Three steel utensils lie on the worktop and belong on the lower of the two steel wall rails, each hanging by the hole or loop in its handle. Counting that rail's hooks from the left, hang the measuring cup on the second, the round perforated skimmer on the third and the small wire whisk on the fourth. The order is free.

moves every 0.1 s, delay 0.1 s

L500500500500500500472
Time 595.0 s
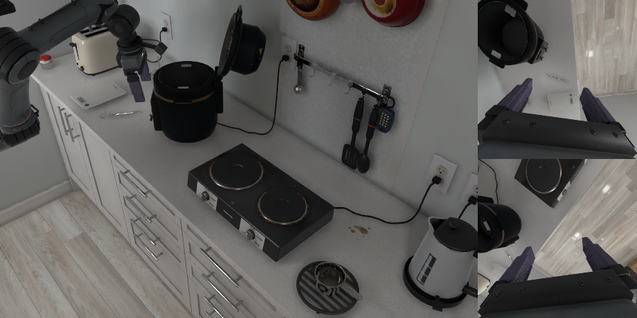C539 R432667541509599508498508400094e380606475 L383663643510599495408508463094e299605635

L498508503500497499500
L496519507500492499500
L494531510499487498500
L493538512499483497500
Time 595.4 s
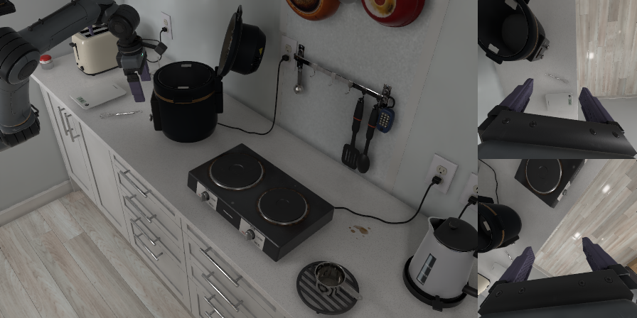C539 R432667541509599508498508400094e380606475 L381669645511599496411509455083e297606640

L492541513498482497500
L492542513498482497500
L492542513498482497500
L493541513498482496500
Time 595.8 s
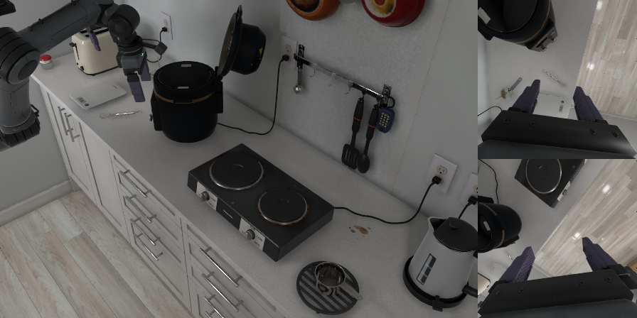C539 R432667541509599508498508400094e380606474 L378687651517599498427511432066e291616657

L494541513498482496500
L494541512498482496500
L494540511498482496500e492520518
L494540511498482496500e493520516
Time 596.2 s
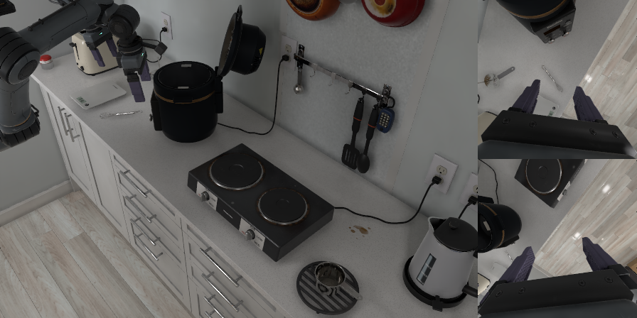C539 R432667541509599508498508400094e380606474 L375705656523597500450512414066e286626669

L495540511498483496500e494522516
L495540511497483496500e494523515
L496539511497482495500
L496539511497482495500
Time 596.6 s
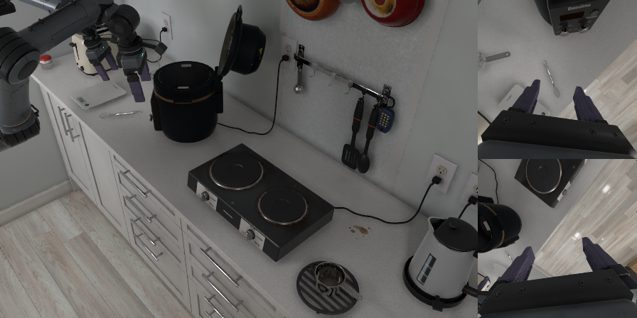C539 R432667541509599508498508400094e380606474 L373723661528596503475511404066e284636676

L497539510497483495500
L497539510497483495500
L498538509497483494500
L498538509497483494500e498522508
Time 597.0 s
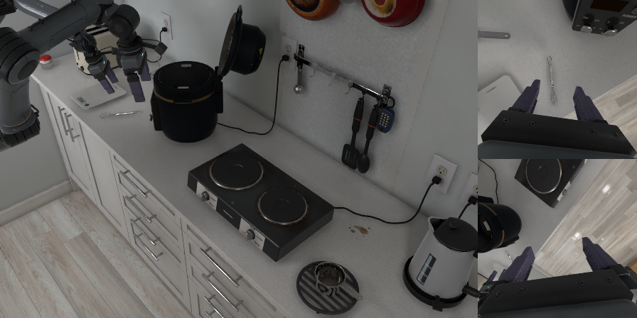C539 R432667541509599508498508400094e380606475 L372738665533594507499508400066e282647681

L498536508497484494500
L499531507497485495500
L499523506498489496500
L500513503499494497500
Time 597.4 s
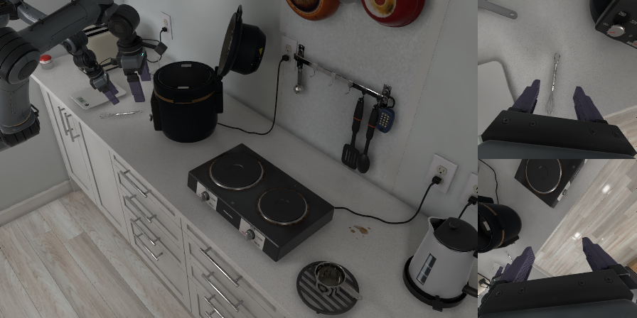C539 R432667541509599508498508400094e380606474 L371755669539591512527501404066e282657684

L500506501
hold
hold
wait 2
L507507503499500500468
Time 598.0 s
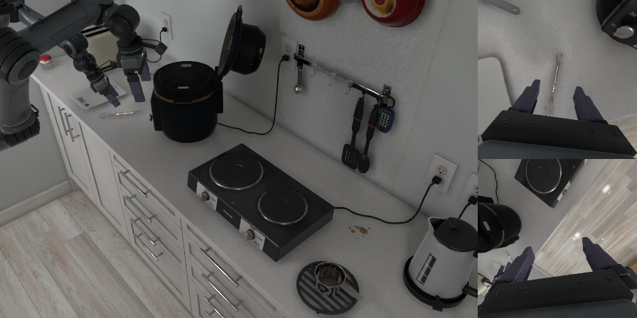C539 R432667541509599508498508400094e380606474 L371758670540591513530500405066e281660685

L514514506
L520520507500501500500
L522522508500502500500
L520522508
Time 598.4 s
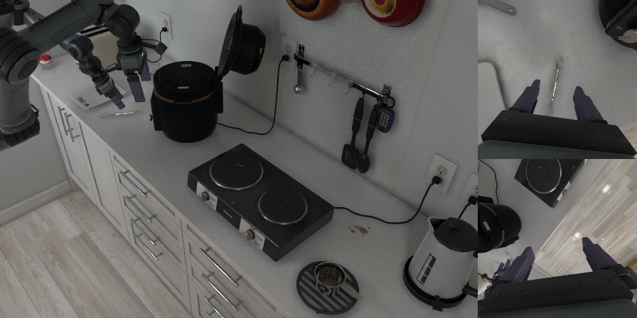C539 R432667541509599508498508400094e380606474 L376763672540591512529500404059e287663684

L516521506
L511518504e514509496
L508514502
L504508502
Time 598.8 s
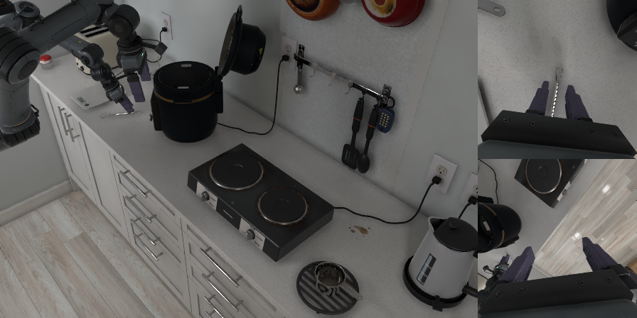C539 R432667541509599508498508400094e380606475 L384773674540591511528499404034e294669683

L502504501
hold
L500501500
hold
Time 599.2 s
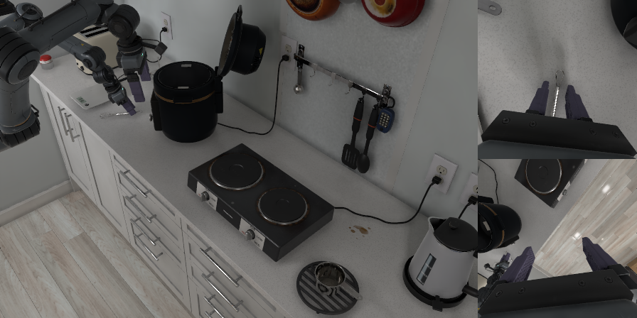C539 R432667541509599508498508400094e379606475 L385775675541591511528500404034e296671682

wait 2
L499502499
L498503499
L498504499
L499503499
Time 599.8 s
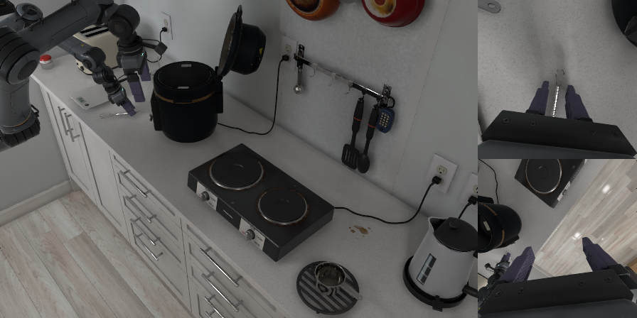C539 R432667541509599508498508400094e379606475 L384776675541591511528500404034e296671682

hold
L500502500
L500502500500500500466
hold
hold
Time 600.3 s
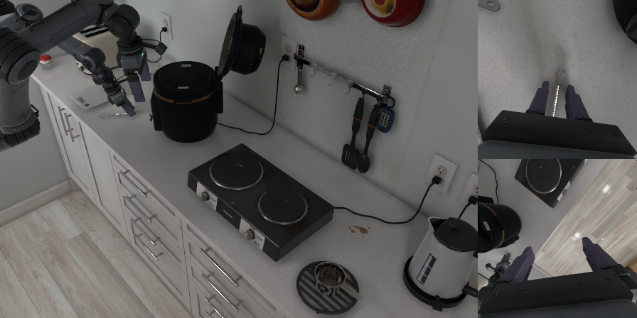C539 R432667541509599508498508400094e379606475 L384776675541591512528500404034e296671682

L500502499
hold
hold
L500500499
L500491499
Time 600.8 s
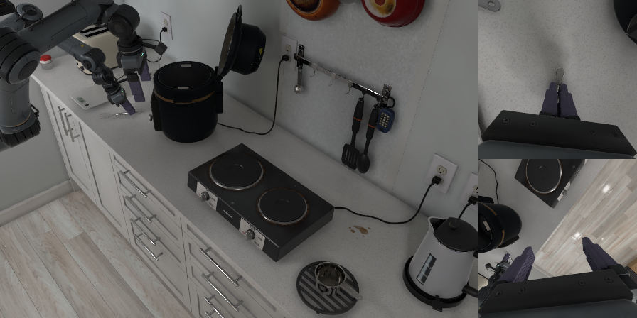C539 R432667541509599508498508400094e379606475 L384776675540591512528500404009e296671682

L500480500
L499469501501501500500
L496463501501501499500
L487459501502500497500e475476504
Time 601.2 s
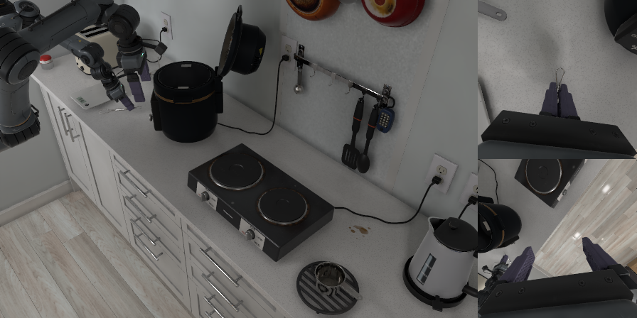C539 R432667541509599508498508400094e379606475 L384768675541590512527500404009e293667683

L479456501502499495500e465475505
L475455501502497496500
L476455501501495498500
L477453501501494498500
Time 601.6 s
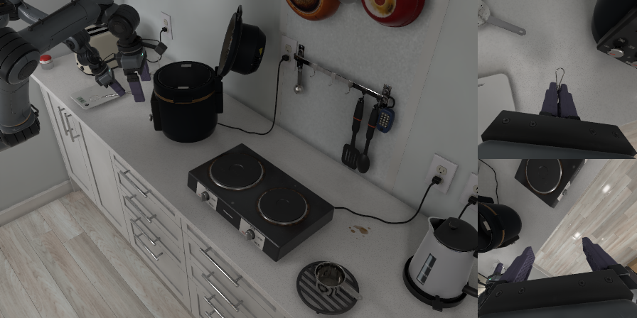C539 R432667541509599508498508400094e380606474 L376749675546587516530501404009e279657684

L476454502501492499500
L476454502500491499500e476478493
L477453502500490500500
L477453502500490500500
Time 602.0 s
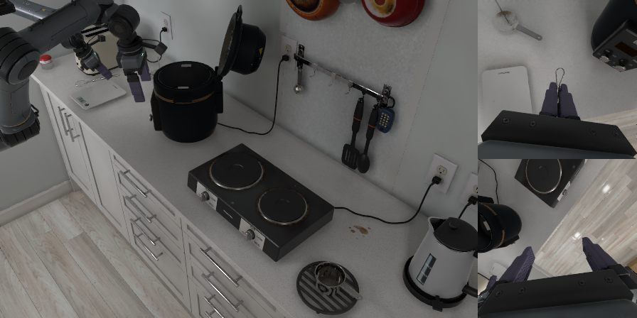C539 R432667541509599508498508400094e380606474 L365729675547586522540501408009e266648683

L478453502500490500500
L477453502500489500500
L478454502500488499500e482480488
L480458501500489499500e483475485
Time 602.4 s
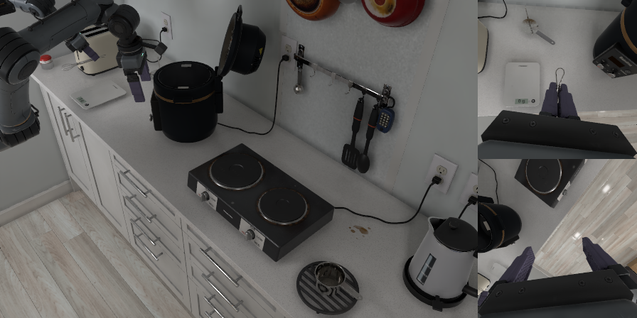C539 R432667541509599508498508400094e380606474 L356710676544585528552501414009e256641679

L482463501499491500500e486477485
L488475501499494500500e491485489
L494487501500496500500e496490492
L498495501e499494496
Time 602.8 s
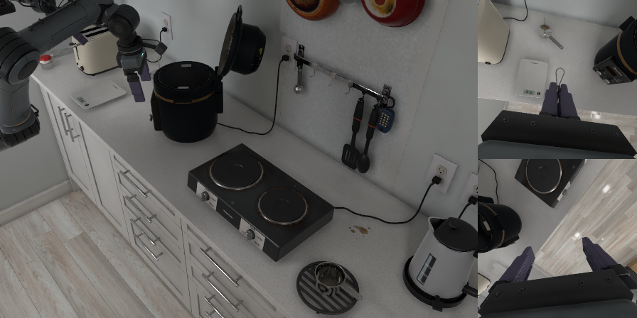C539 R432667541509599508498508400094e380606474 L347692676541585534564500424009e249632674

hold
hold
hold
hold
B502502504
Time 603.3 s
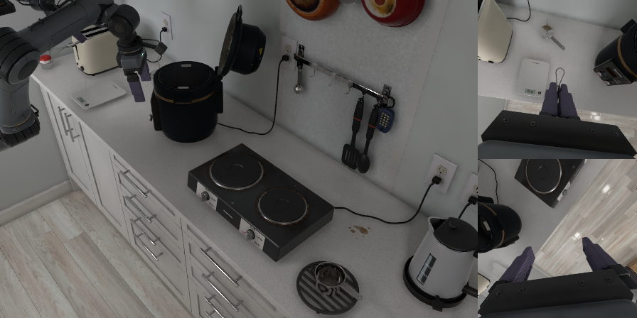C539 R432667541509599508498508400094e380606474 L347691677540585535566500425009e249631673

B508509516
B516518532
B524527547
L500499501 B530533558
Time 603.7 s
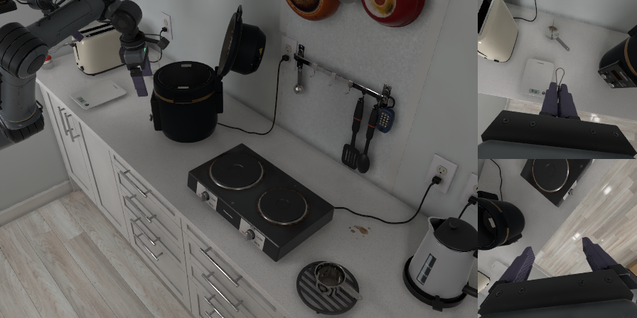C539 R433667552509599508503508400094e383606484 L341691684538585537569500428009e243630675

B532537565
B533538567
B531536563
B527531555
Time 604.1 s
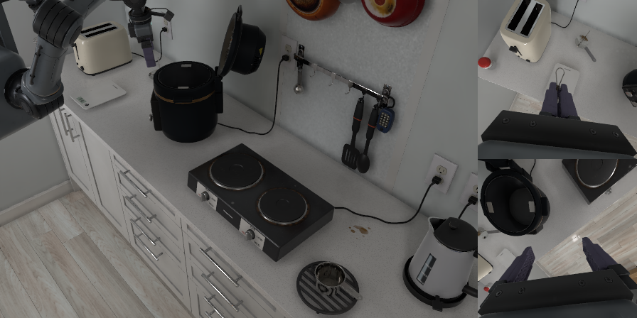C539 R429667599507599510522508403094e393606522 L314691710531585543582500442009e219631683

B521524543
B513515528
B505505511
hold
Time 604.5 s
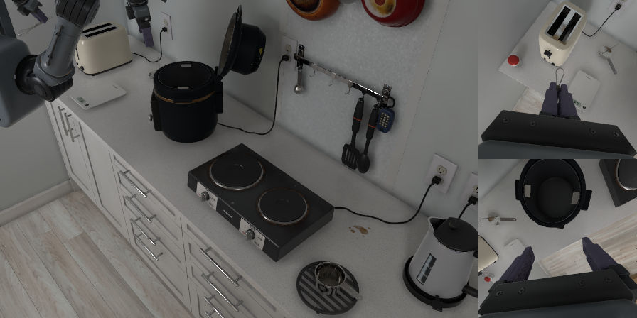C539 R420667631506599511535508407094e396606550 L291691726524585547589500454009e202631686

hold
hold
hold
hold
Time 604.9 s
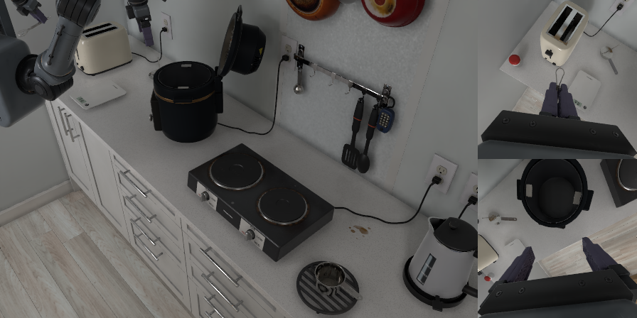C539 R421667631506599511535508407094e396606550 L291691725524585547589500454009e202630685

hold
R502500499501501500500
R505500497502503501500
R507500495503506502500
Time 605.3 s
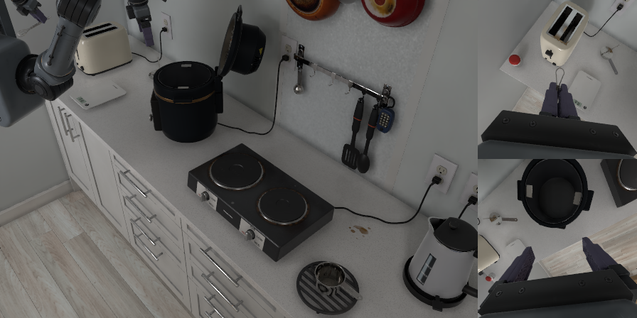C539 R421667631506599512534509406094e397606549 L291691725524585547589500454009e202630686

R510500493505508502500e503508485
R513501491507509502500e504511480
R514503490508511504500e507514477
R515505490509513505500e509518475
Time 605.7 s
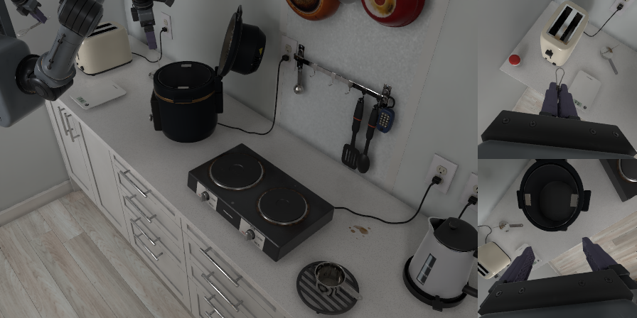C539 R426668627504598520521518404094e398610543 L291691725524585547589500454009e202631686

R516507490510515506500e510522474
R516509492511515508500e512527474
R515512494511515509500e513530475
R513515497511516510500e514534476
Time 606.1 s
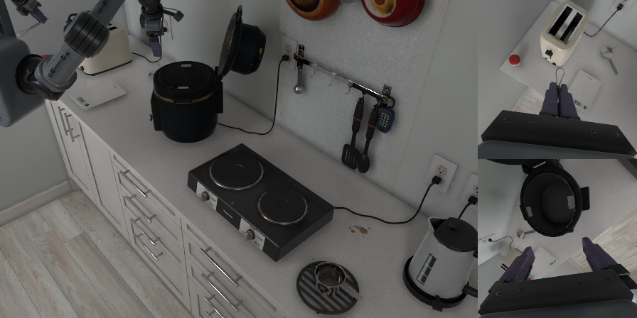C539 R433671623499594535497535406094e403620532 L291691725524585547589500454009e202631686

R511517501512516512500e516538479
R508518507512514514500e518541483
R504519513512513515500e519543488
R499519520511513516500e520544494
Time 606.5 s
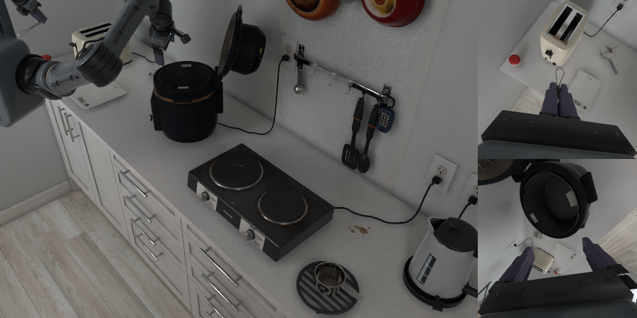C539 R438679625491585552468547418094e410636522 L291691725524585547589500454009e202631686

R493518526510511516500e521544501
R488515532509509517500e521541506
R483512537509507517500e521540513
R478509541508505517500e521537519
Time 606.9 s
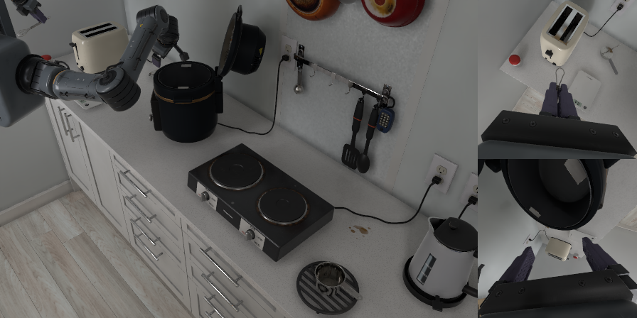C539 R434686637480572566443546432094e420656522 L291691725524585547589500454009e202630686

R471504544506504517500e521531524
R467500544505502516500e519525529
R464497543504501514500
R460494541502500513500
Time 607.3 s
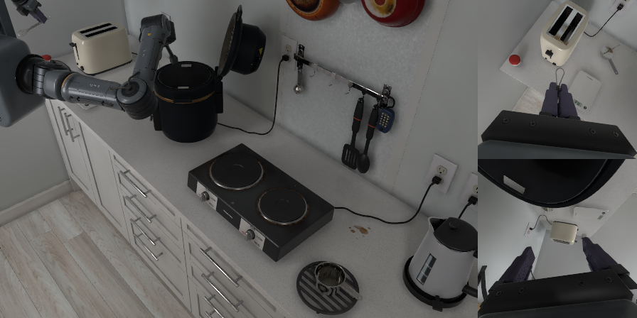C539 R420688657467559573429536439094e429670533 L291691725524585547589500454009e202630686

R457492538501499512500e514509536 Le499500500
R457491535500499510500e511501534
R455489532500499509500e508498535
R457491527499498508500e507496532
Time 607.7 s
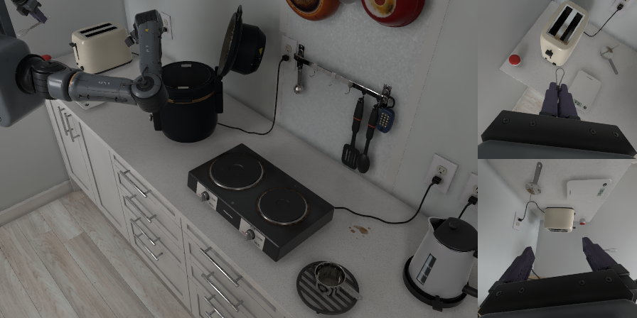C539 R401684673456552573425524438094e435674549 L291691725524585547589500454009e202630686

R461492522498498506500e505493531
R464491518498499504500e504490527
R467493515498499504500e502490524
R472495512499499503500e501491519
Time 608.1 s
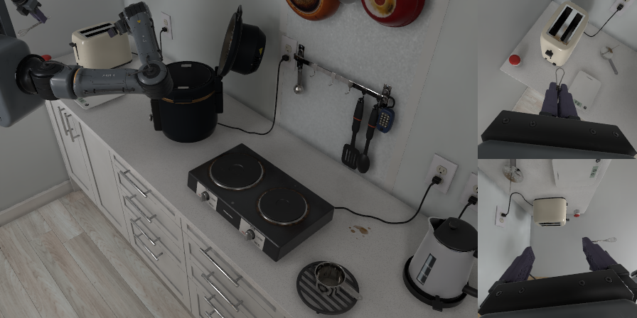C539 R384680682451550571424516436094e437671563 L291691726524585547589500454009e202631686

R477497509499499502500e500491515
R481497506498499501500e500492514
R486497504e500494510
R491499503499500501500e499496507
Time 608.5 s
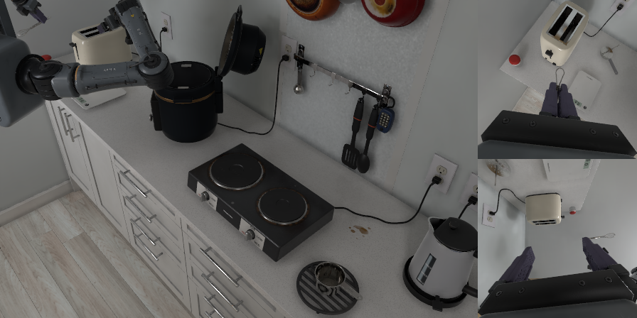C539 R375679686448551569425512435094e437667571 L291691725524585547589500454009e202630686

R495499501e500498502
Re500499500
hold
hold
hold
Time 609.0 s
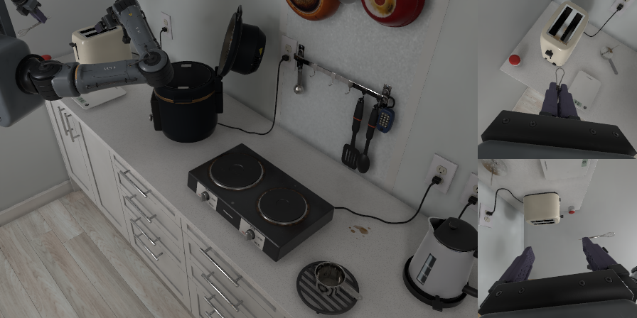C539 R373679686448550569425511435094e437666572 L291691725524585547589500454009e202630686

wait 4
R504513509496503501472
R508527518492506502500
R511536525489508503500
R514541528488509503500
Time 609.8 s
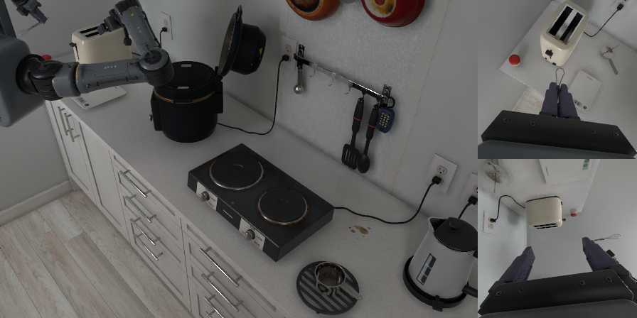C539 R375685690450554568422506438094e437667576 L291691725524585547589500454009e202630686

R516545527488510501500e496502528
R517546526488511500500
R518546525488510499500
R519547524488510498500
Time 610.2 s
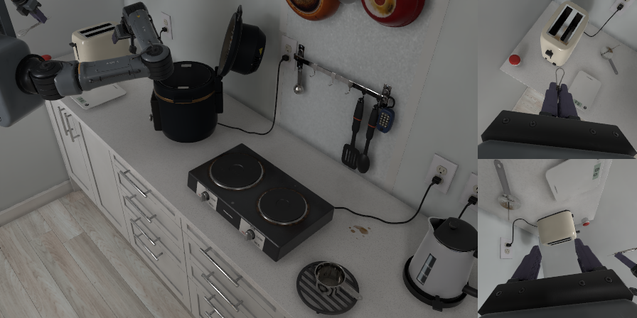C539 R381704702458565564414493450066e436669589 L291691725524585547589500454009e202630686

R520546523489510497500
R521546521490510496500
R522546520490509495500e489504529
R523547519490509494500
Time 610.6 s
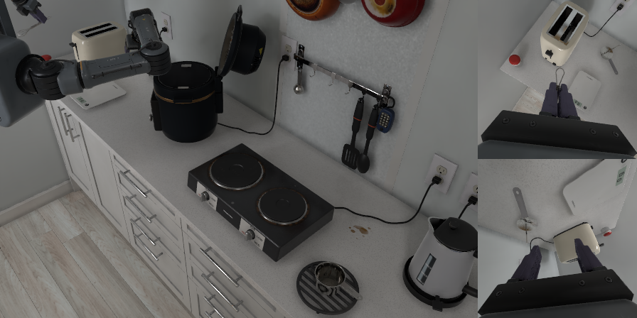C539 R390724713470577557407489465066e432672602 L291691725524585547589500454009e202630686

R524546519491509493500
R525546517492508492500
R523542514492507493500
R520535512493506493500
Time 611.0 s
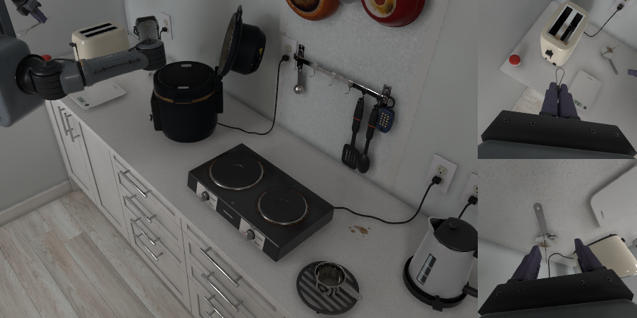C539 R400745721484586548403494478066e425676616 L291691726524585547589500454009e202630686

R514524508496504495500
R507512504498502497500
R504505501
hold
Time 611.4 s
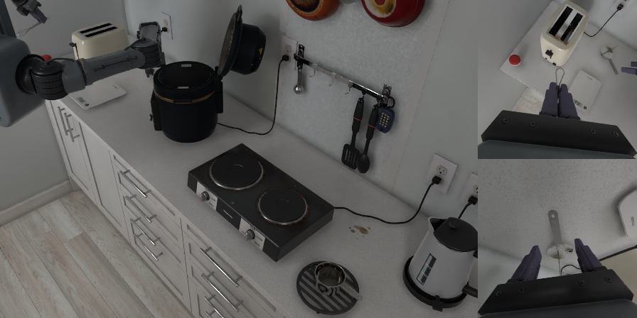C539 R407756725493591542401500485066e420679624 L291691725524585547589500454009e202631686

hold
hold
hold
R499510507500501500483
R498521515e486507515
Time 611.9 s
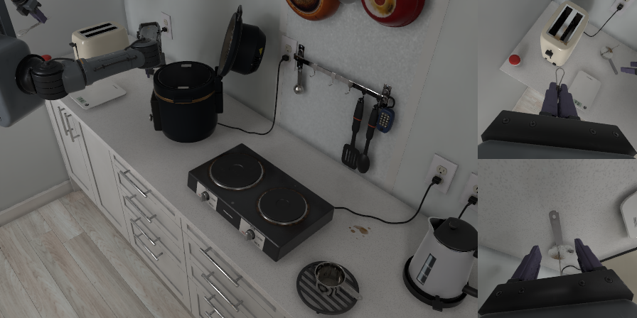C539 R407757725494591542401500485066e419679624 L291691725524585547589500454009e202631686

R496528519500501500500
R497529520
R497527515500501500500
R498519511
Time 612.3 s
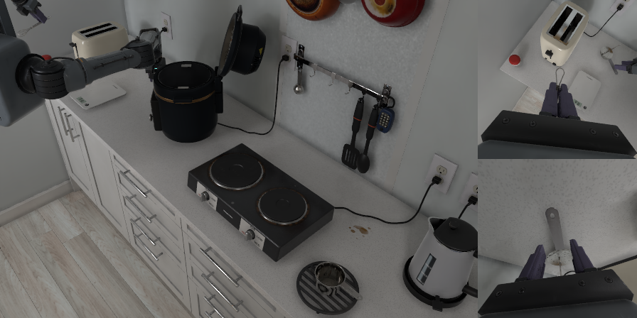C539 R406768732494591541401500486049e411684632 L291691726524585547589500454009e202630686

R500511506
R500506503
hold
hold
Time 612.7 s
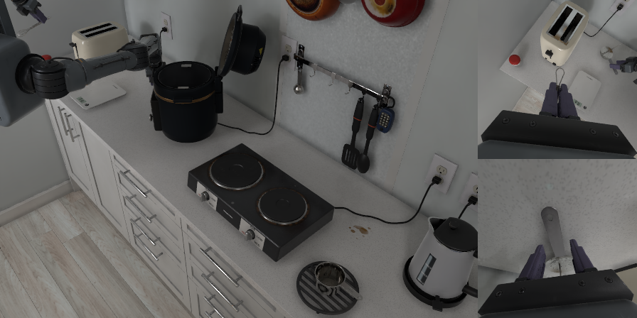C539 R405774735494591542401500487049e407688636 L291691725524585547589500454009e202630686

hold
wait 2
R500503500
R500505500
R500506500
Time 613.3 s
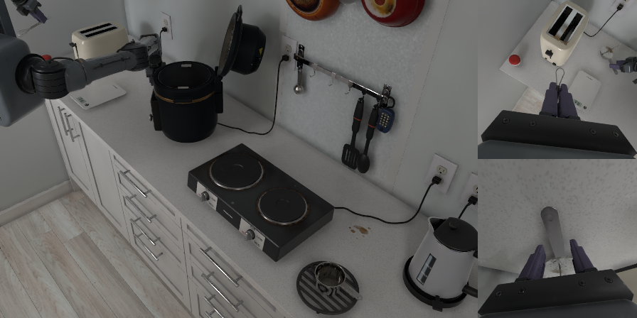C539 R405774735495591542401500487049e407688636 L291691725524585547589500454009e202630686

R500504500501500500460
R500503500501500500460
R500501500500500500460
hold
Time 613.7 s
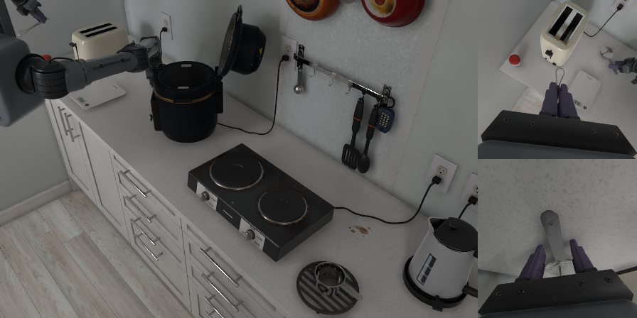C539 R405776735495590542401500487049e407690635 L291691725524585547589500454009e202630686

R500501500500500500460
R500501500500500501472
hold
hold
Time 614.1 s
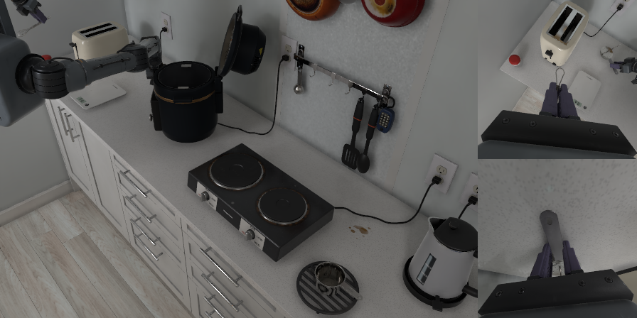C539 R406776736494590542401500487024e406690636 L291691725524585547589500454009e202630686

R500499500
R500490500
R500478500
R502468500500498499500
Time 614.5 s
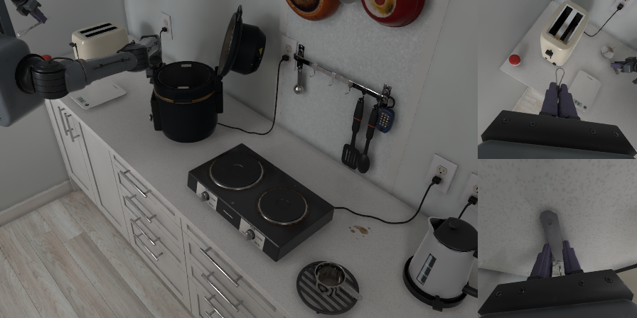C539 R405773735494590542401499487024e407689635 L291691725524585547589500454009e202630686

R503462500501493498500
R506456499502484496500e510471493
R509453498503476494500e510467493
R509452494504472492500
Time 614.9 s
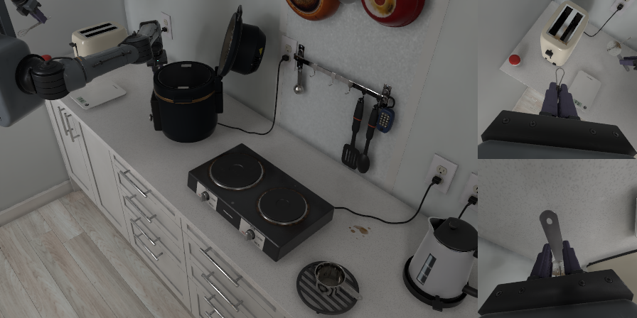C539 R407756735491590543405505470024e411679633 L291691725524585547589500454009e202631686

R507453490504471490500
R506455486505471488500
R505456484505472487500
R504457480505473486500
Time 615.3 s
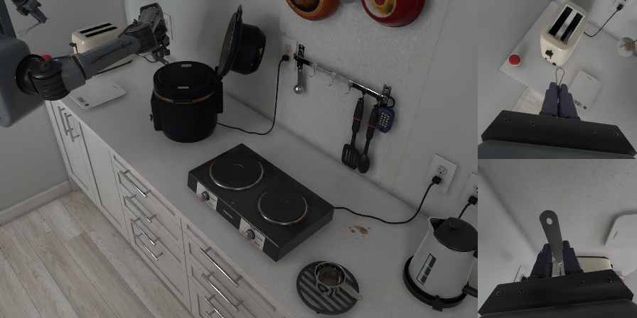C539 R410735730486589544429522433024e416665627 L291691726524585547589500454009e202631686

R502458477505473486500
R501459474504473484500e509468473
R500460472503474483500e506467472
R498461471503475483500e505470471
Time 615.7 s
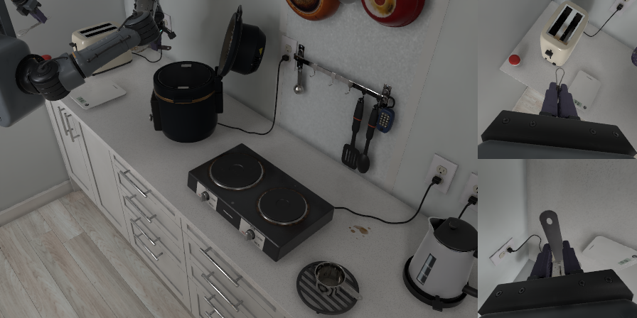C539 R411717719489589545470540414024e421652615 L291691725524585547589500454009e202631686

R498462469503475482500
R497462467502475482500
R497463466501476481500
R496464464501476480500
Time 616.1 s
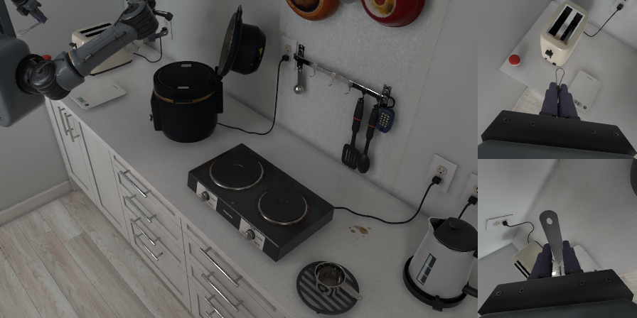C539 R410700705497589546516546412024e423640602 L291691725524585547589500454009e202631686

R496465463500476480500
R495466462499477480500e495479468
R494466461498478480500e493479468
R494466460497478479500
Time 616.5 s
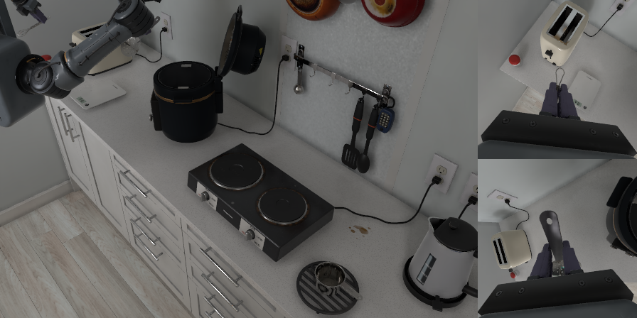C539 R408685688508588547559534426024e423630587 L291691726524585547589500454009e202631686

R494467461497479479500
R494471464497482481500
R495475468496485484500
R496483478497489489500
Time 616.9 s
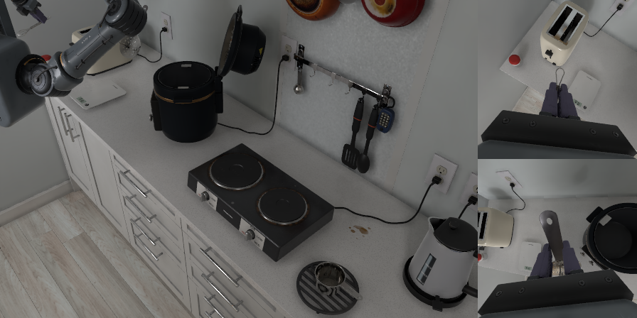C539 R406671672521586548585509448024e420624574 L291691725524585547589500454009e202631686

R498491489499494494500
hold
R500498500
hold
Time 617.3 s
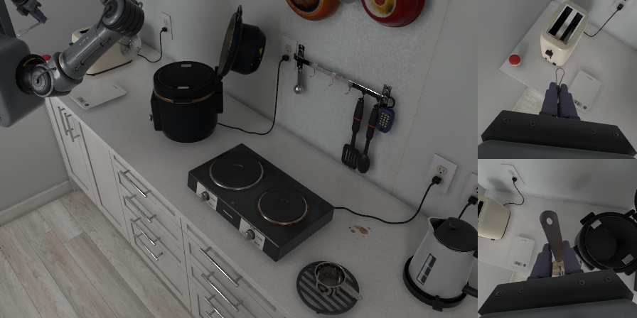C539 R405668667524585548589501455024e419623569 L291691725524585547589500454009e202631686

hold
hold
B499498499
B499494498
B499489497
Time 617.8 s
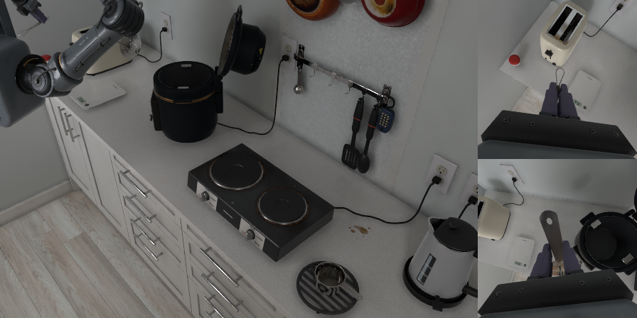C539 R405668667524585548589501454024e419623569 L291691725524585547589500454009e202631685

B499483496
B498477494
B497471492
B496465490
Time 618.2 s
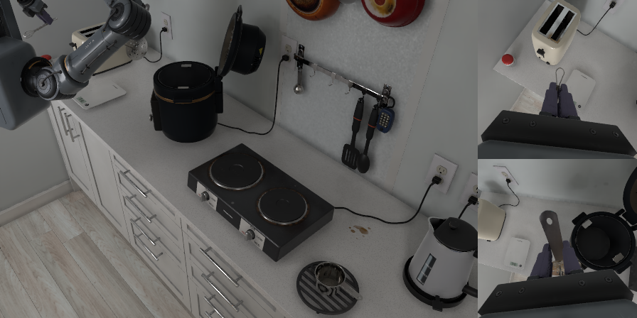C539 R414668660524585547588501453024e425623564 L301691721525585547588500453009e209631683

B496460489
B496456488
B495451487
B495447486
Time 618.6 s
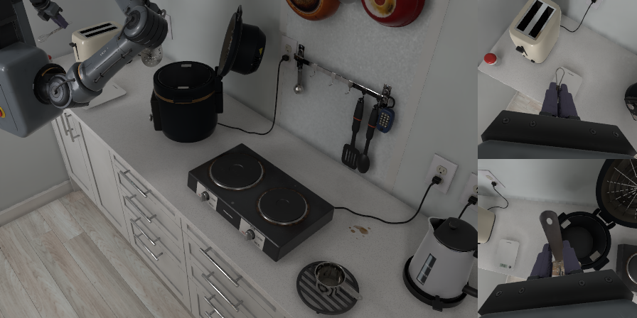C539 R431668646526585547587501450024e438623550 L321691710527585546586500450009e227631676

B494443485
R500500500 B494440483
B493437482
B493434482
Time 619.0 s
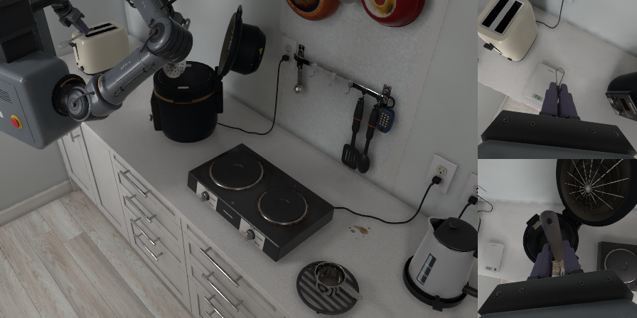C539 R456668625528585545584501446024e457623529 L348691694529585544584500445009e252631665

B493432482
B493431481
B492429481
R500500500499500500500 B492428481
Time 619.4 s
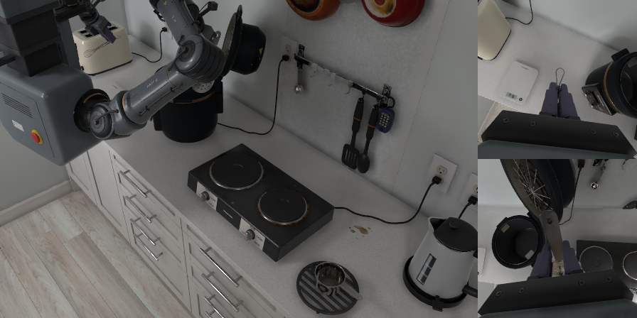C539 R483668598531585544581501441024e479623503 L380691674531585543581500441009e282630651

B492428481
B493429480
B493430480
B493431481
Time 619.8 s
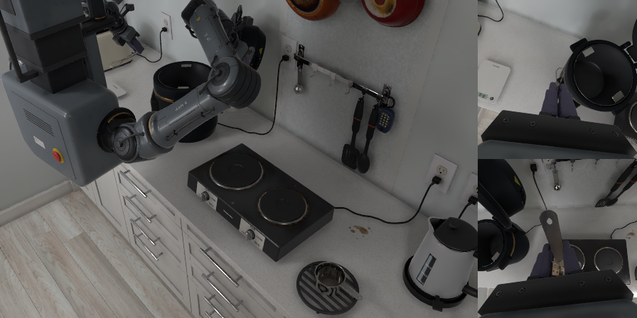C539 R510668569533585541577500436024e500622475 L412691651534585541577500436009e312630633

B493432482
B493434482
B493437483
B493440484
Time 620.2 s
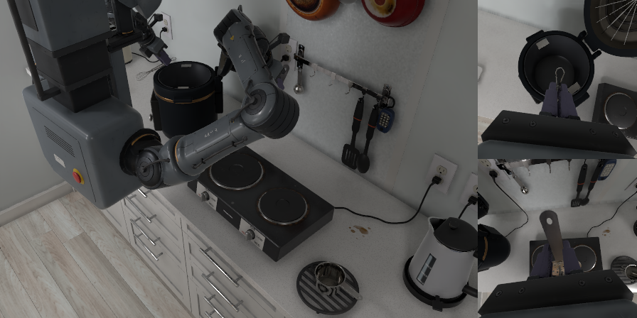C539 R533668540536585539573500432024e518623446 L440691627536585539573500432009e340630616

B494444485
B495448486
B495452487
B496457488
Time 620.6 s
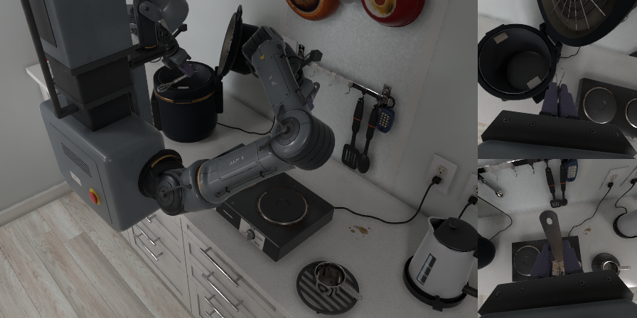C539 R551668516537585537570500429024e532623421 L462691607538585537570500429009e362630599

B496462489
B497467491
B497472492
B498478494
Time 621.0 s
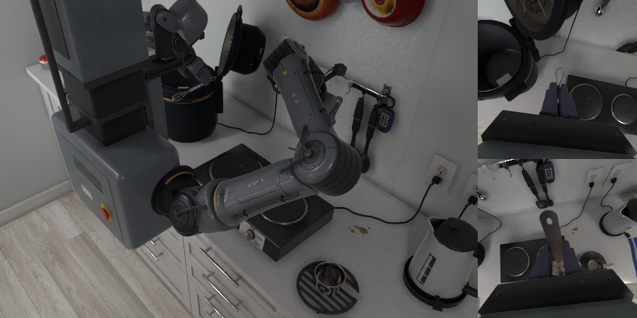C539 R562668499539585536568500427024e541622404 L476691593539585536568500426009e377630587

B499484496
B499489497
hold
hold
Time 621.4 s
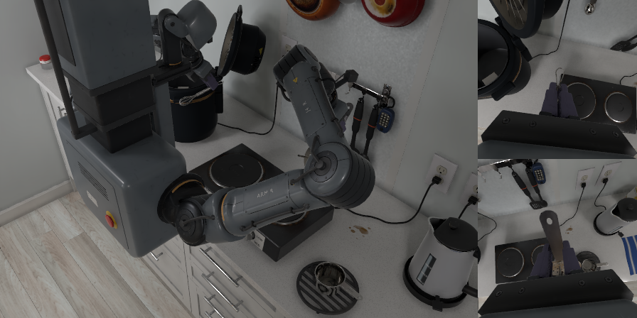C539 R567668492539585536567500426024e545622396 L481691587539585535567500425009e383630582

hold
hold
hold
R503506513503499497500e500498504
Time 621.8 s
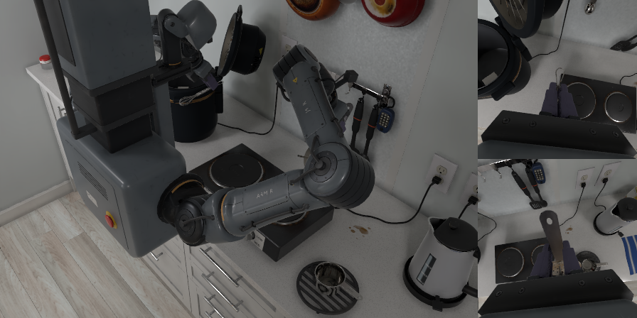C539 R566668492539585536567500426024e545622396 L481691587539585535567500425009e383631582

R506512528506499494500e503499510
R508517538509498491500e508502517
R509520543510498490500e511504522
R510521546511498490500e510504528
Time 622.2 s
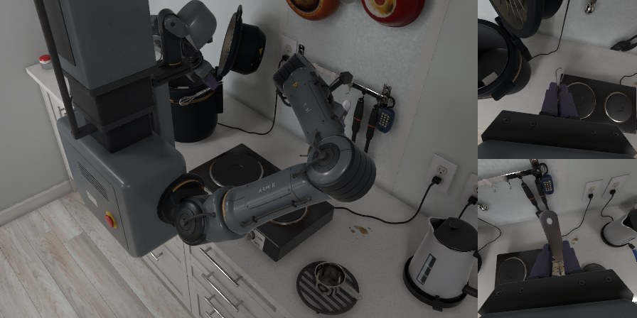C539 R569674505547577544568501427024e546622400 L481691587539585535567500426009e383630582

R510520547511499489500
R509520546510500489500
R508519547510500489500
R509519547509501489500
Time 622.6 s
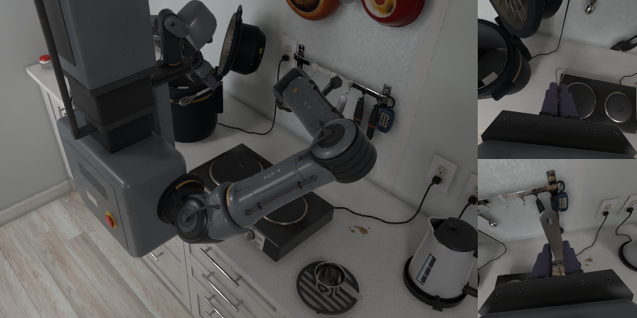C539 R574683525557561555569501428024e550624415 L481691587539585535567500426009e384630582

R508519545509501490500
R507517542508502491500e499508545
R506514536506503492500e496507543
R503509525504502495500e497506530
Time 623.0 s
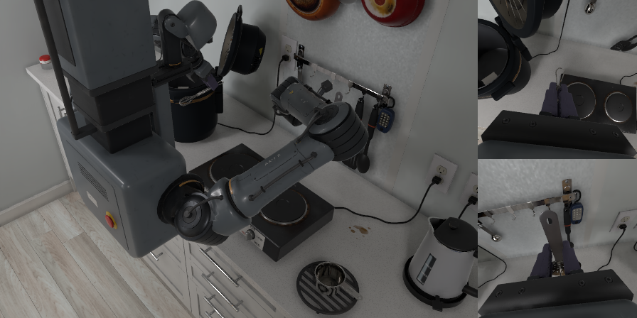C539 R577690544566545560567500426024e552628435 L481691587539585535567500426009e384631582

R501505513503501497500e499504515
R501502504
hold
hold
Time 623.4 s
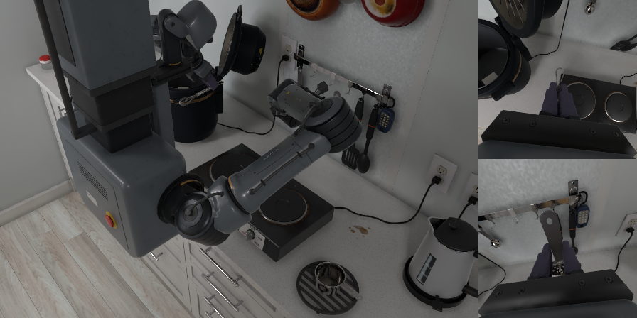C539 R578692549569540560566500425024e551629444 L481691587539585535567500425009e383630582

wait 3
R500500501
hold
R500499501
hold
hold
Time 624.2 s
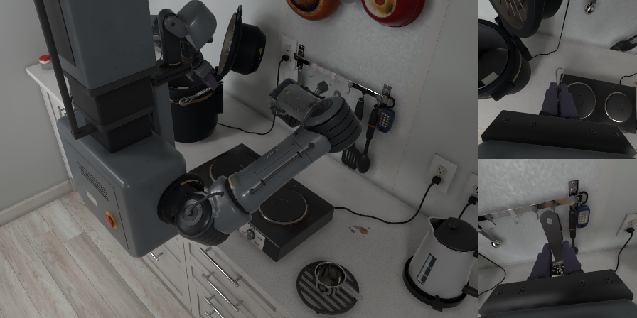C539 R578692550569540560566500425024e551630444 L481691587539585535567500425009e383630582

hold
R499505510501500499500
R499510521502500498500
R499513528502500498500
R499514531502500497500
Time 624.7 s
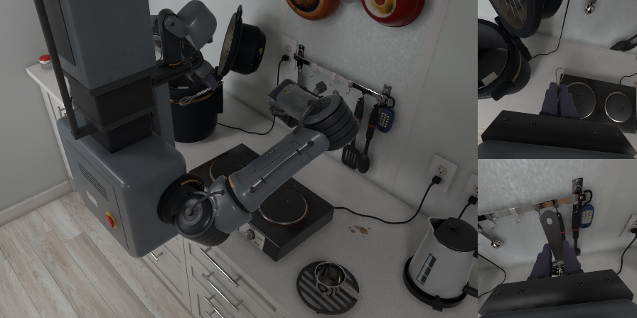C539 R577694554569539561566500425024e550631449 L481691587539585535567500426009e384630582

R499516533503500497500
R498516534503500497500e490516533
R498515534503500496500e488516532
R498515534503499496500e488518530
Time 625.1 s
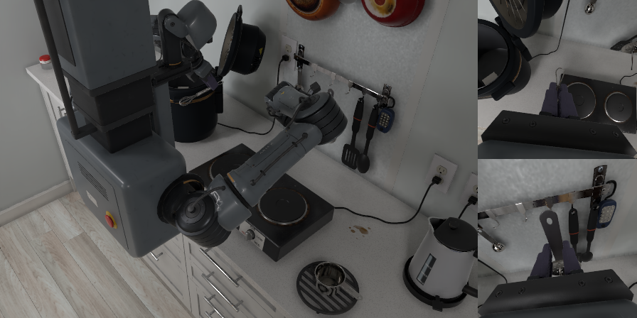C539 R577701568571534562566500424024e547638463 L481691587539585535567500426009e384630582

R499516533503499497500e488520529
R499515533503500497500
R498514531503500497500
R498512526503500497500
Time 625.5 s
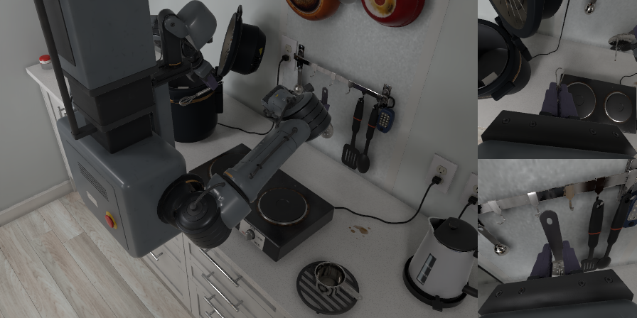C539 R576708583573527563566500425024e541647476 L481691587539585535567500426009e384631582

R499508517
R500503509e499509505
R501501503
hold
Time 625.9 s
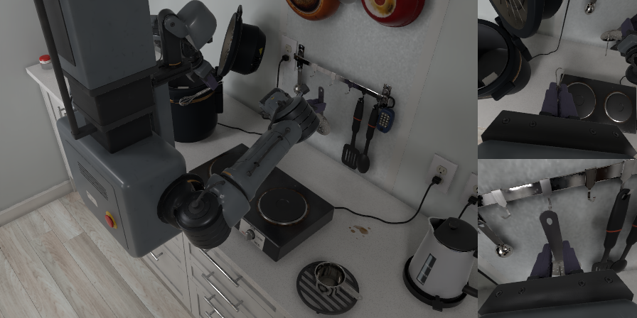C539 R576712591573524564566500425024e538654482 L481691587539585535567500426009e383630582

R500500500
hold
hold
hold
R500498500497500503500
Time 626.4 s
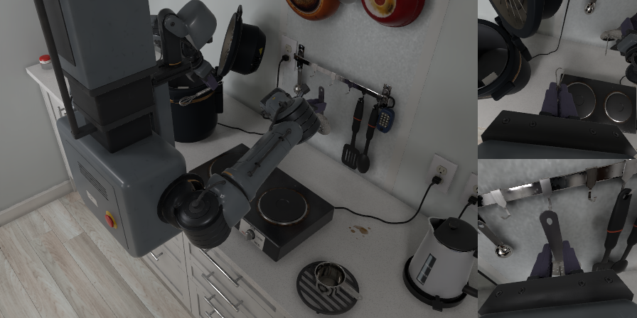C539 R576712592573524564566500425024e538654482 L481691587539585535567500425009e383630582

R500495500493500507500
R501492500491500511500
R501492500490500513500
R501492500489500512500
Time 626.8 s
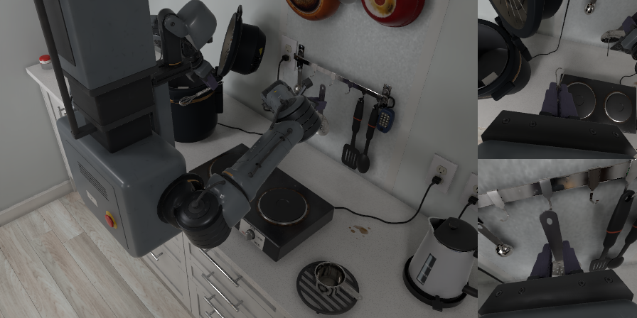C539 R576710592570536561566500425024e538652481 L481691587539585535567500425009e383630582

R501493500490500511500
R501497501493500508500
R502501502496499505500
R503503503
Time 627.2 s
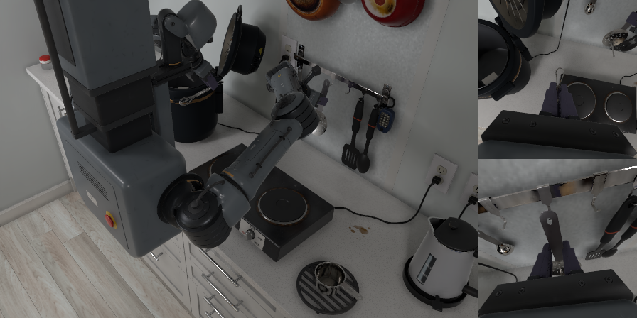C539 R577708592563556555566500425024e537650482 L481691587539585535567500426009e383630582

R505504504
R505505504
R504503503
hold
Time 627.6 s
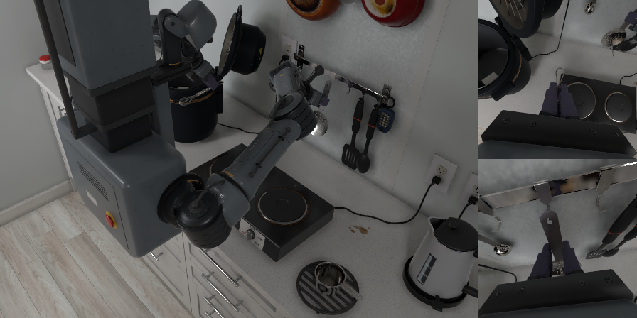C539 R578710593561558554566500425024e536652483 L481691587539585535567500426009e383630582

hold
R500500500
R500500500
hold
R501501501500501500500
R502502502
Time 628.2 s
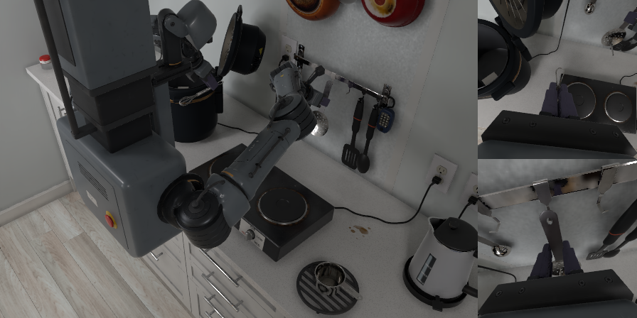C539 R579710594561558554566500425024e536653484 L481691587539585535567500425009e383630582

R503502503501501499500
R505501504502500497500
R506501505504500496500
R506502505505500495500
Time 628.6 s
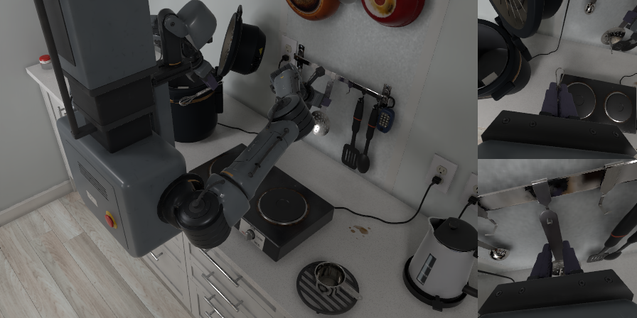C539 R581711595563555555566500425024e535654485 L481691587539585535567500426009e383630582

R505502504505500494500
R504502503505500494520
R502502502503500496500
hold
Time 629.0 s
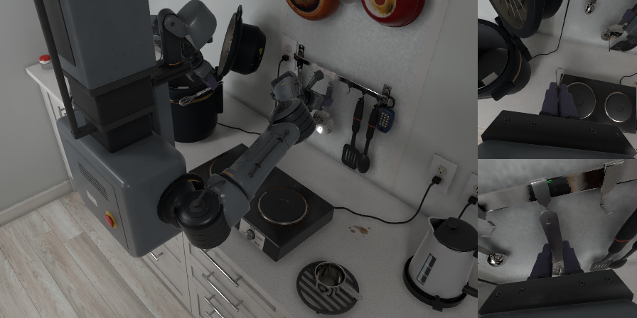C539 R583712597567545558565500424024e536656485 L481691587539585535567500425009e383630582

hold
R500499500
hold
R499500499
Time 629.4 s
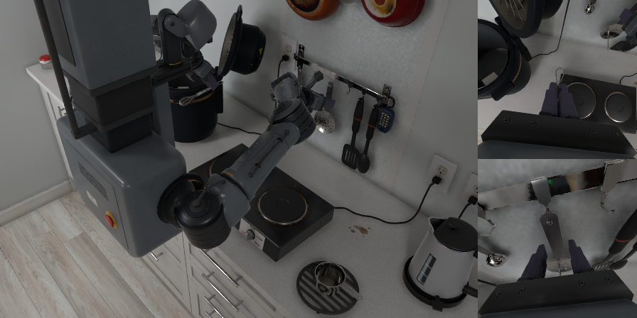C539 R583712597568545559566500424044e536657485 L481691587539585535567500425009e383630582

R491500492
R483499484
R484499474501499500500e513482482
R491498466501499499500
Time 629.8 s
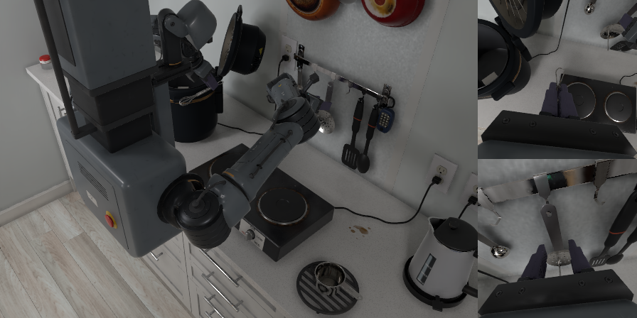C539 R578712592567544559566500425044e538654482 L481691587540585535567500425009e383630582

R504497459500498498500
R513495456500497498500
R517494453
R516493452499498500500e520482454
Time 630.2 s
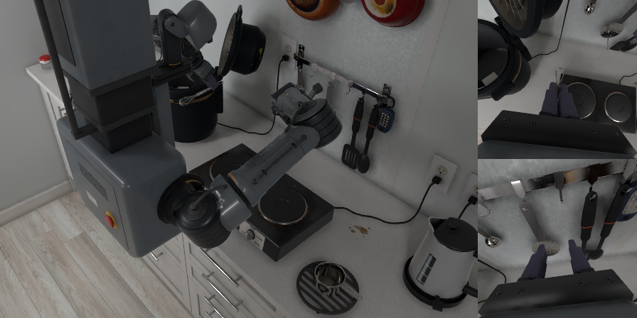C539 R580710574567542562568499427044e547646468 L481691587540585535567500425009e383631582

R516493452e518485452
R516493452499499501500e520496447
R514492452498500502500e518501446
R513490452497501503500e512498448
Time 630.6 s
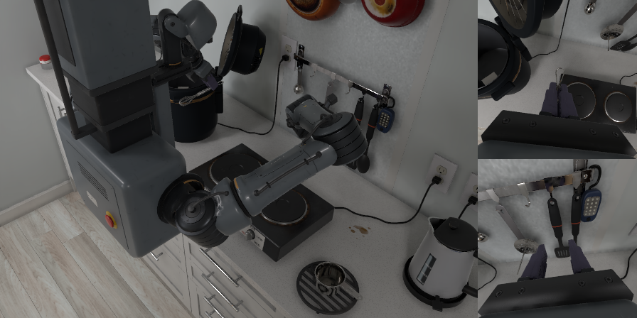C539 R587707553565543562570499428044e556641446 L481691587540585535567500425009e383631582

R513490452497502504500e506494450
R512491451497502506500e502495451
R511490451496503507500e500497451
R510489452496504507500e502508453
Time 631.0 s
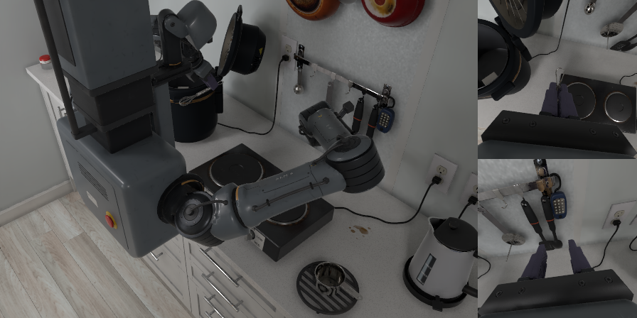C539 R592702531563551559568500427044e560639424 L481691587540585535567500425009e383631582

R509489451495504507500
R509489450494505508500
R508487451494507509500
R507487451493508510500
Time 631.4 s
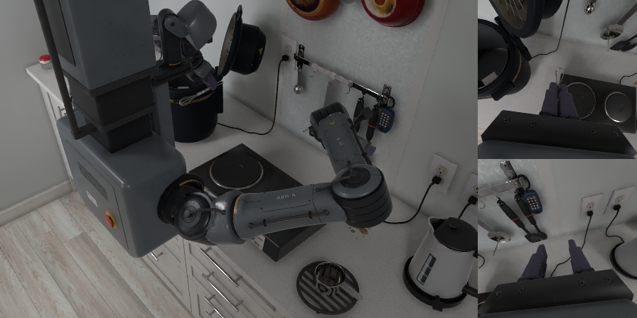C539 R596697510561562550563502422044e559642404 L481691587540585535567500425009e383631582

R506486450493508510500
R505486450492509510500e489494478
R504486454492510510500e489489485
R503487461493509509500e491490491
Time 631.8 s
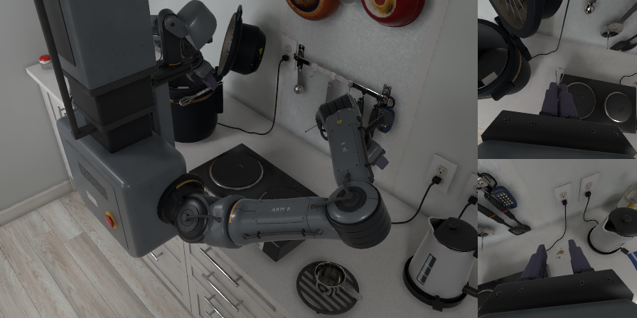C539 R598691488556575536552502415044e555641391 L481691587540585535567500425009e383631582

R502492474495506506500
R501496486497504503500
R501498495498502501500
hold
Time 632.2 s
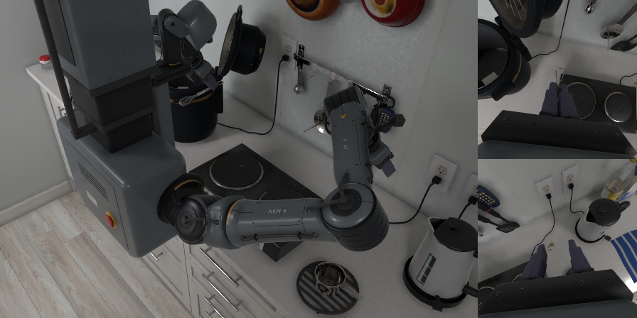C539 R598688478552581527545501411044e553639388 L481691587539585535567500425009e383631582

hold
hold
B500499500
B500490500
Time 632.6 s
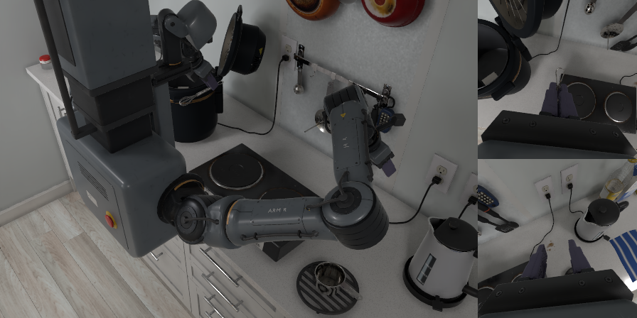C539 R598688478552581527545500411044e553639388 L481691587539585535567500426009e383630582

B500476499
B500462498
B500452498
B500445498
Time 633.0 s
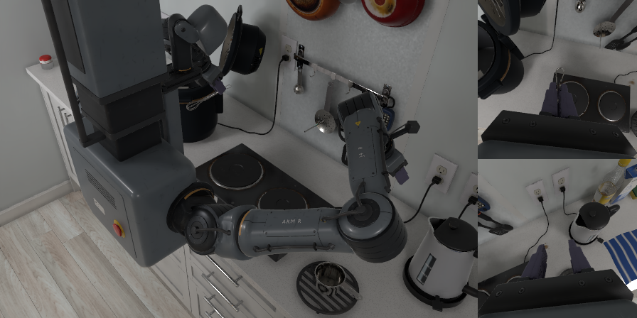C539 R607688469553581526545500411044e559639381 L490691578540585535566500425009e390631575

B500442497
B500442497
B501448498
B501458499
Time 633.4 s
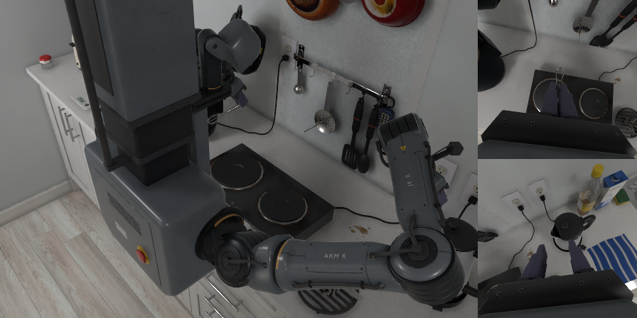C539 R624688448553581526544500410044e575639361 L508691558540585535566500425009e408630557

B500470499
B500484499
hold
hold
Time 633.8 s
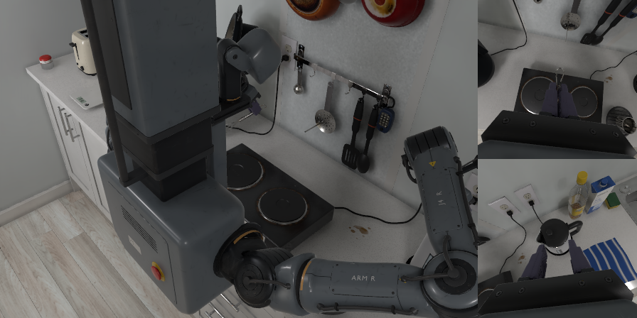C539 R632688439553581526544500410044e585639350 L516691550540585535566500425009e418630546

hold
R500500499
hold
hold
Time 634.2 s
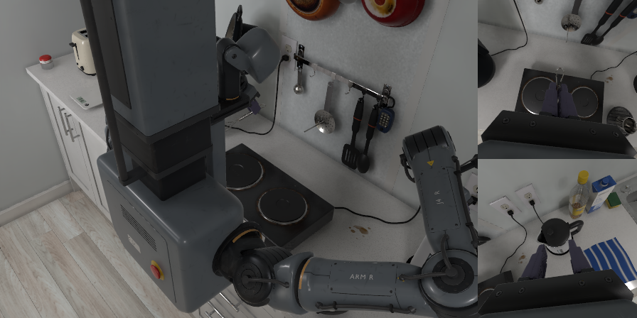C539 R631688440553581526544500410044e584639351 L515691550540585535566500425009e418630547

L511500508503500497500
L523501517507500493500
L532501524510499490500
L536500527511499488500e516504505
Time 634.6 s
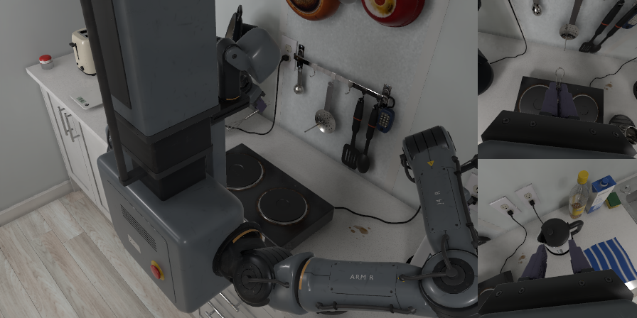C539 R631688440553581526544500410044e584639351 L522691555545579540566501425009e420631547

L537500529512500488500e515505505
L535499529512500487500e514509507
L534499529511500486500e511513508
L532499530511500486500e509515509
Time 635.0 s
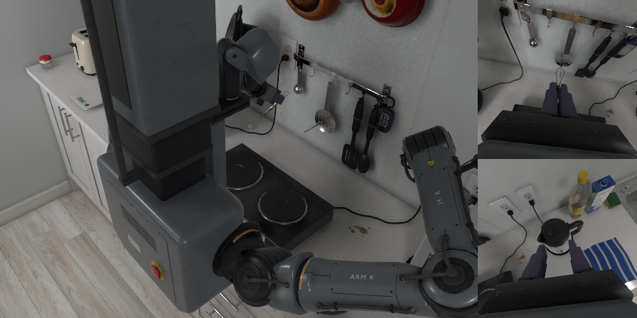C539 R631688440553581526544500410044e584639351 L538691568558562553567502425009e427634550

L527500528510501487500e505517509
L521499524508501489500
L512499516505501492500
L506499509503500495500e497512505
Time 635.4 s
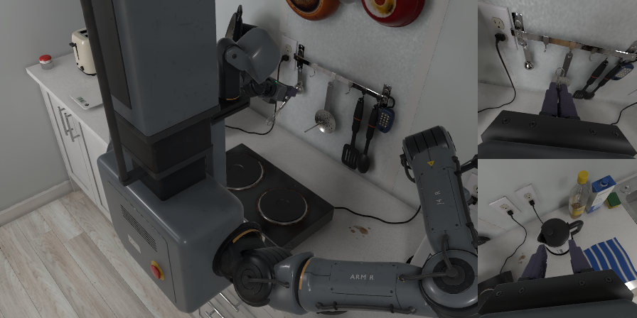C539 R631688440553581526544500410044e584639351 L549691579567544560566500425009e430640554

Le499508503
hold
hold
hold
hold
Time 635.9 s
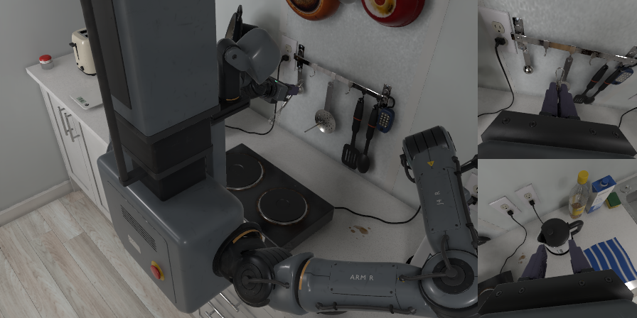C539 R631688440553581526544500410044e584639351 L550691581569541560566500425009e430643555

L512505498502501498500
L524510495504501496500
L533515492505500494500
L537516490506500493500
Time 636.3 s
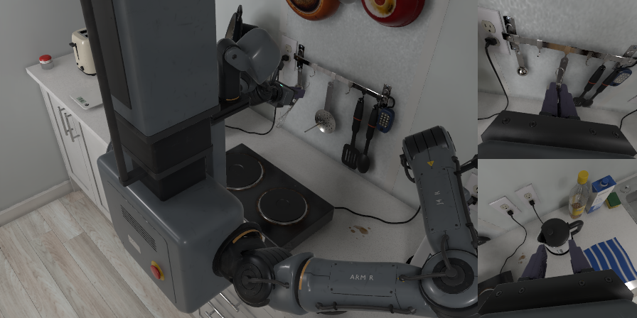C539 R631688440553581526544500410044e584639351 L557694579571535561566500425009e434644555

L539517490506500493500e544506497
L539517491506500493500
L536516491506500493500
L530514492505501494500e532513495
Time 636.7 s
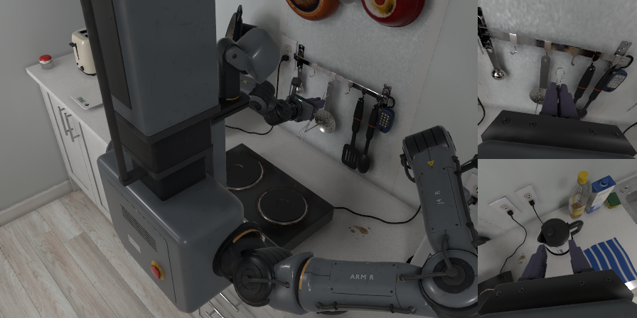C539 R631688440553581526544500410044e584639351 L574701575573522564566500425009e453647555

L520509494503501496500e519513498
L510504498502500498500e509510500
L504501499e503504500
Le501501500
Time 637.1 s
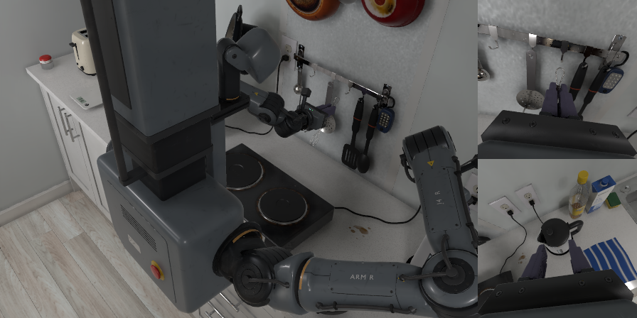C539 R631688440553581526544500410044e584639351 L582705573574516565566500425009e463653553

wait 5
L500500501
hold
hold
hold
L503497502
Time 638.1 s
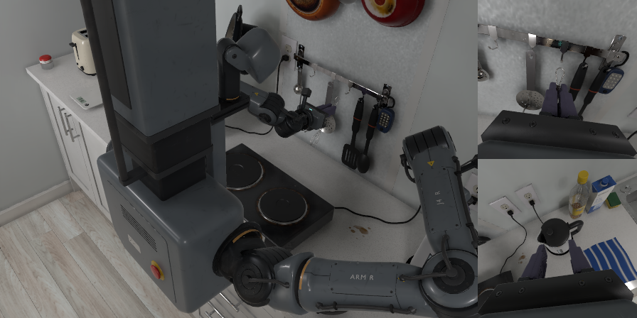C539 R631688440553581526544500410044e584639351 L582705574575516565566500425009e463653553

L506494505
L509492507
L510492507
L509493506
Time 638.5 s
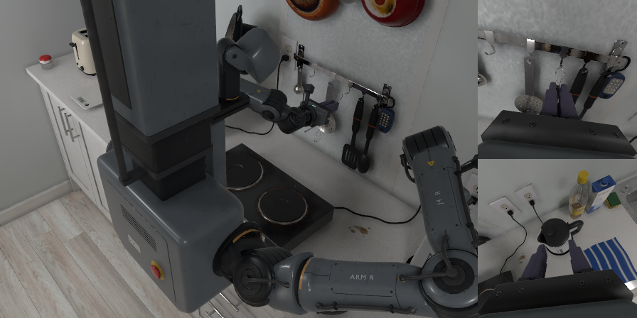C539 R631688440553581526544500410044e584639351 L585702576574516565566500425009e464653553

L508495506
L507499506
L506502505
L504504504
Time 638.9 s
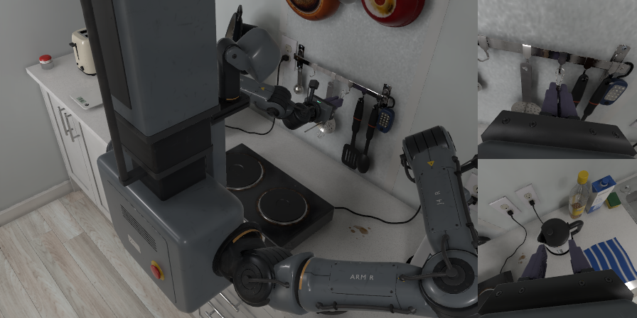C539 R631688440553581526544500410044e584639351 L588700579575516565566500425009e466653552

L504505503
L504504502
L503503502
hold
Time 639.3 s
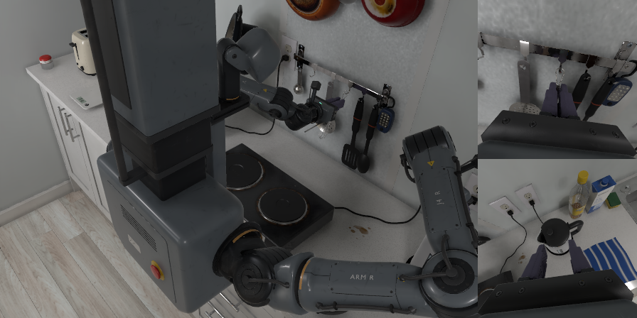C539 R631688440553581526544500410044e584639351 L590702580575516565566500425009e468654552

hold
hold
L501501501
L502502502501499499500
L504502503503499496500
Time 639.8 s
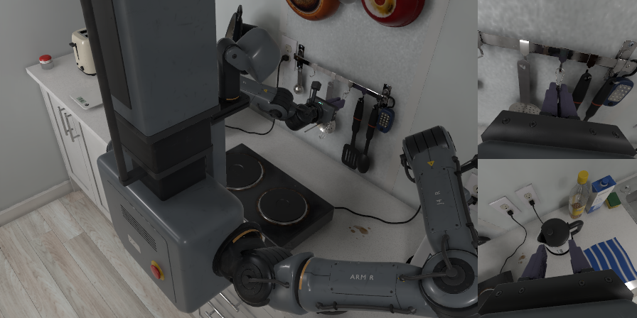C539 R631688440553581526544500410044e584639351 L590703580575516565566500425009e468655552

L505502504505500494500e507506498
L505502504505500494500e506508499
L504502504506500494500e508508498
L504502504507500492500e512509496
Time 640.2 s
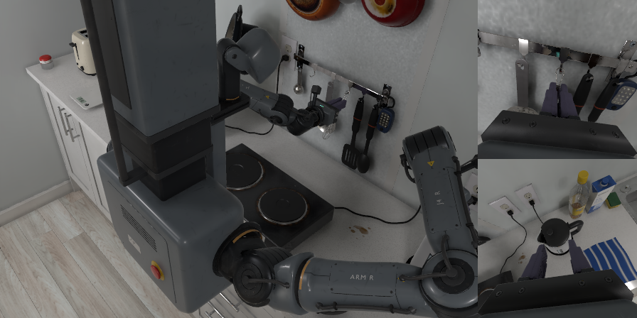C539 R631688440553581526544500410044e584639351 L592704582575508566566500425009e471657551

L504504504509500490500e516512494
L504504505510500489500e522516490
L504503504510500488500e526517486
L504502503509500490500e521519490
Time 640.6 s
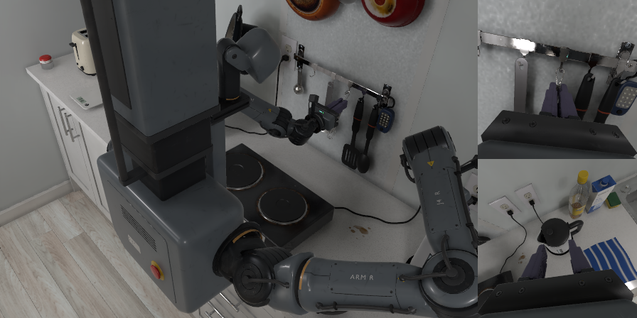C539 R631688439553581526544500410044e584639351 L594705584574487566566500425009e478662548

L503502501506500493520e512523493
L501502501503500496500
hold
L500499500
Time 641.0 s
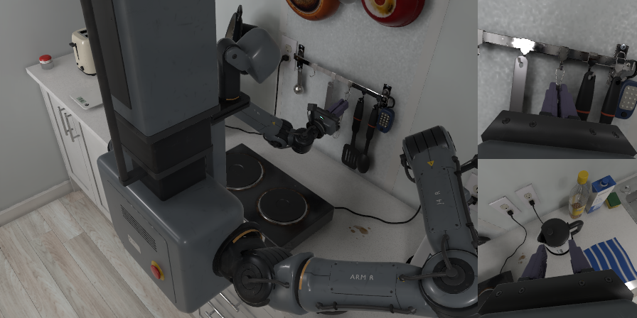C539 R631688440553581526544500410044e584639351 L595706584572473564566500425009e485670545

hold
hold
L498500499
L490500492e494500505
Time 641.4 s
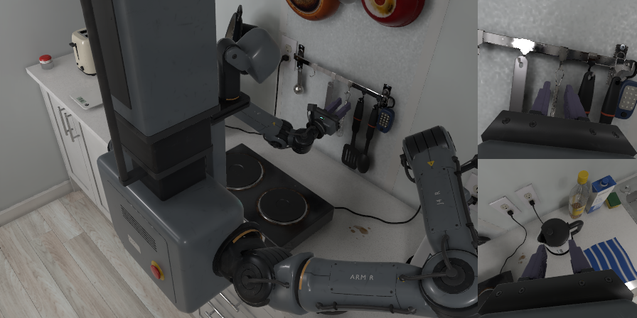C539 R631688440553581526544500410044e584639351 L595706584572472564566500425029e485670545

L482501484500500501500e490499507
L481504477499501504500e486499509
L486506474498503507500e482500512
L494509473496504512500e475502515
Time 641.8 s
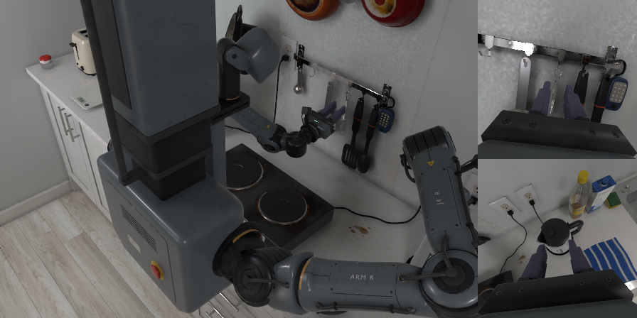C539 R631688440553581526544500410044e584639351 L589706578573475564566501425029e481669548

L501512472495505516500e470508517
L503512470495506516500e471514515
L502512469495507516500e474513511
L502511468495508517500
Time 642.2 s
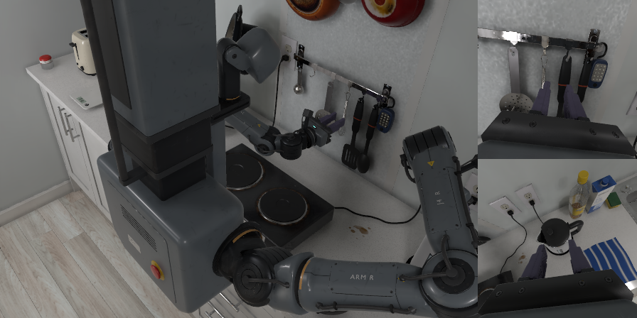C539 R631688440553581526544500410044e584639351 L588711565580496559559509420029e469673554

L501511467496509517537
L500513465497510516500
L498513464497510516500
L498512463497510516500
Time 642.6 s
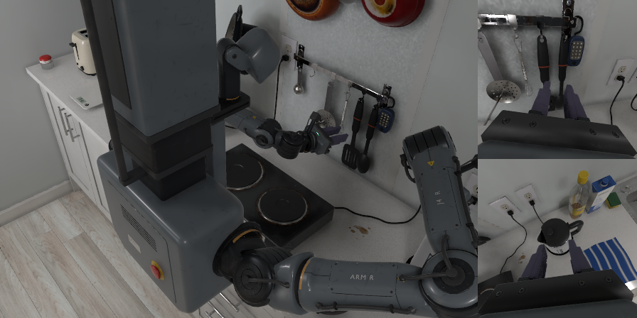C539 R631688440553581526544500410044e584639351 L588716551585520548545517413029e462676557

L497512463498510516500
L497513461498511516500
L496513459498512515500e515494495
L495512460499512515500
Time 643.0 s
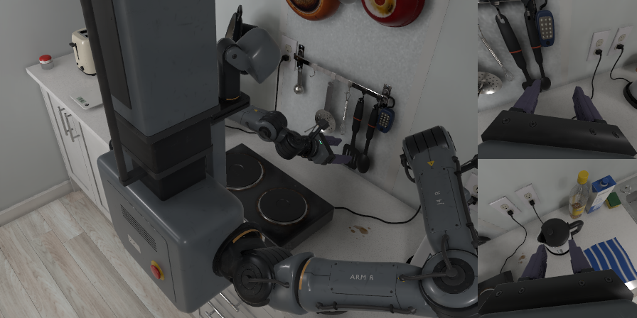C539 R631688440553581526544500410044e584639351 L587722534585541533526522406066e464677556

L494511459499512515500
L494511457499512514500
L493511456499513514500
L492511455499514513500
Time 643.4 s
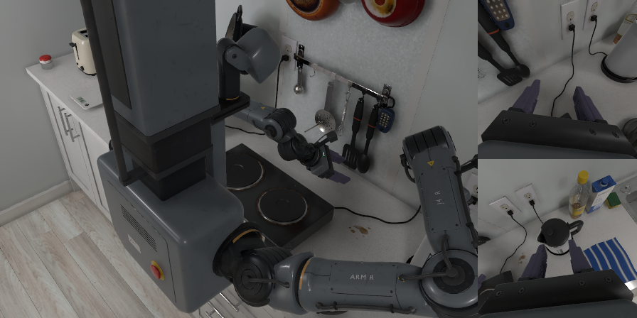C539 R631688440553581526544500410044e584639351 L585727515578560517503524403066e473674553

L492511455499514512500
L491511453500514512500
L490510452500515512500
L490509452499515511500
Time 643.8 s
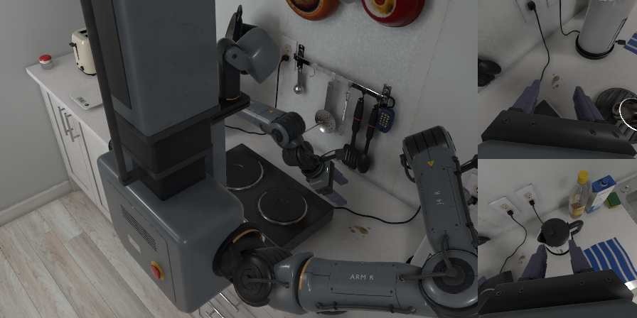C539 R631688440553581526544500410044e584639351 L581732495568574501478521405066e482672547

L489510452499515511500
L488510450499516511500
L488509449499516510500e523497478
L487509450498516510500e522497477
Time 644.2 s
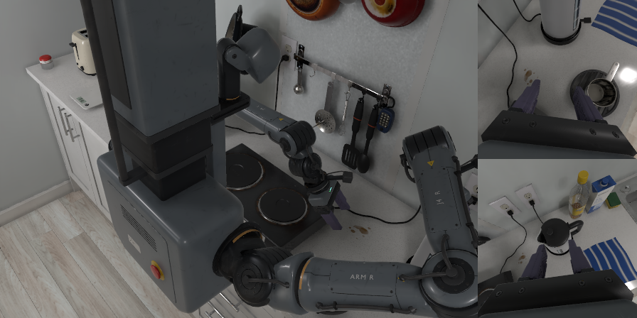C539 R631688440553581526544500410044e584639351 L576736473553584485453514413066e492671539

L487509450498516510500
L487508453498515508500
L489507459498512507500
L492505474499508505500
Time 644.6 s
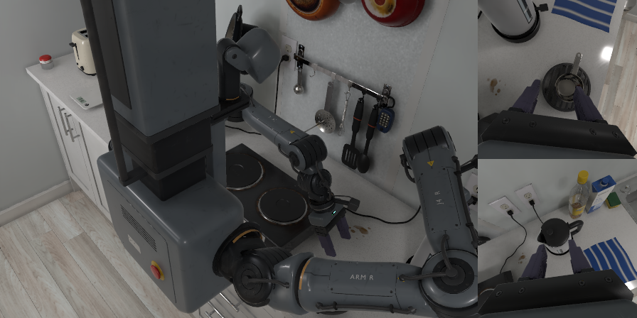C539 R631688439553581526544500410044e584639351 L571740451535589473432504426066e502670528

L496502486500505502500
L499500495500502501500
L500500499
hold
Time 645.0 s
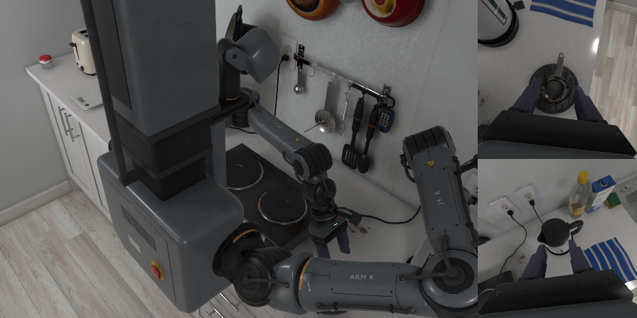C539 R631688440553581526544500410044e584639351 L569741443528591469426500432066e505671523

hold
hold
hold
hold
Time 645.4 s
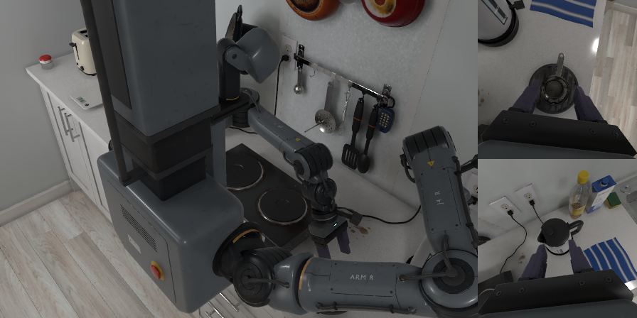C539 R631688440553581526544500410044e584639351 L569741443528591469426500432066e505671523

hold
hold
hold
L505507494500500500481
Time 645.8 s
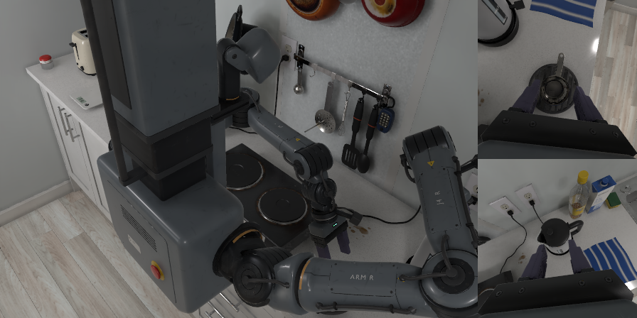C539 R631688440553581526544500410044e584639351 L569741443528591469426500432066e505671523

L510515488
L513520484500501499500
L515522483
L514523484499501500500
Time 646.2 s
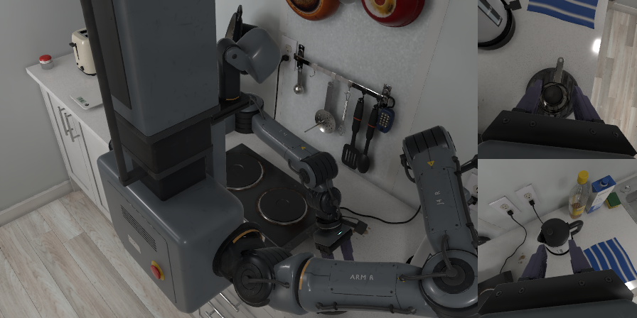C539 R631688439553581526544500410044e584639351 L572746439528591469426500433052e508674519

L512520486
L508517491
L505514494
L503510497
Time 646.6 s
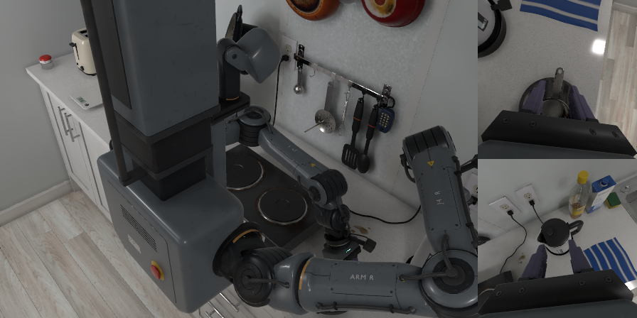C539 R631688440553581526544500410044e584639351 L577755433528591468425499434047e512679511

L502504498
hold
L500500500
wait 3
L499502500
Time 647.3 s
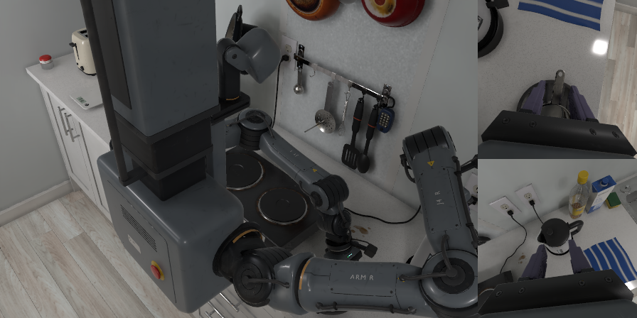C539 R631688440553581526544500410044e584639351 L579758432528590468425500433047e513680510

L499504501501499500500
L499504501
L499503500
hold
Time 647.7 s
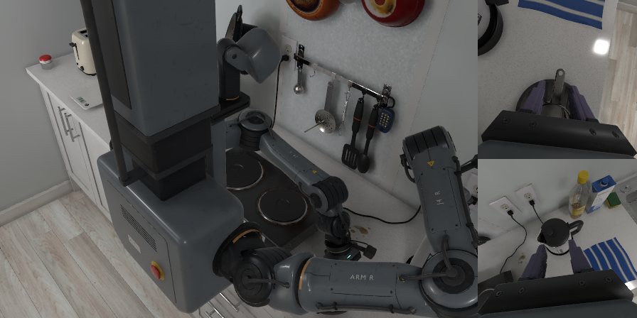C539 R631688440553581526544500410044e584639351 L578760432528591469426500433047e513681510

hold
L500500501500500500460
L500500500500500500460
L500500500500500500460
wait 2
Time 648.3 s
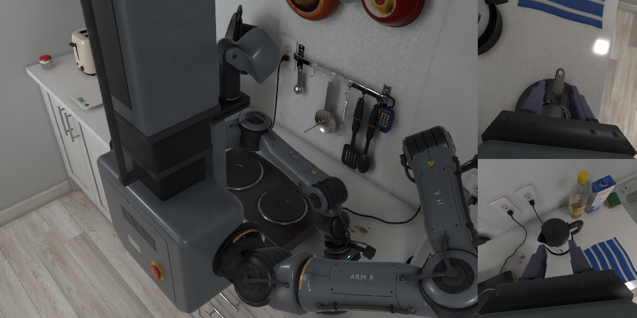C539 R631688440553581526544500410044e584639351 L578760432528591469426500433044e512681510

L500500500500500500463
hold
hold
L500498500
L500489500
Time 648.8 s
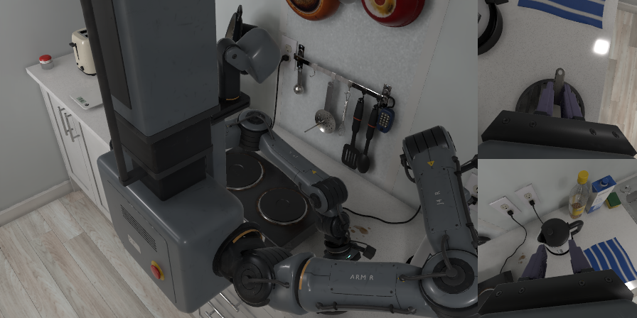C539 R631688440553581526544500410044e584639351 L578760432528591469426500433019e512681510

L500479501
L499472505501499499500
L497468511501497498500
L494469524502495496500
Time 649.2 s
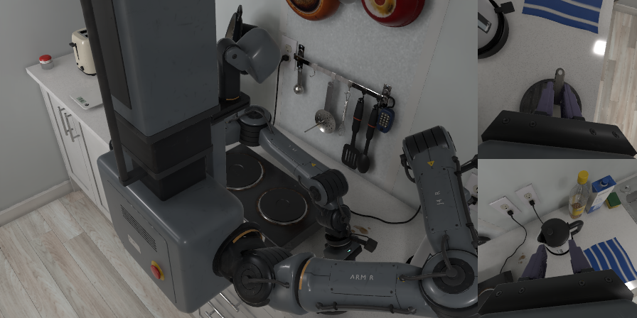C539 R631688440553581526544500410044e584639351 L578752433529591470426501432019e512677511

L490473537503492494500
L488476543503491493500
L488477545503490493500
L489477547503489493500
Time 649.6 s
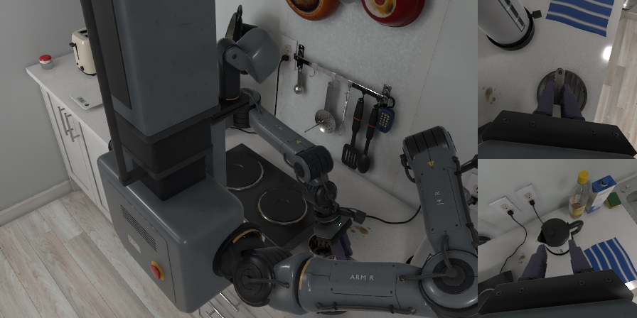C539 R631688440553581526544500410044e584639351 L574739448540589477435510425018e505670524

L489478548503489493500
L490479548502489493500
L490480548502489493500
L490481549502489493500
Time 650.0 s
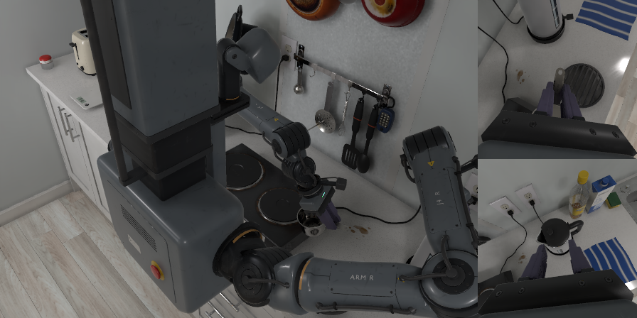C539 R631688440553581526544500410044e584639351 L569729469553584488450519416018e492664538

L491481550502488492500
L492482551502488492500
L492483551502488492500
L492484551501487492500e462497519
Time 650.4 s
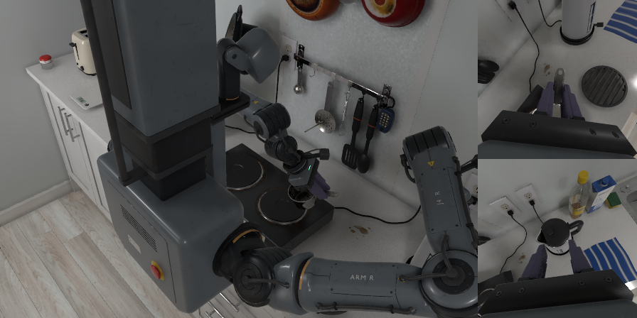C539 R631688440553581526544500410044e584639351 L564721491564577500468527409019e476662549

L492484552501487492500e463498516
L493485552501487491500e462503515
L494486553500487491500e462506513
L494488553500488491500e462507511
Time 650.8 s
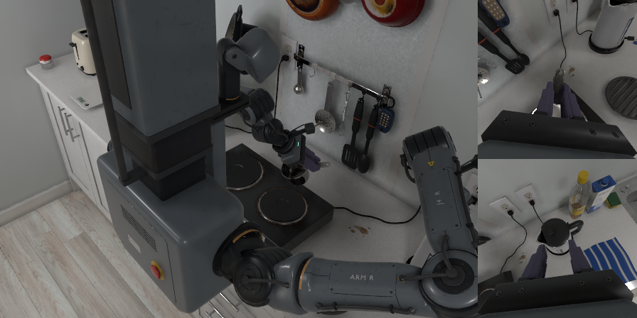C539 R631688440553581526544500410044e584639351 L561714514572568515490531405019e460662557

L495488553500488490500
L496490553499487489500
L496491554499487489500
L497492554500487489500
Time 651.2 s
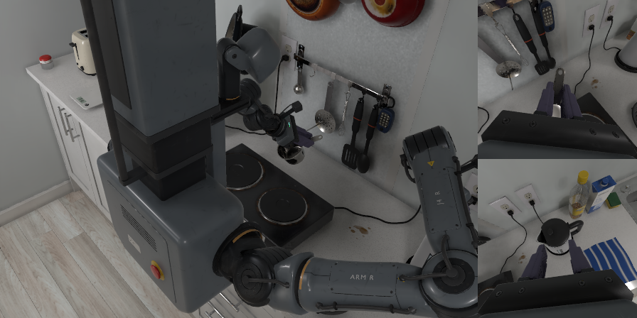C539 R631688440553581526544500410044e584639351 L558709537577557528513529405019e443667561

L497493555499487488500
L498494555499488488500
L498495554499489488500e477511499
L499497554499489487500e481511499
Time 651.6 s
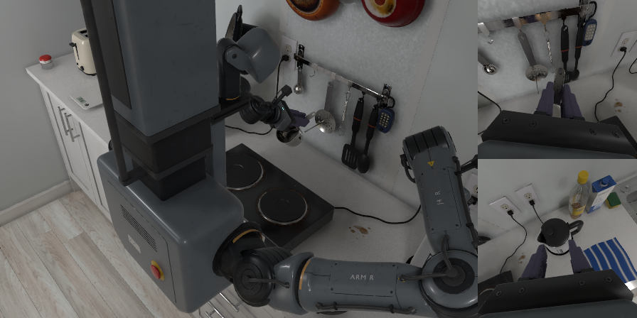C539 R631688440553581526544500410044e584639351 L557706562579544543536524410019e431673562

L499498554499488486500e487511499
L500499554498489485500
L501499553499490485500
L502501548499491487500
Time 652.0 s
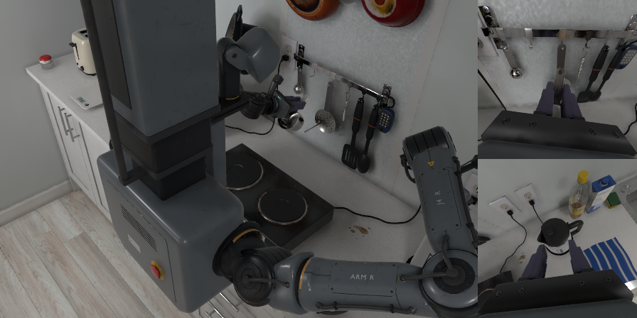C539 R631688439553581526544500410044e584639351 L557705586578529556555512417019e425678561

L502502540499492488500
L502501527500495491500
L502500513500498495500
L501500504
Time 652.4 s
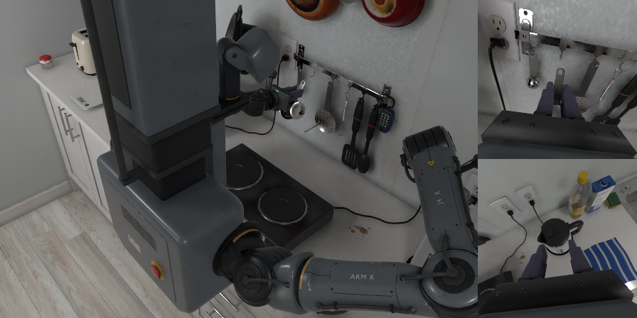C539 R631688440553581526544500410044e584639351 L557706603575517564565502424019e426682561

hold
hold
L501500500
hold
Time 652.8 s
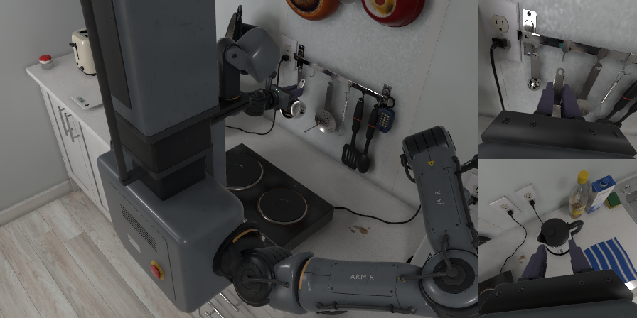C539 R631688440553581526544500410044e584639351 L557706605574515565566500425019e427683561

hold
hold
L504496501
L508492503
L510489506
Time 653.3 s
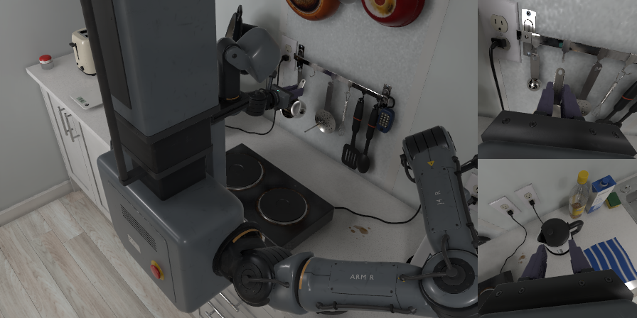C539 R631688439553581526544500410044e584639351 L558705605575515565566500425019e428682561

L511489506
L510492505
L508498505
L506503505
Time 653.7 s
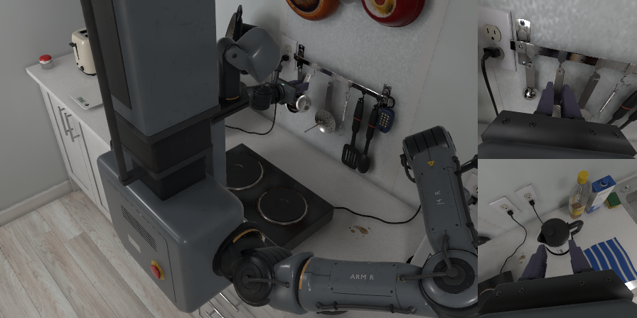C539 R631688440553581526544500410044e584639351 L562701608575515565566500425019e432681561

L505504505
L504505504
L504504503499500501500
L502502501
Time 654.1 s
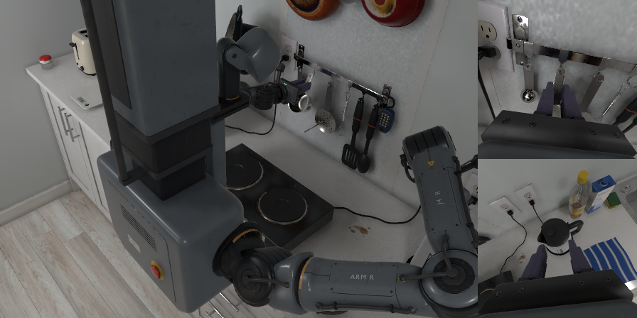C539 R631688440553581526544500410044e584639351 L564702610575515565566500425019e435682561

hold
hold
L500501501501499499500
L501502502
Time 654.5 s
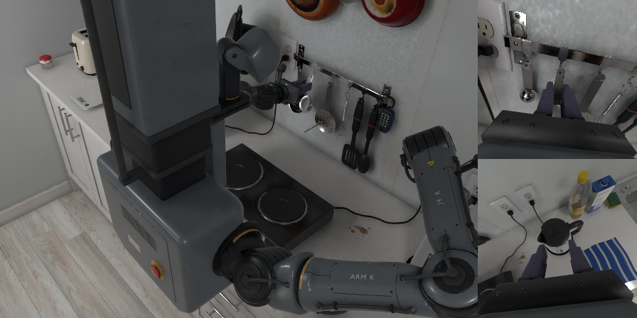C539 R631688440553581526544500410044e584639351 L565703610574516565566500425018e435682561

L503503503502500498500
L504502503503500496500
L504502503505500494500e505504499
L504501503507500492500
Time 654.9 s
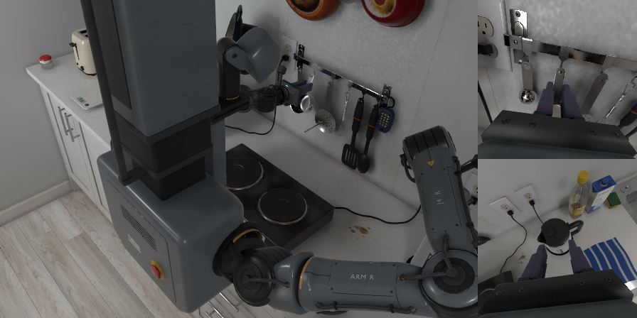C539 R631688440553581526544500410044e584639351 L566704611574511566566500425018e437684561

L503501503507500493500
L502502502505500494523
L501501501503500496500
hold
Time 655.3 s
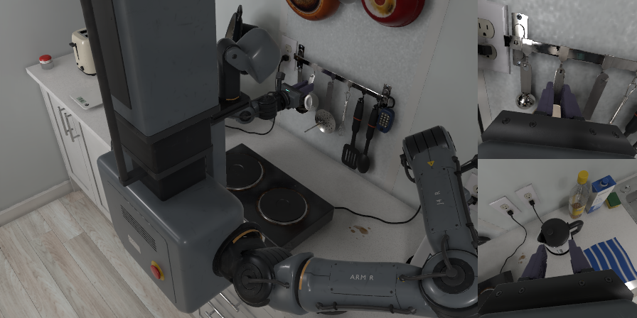C539 R631688440553581526544500410044e584639351 L567705612575498566566500425018e440687561

hold
hold
hold
L499500499
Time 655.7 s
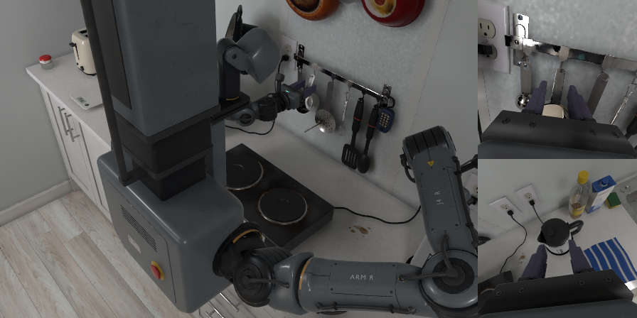C539 R631688440553581526544500410044e584639351 L567705613575496566566500425041e440687561

L492500493
L483500486
L477498479499501502500
L475495475497502504500
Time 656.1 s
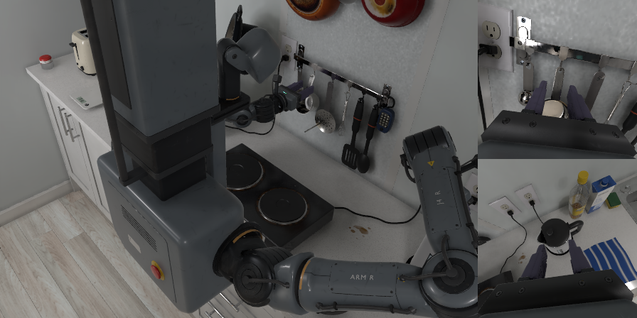C539 R631688440553581526544500410044e584639351 L564705609575496566566500425041e436687561

L475490473494504507500
L476486472492505510500
L477484471491505512500e467476497
L478484470490505513500
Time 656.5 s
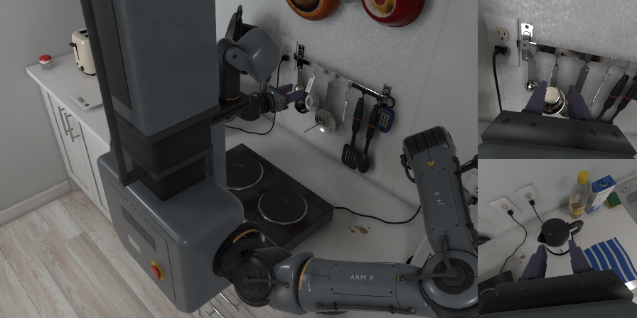C539 R631688440553581526544500410044e584639351 L553701597578509562562500422041e421682560

L478485471490504513500
L478486472491503513500
L480487474491502513500
L484489478492501511500
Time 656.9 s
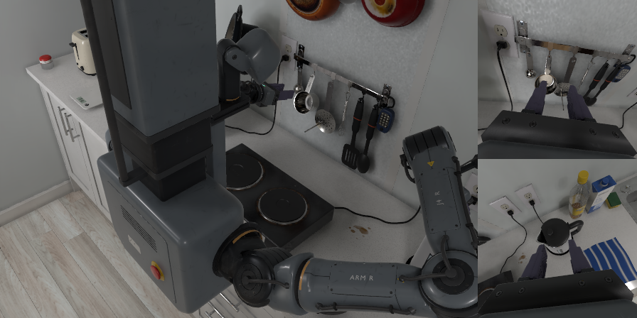C539 R631688440553581526544500410044e584639351 L544695586578529555558500418041e412673559

L489492486495500508500
L494496493497500505500
hold
hold
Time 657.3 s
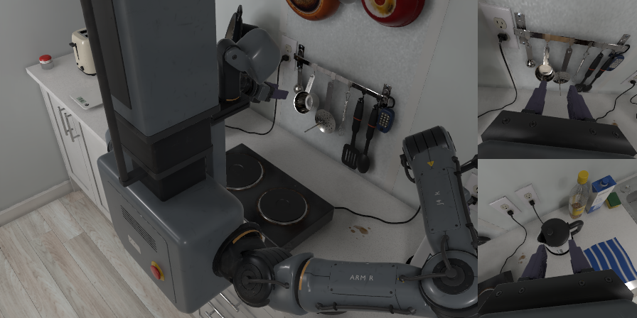C539 R631688440553581526544500410044e584639351 L538691578574544551556500417041e413668559

hold
hold
hold
hold
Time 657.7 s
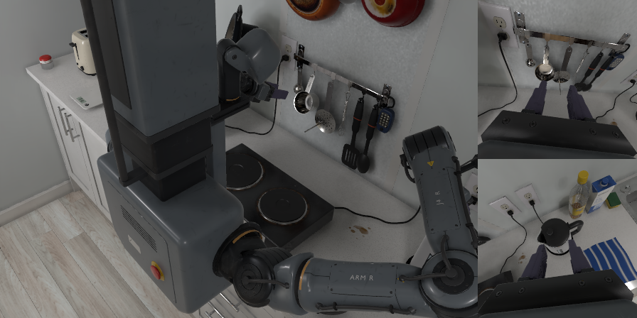C539 R631688440553581526544500410044e584639351 L538691577574545551556500417041e414668559

hold
hold
hold
hold
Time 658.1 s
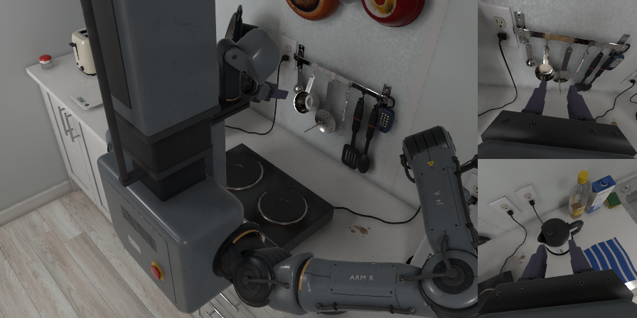C539 R631688440553581526544500410044e584639351 L538691577574545551556500417041e414668559

done
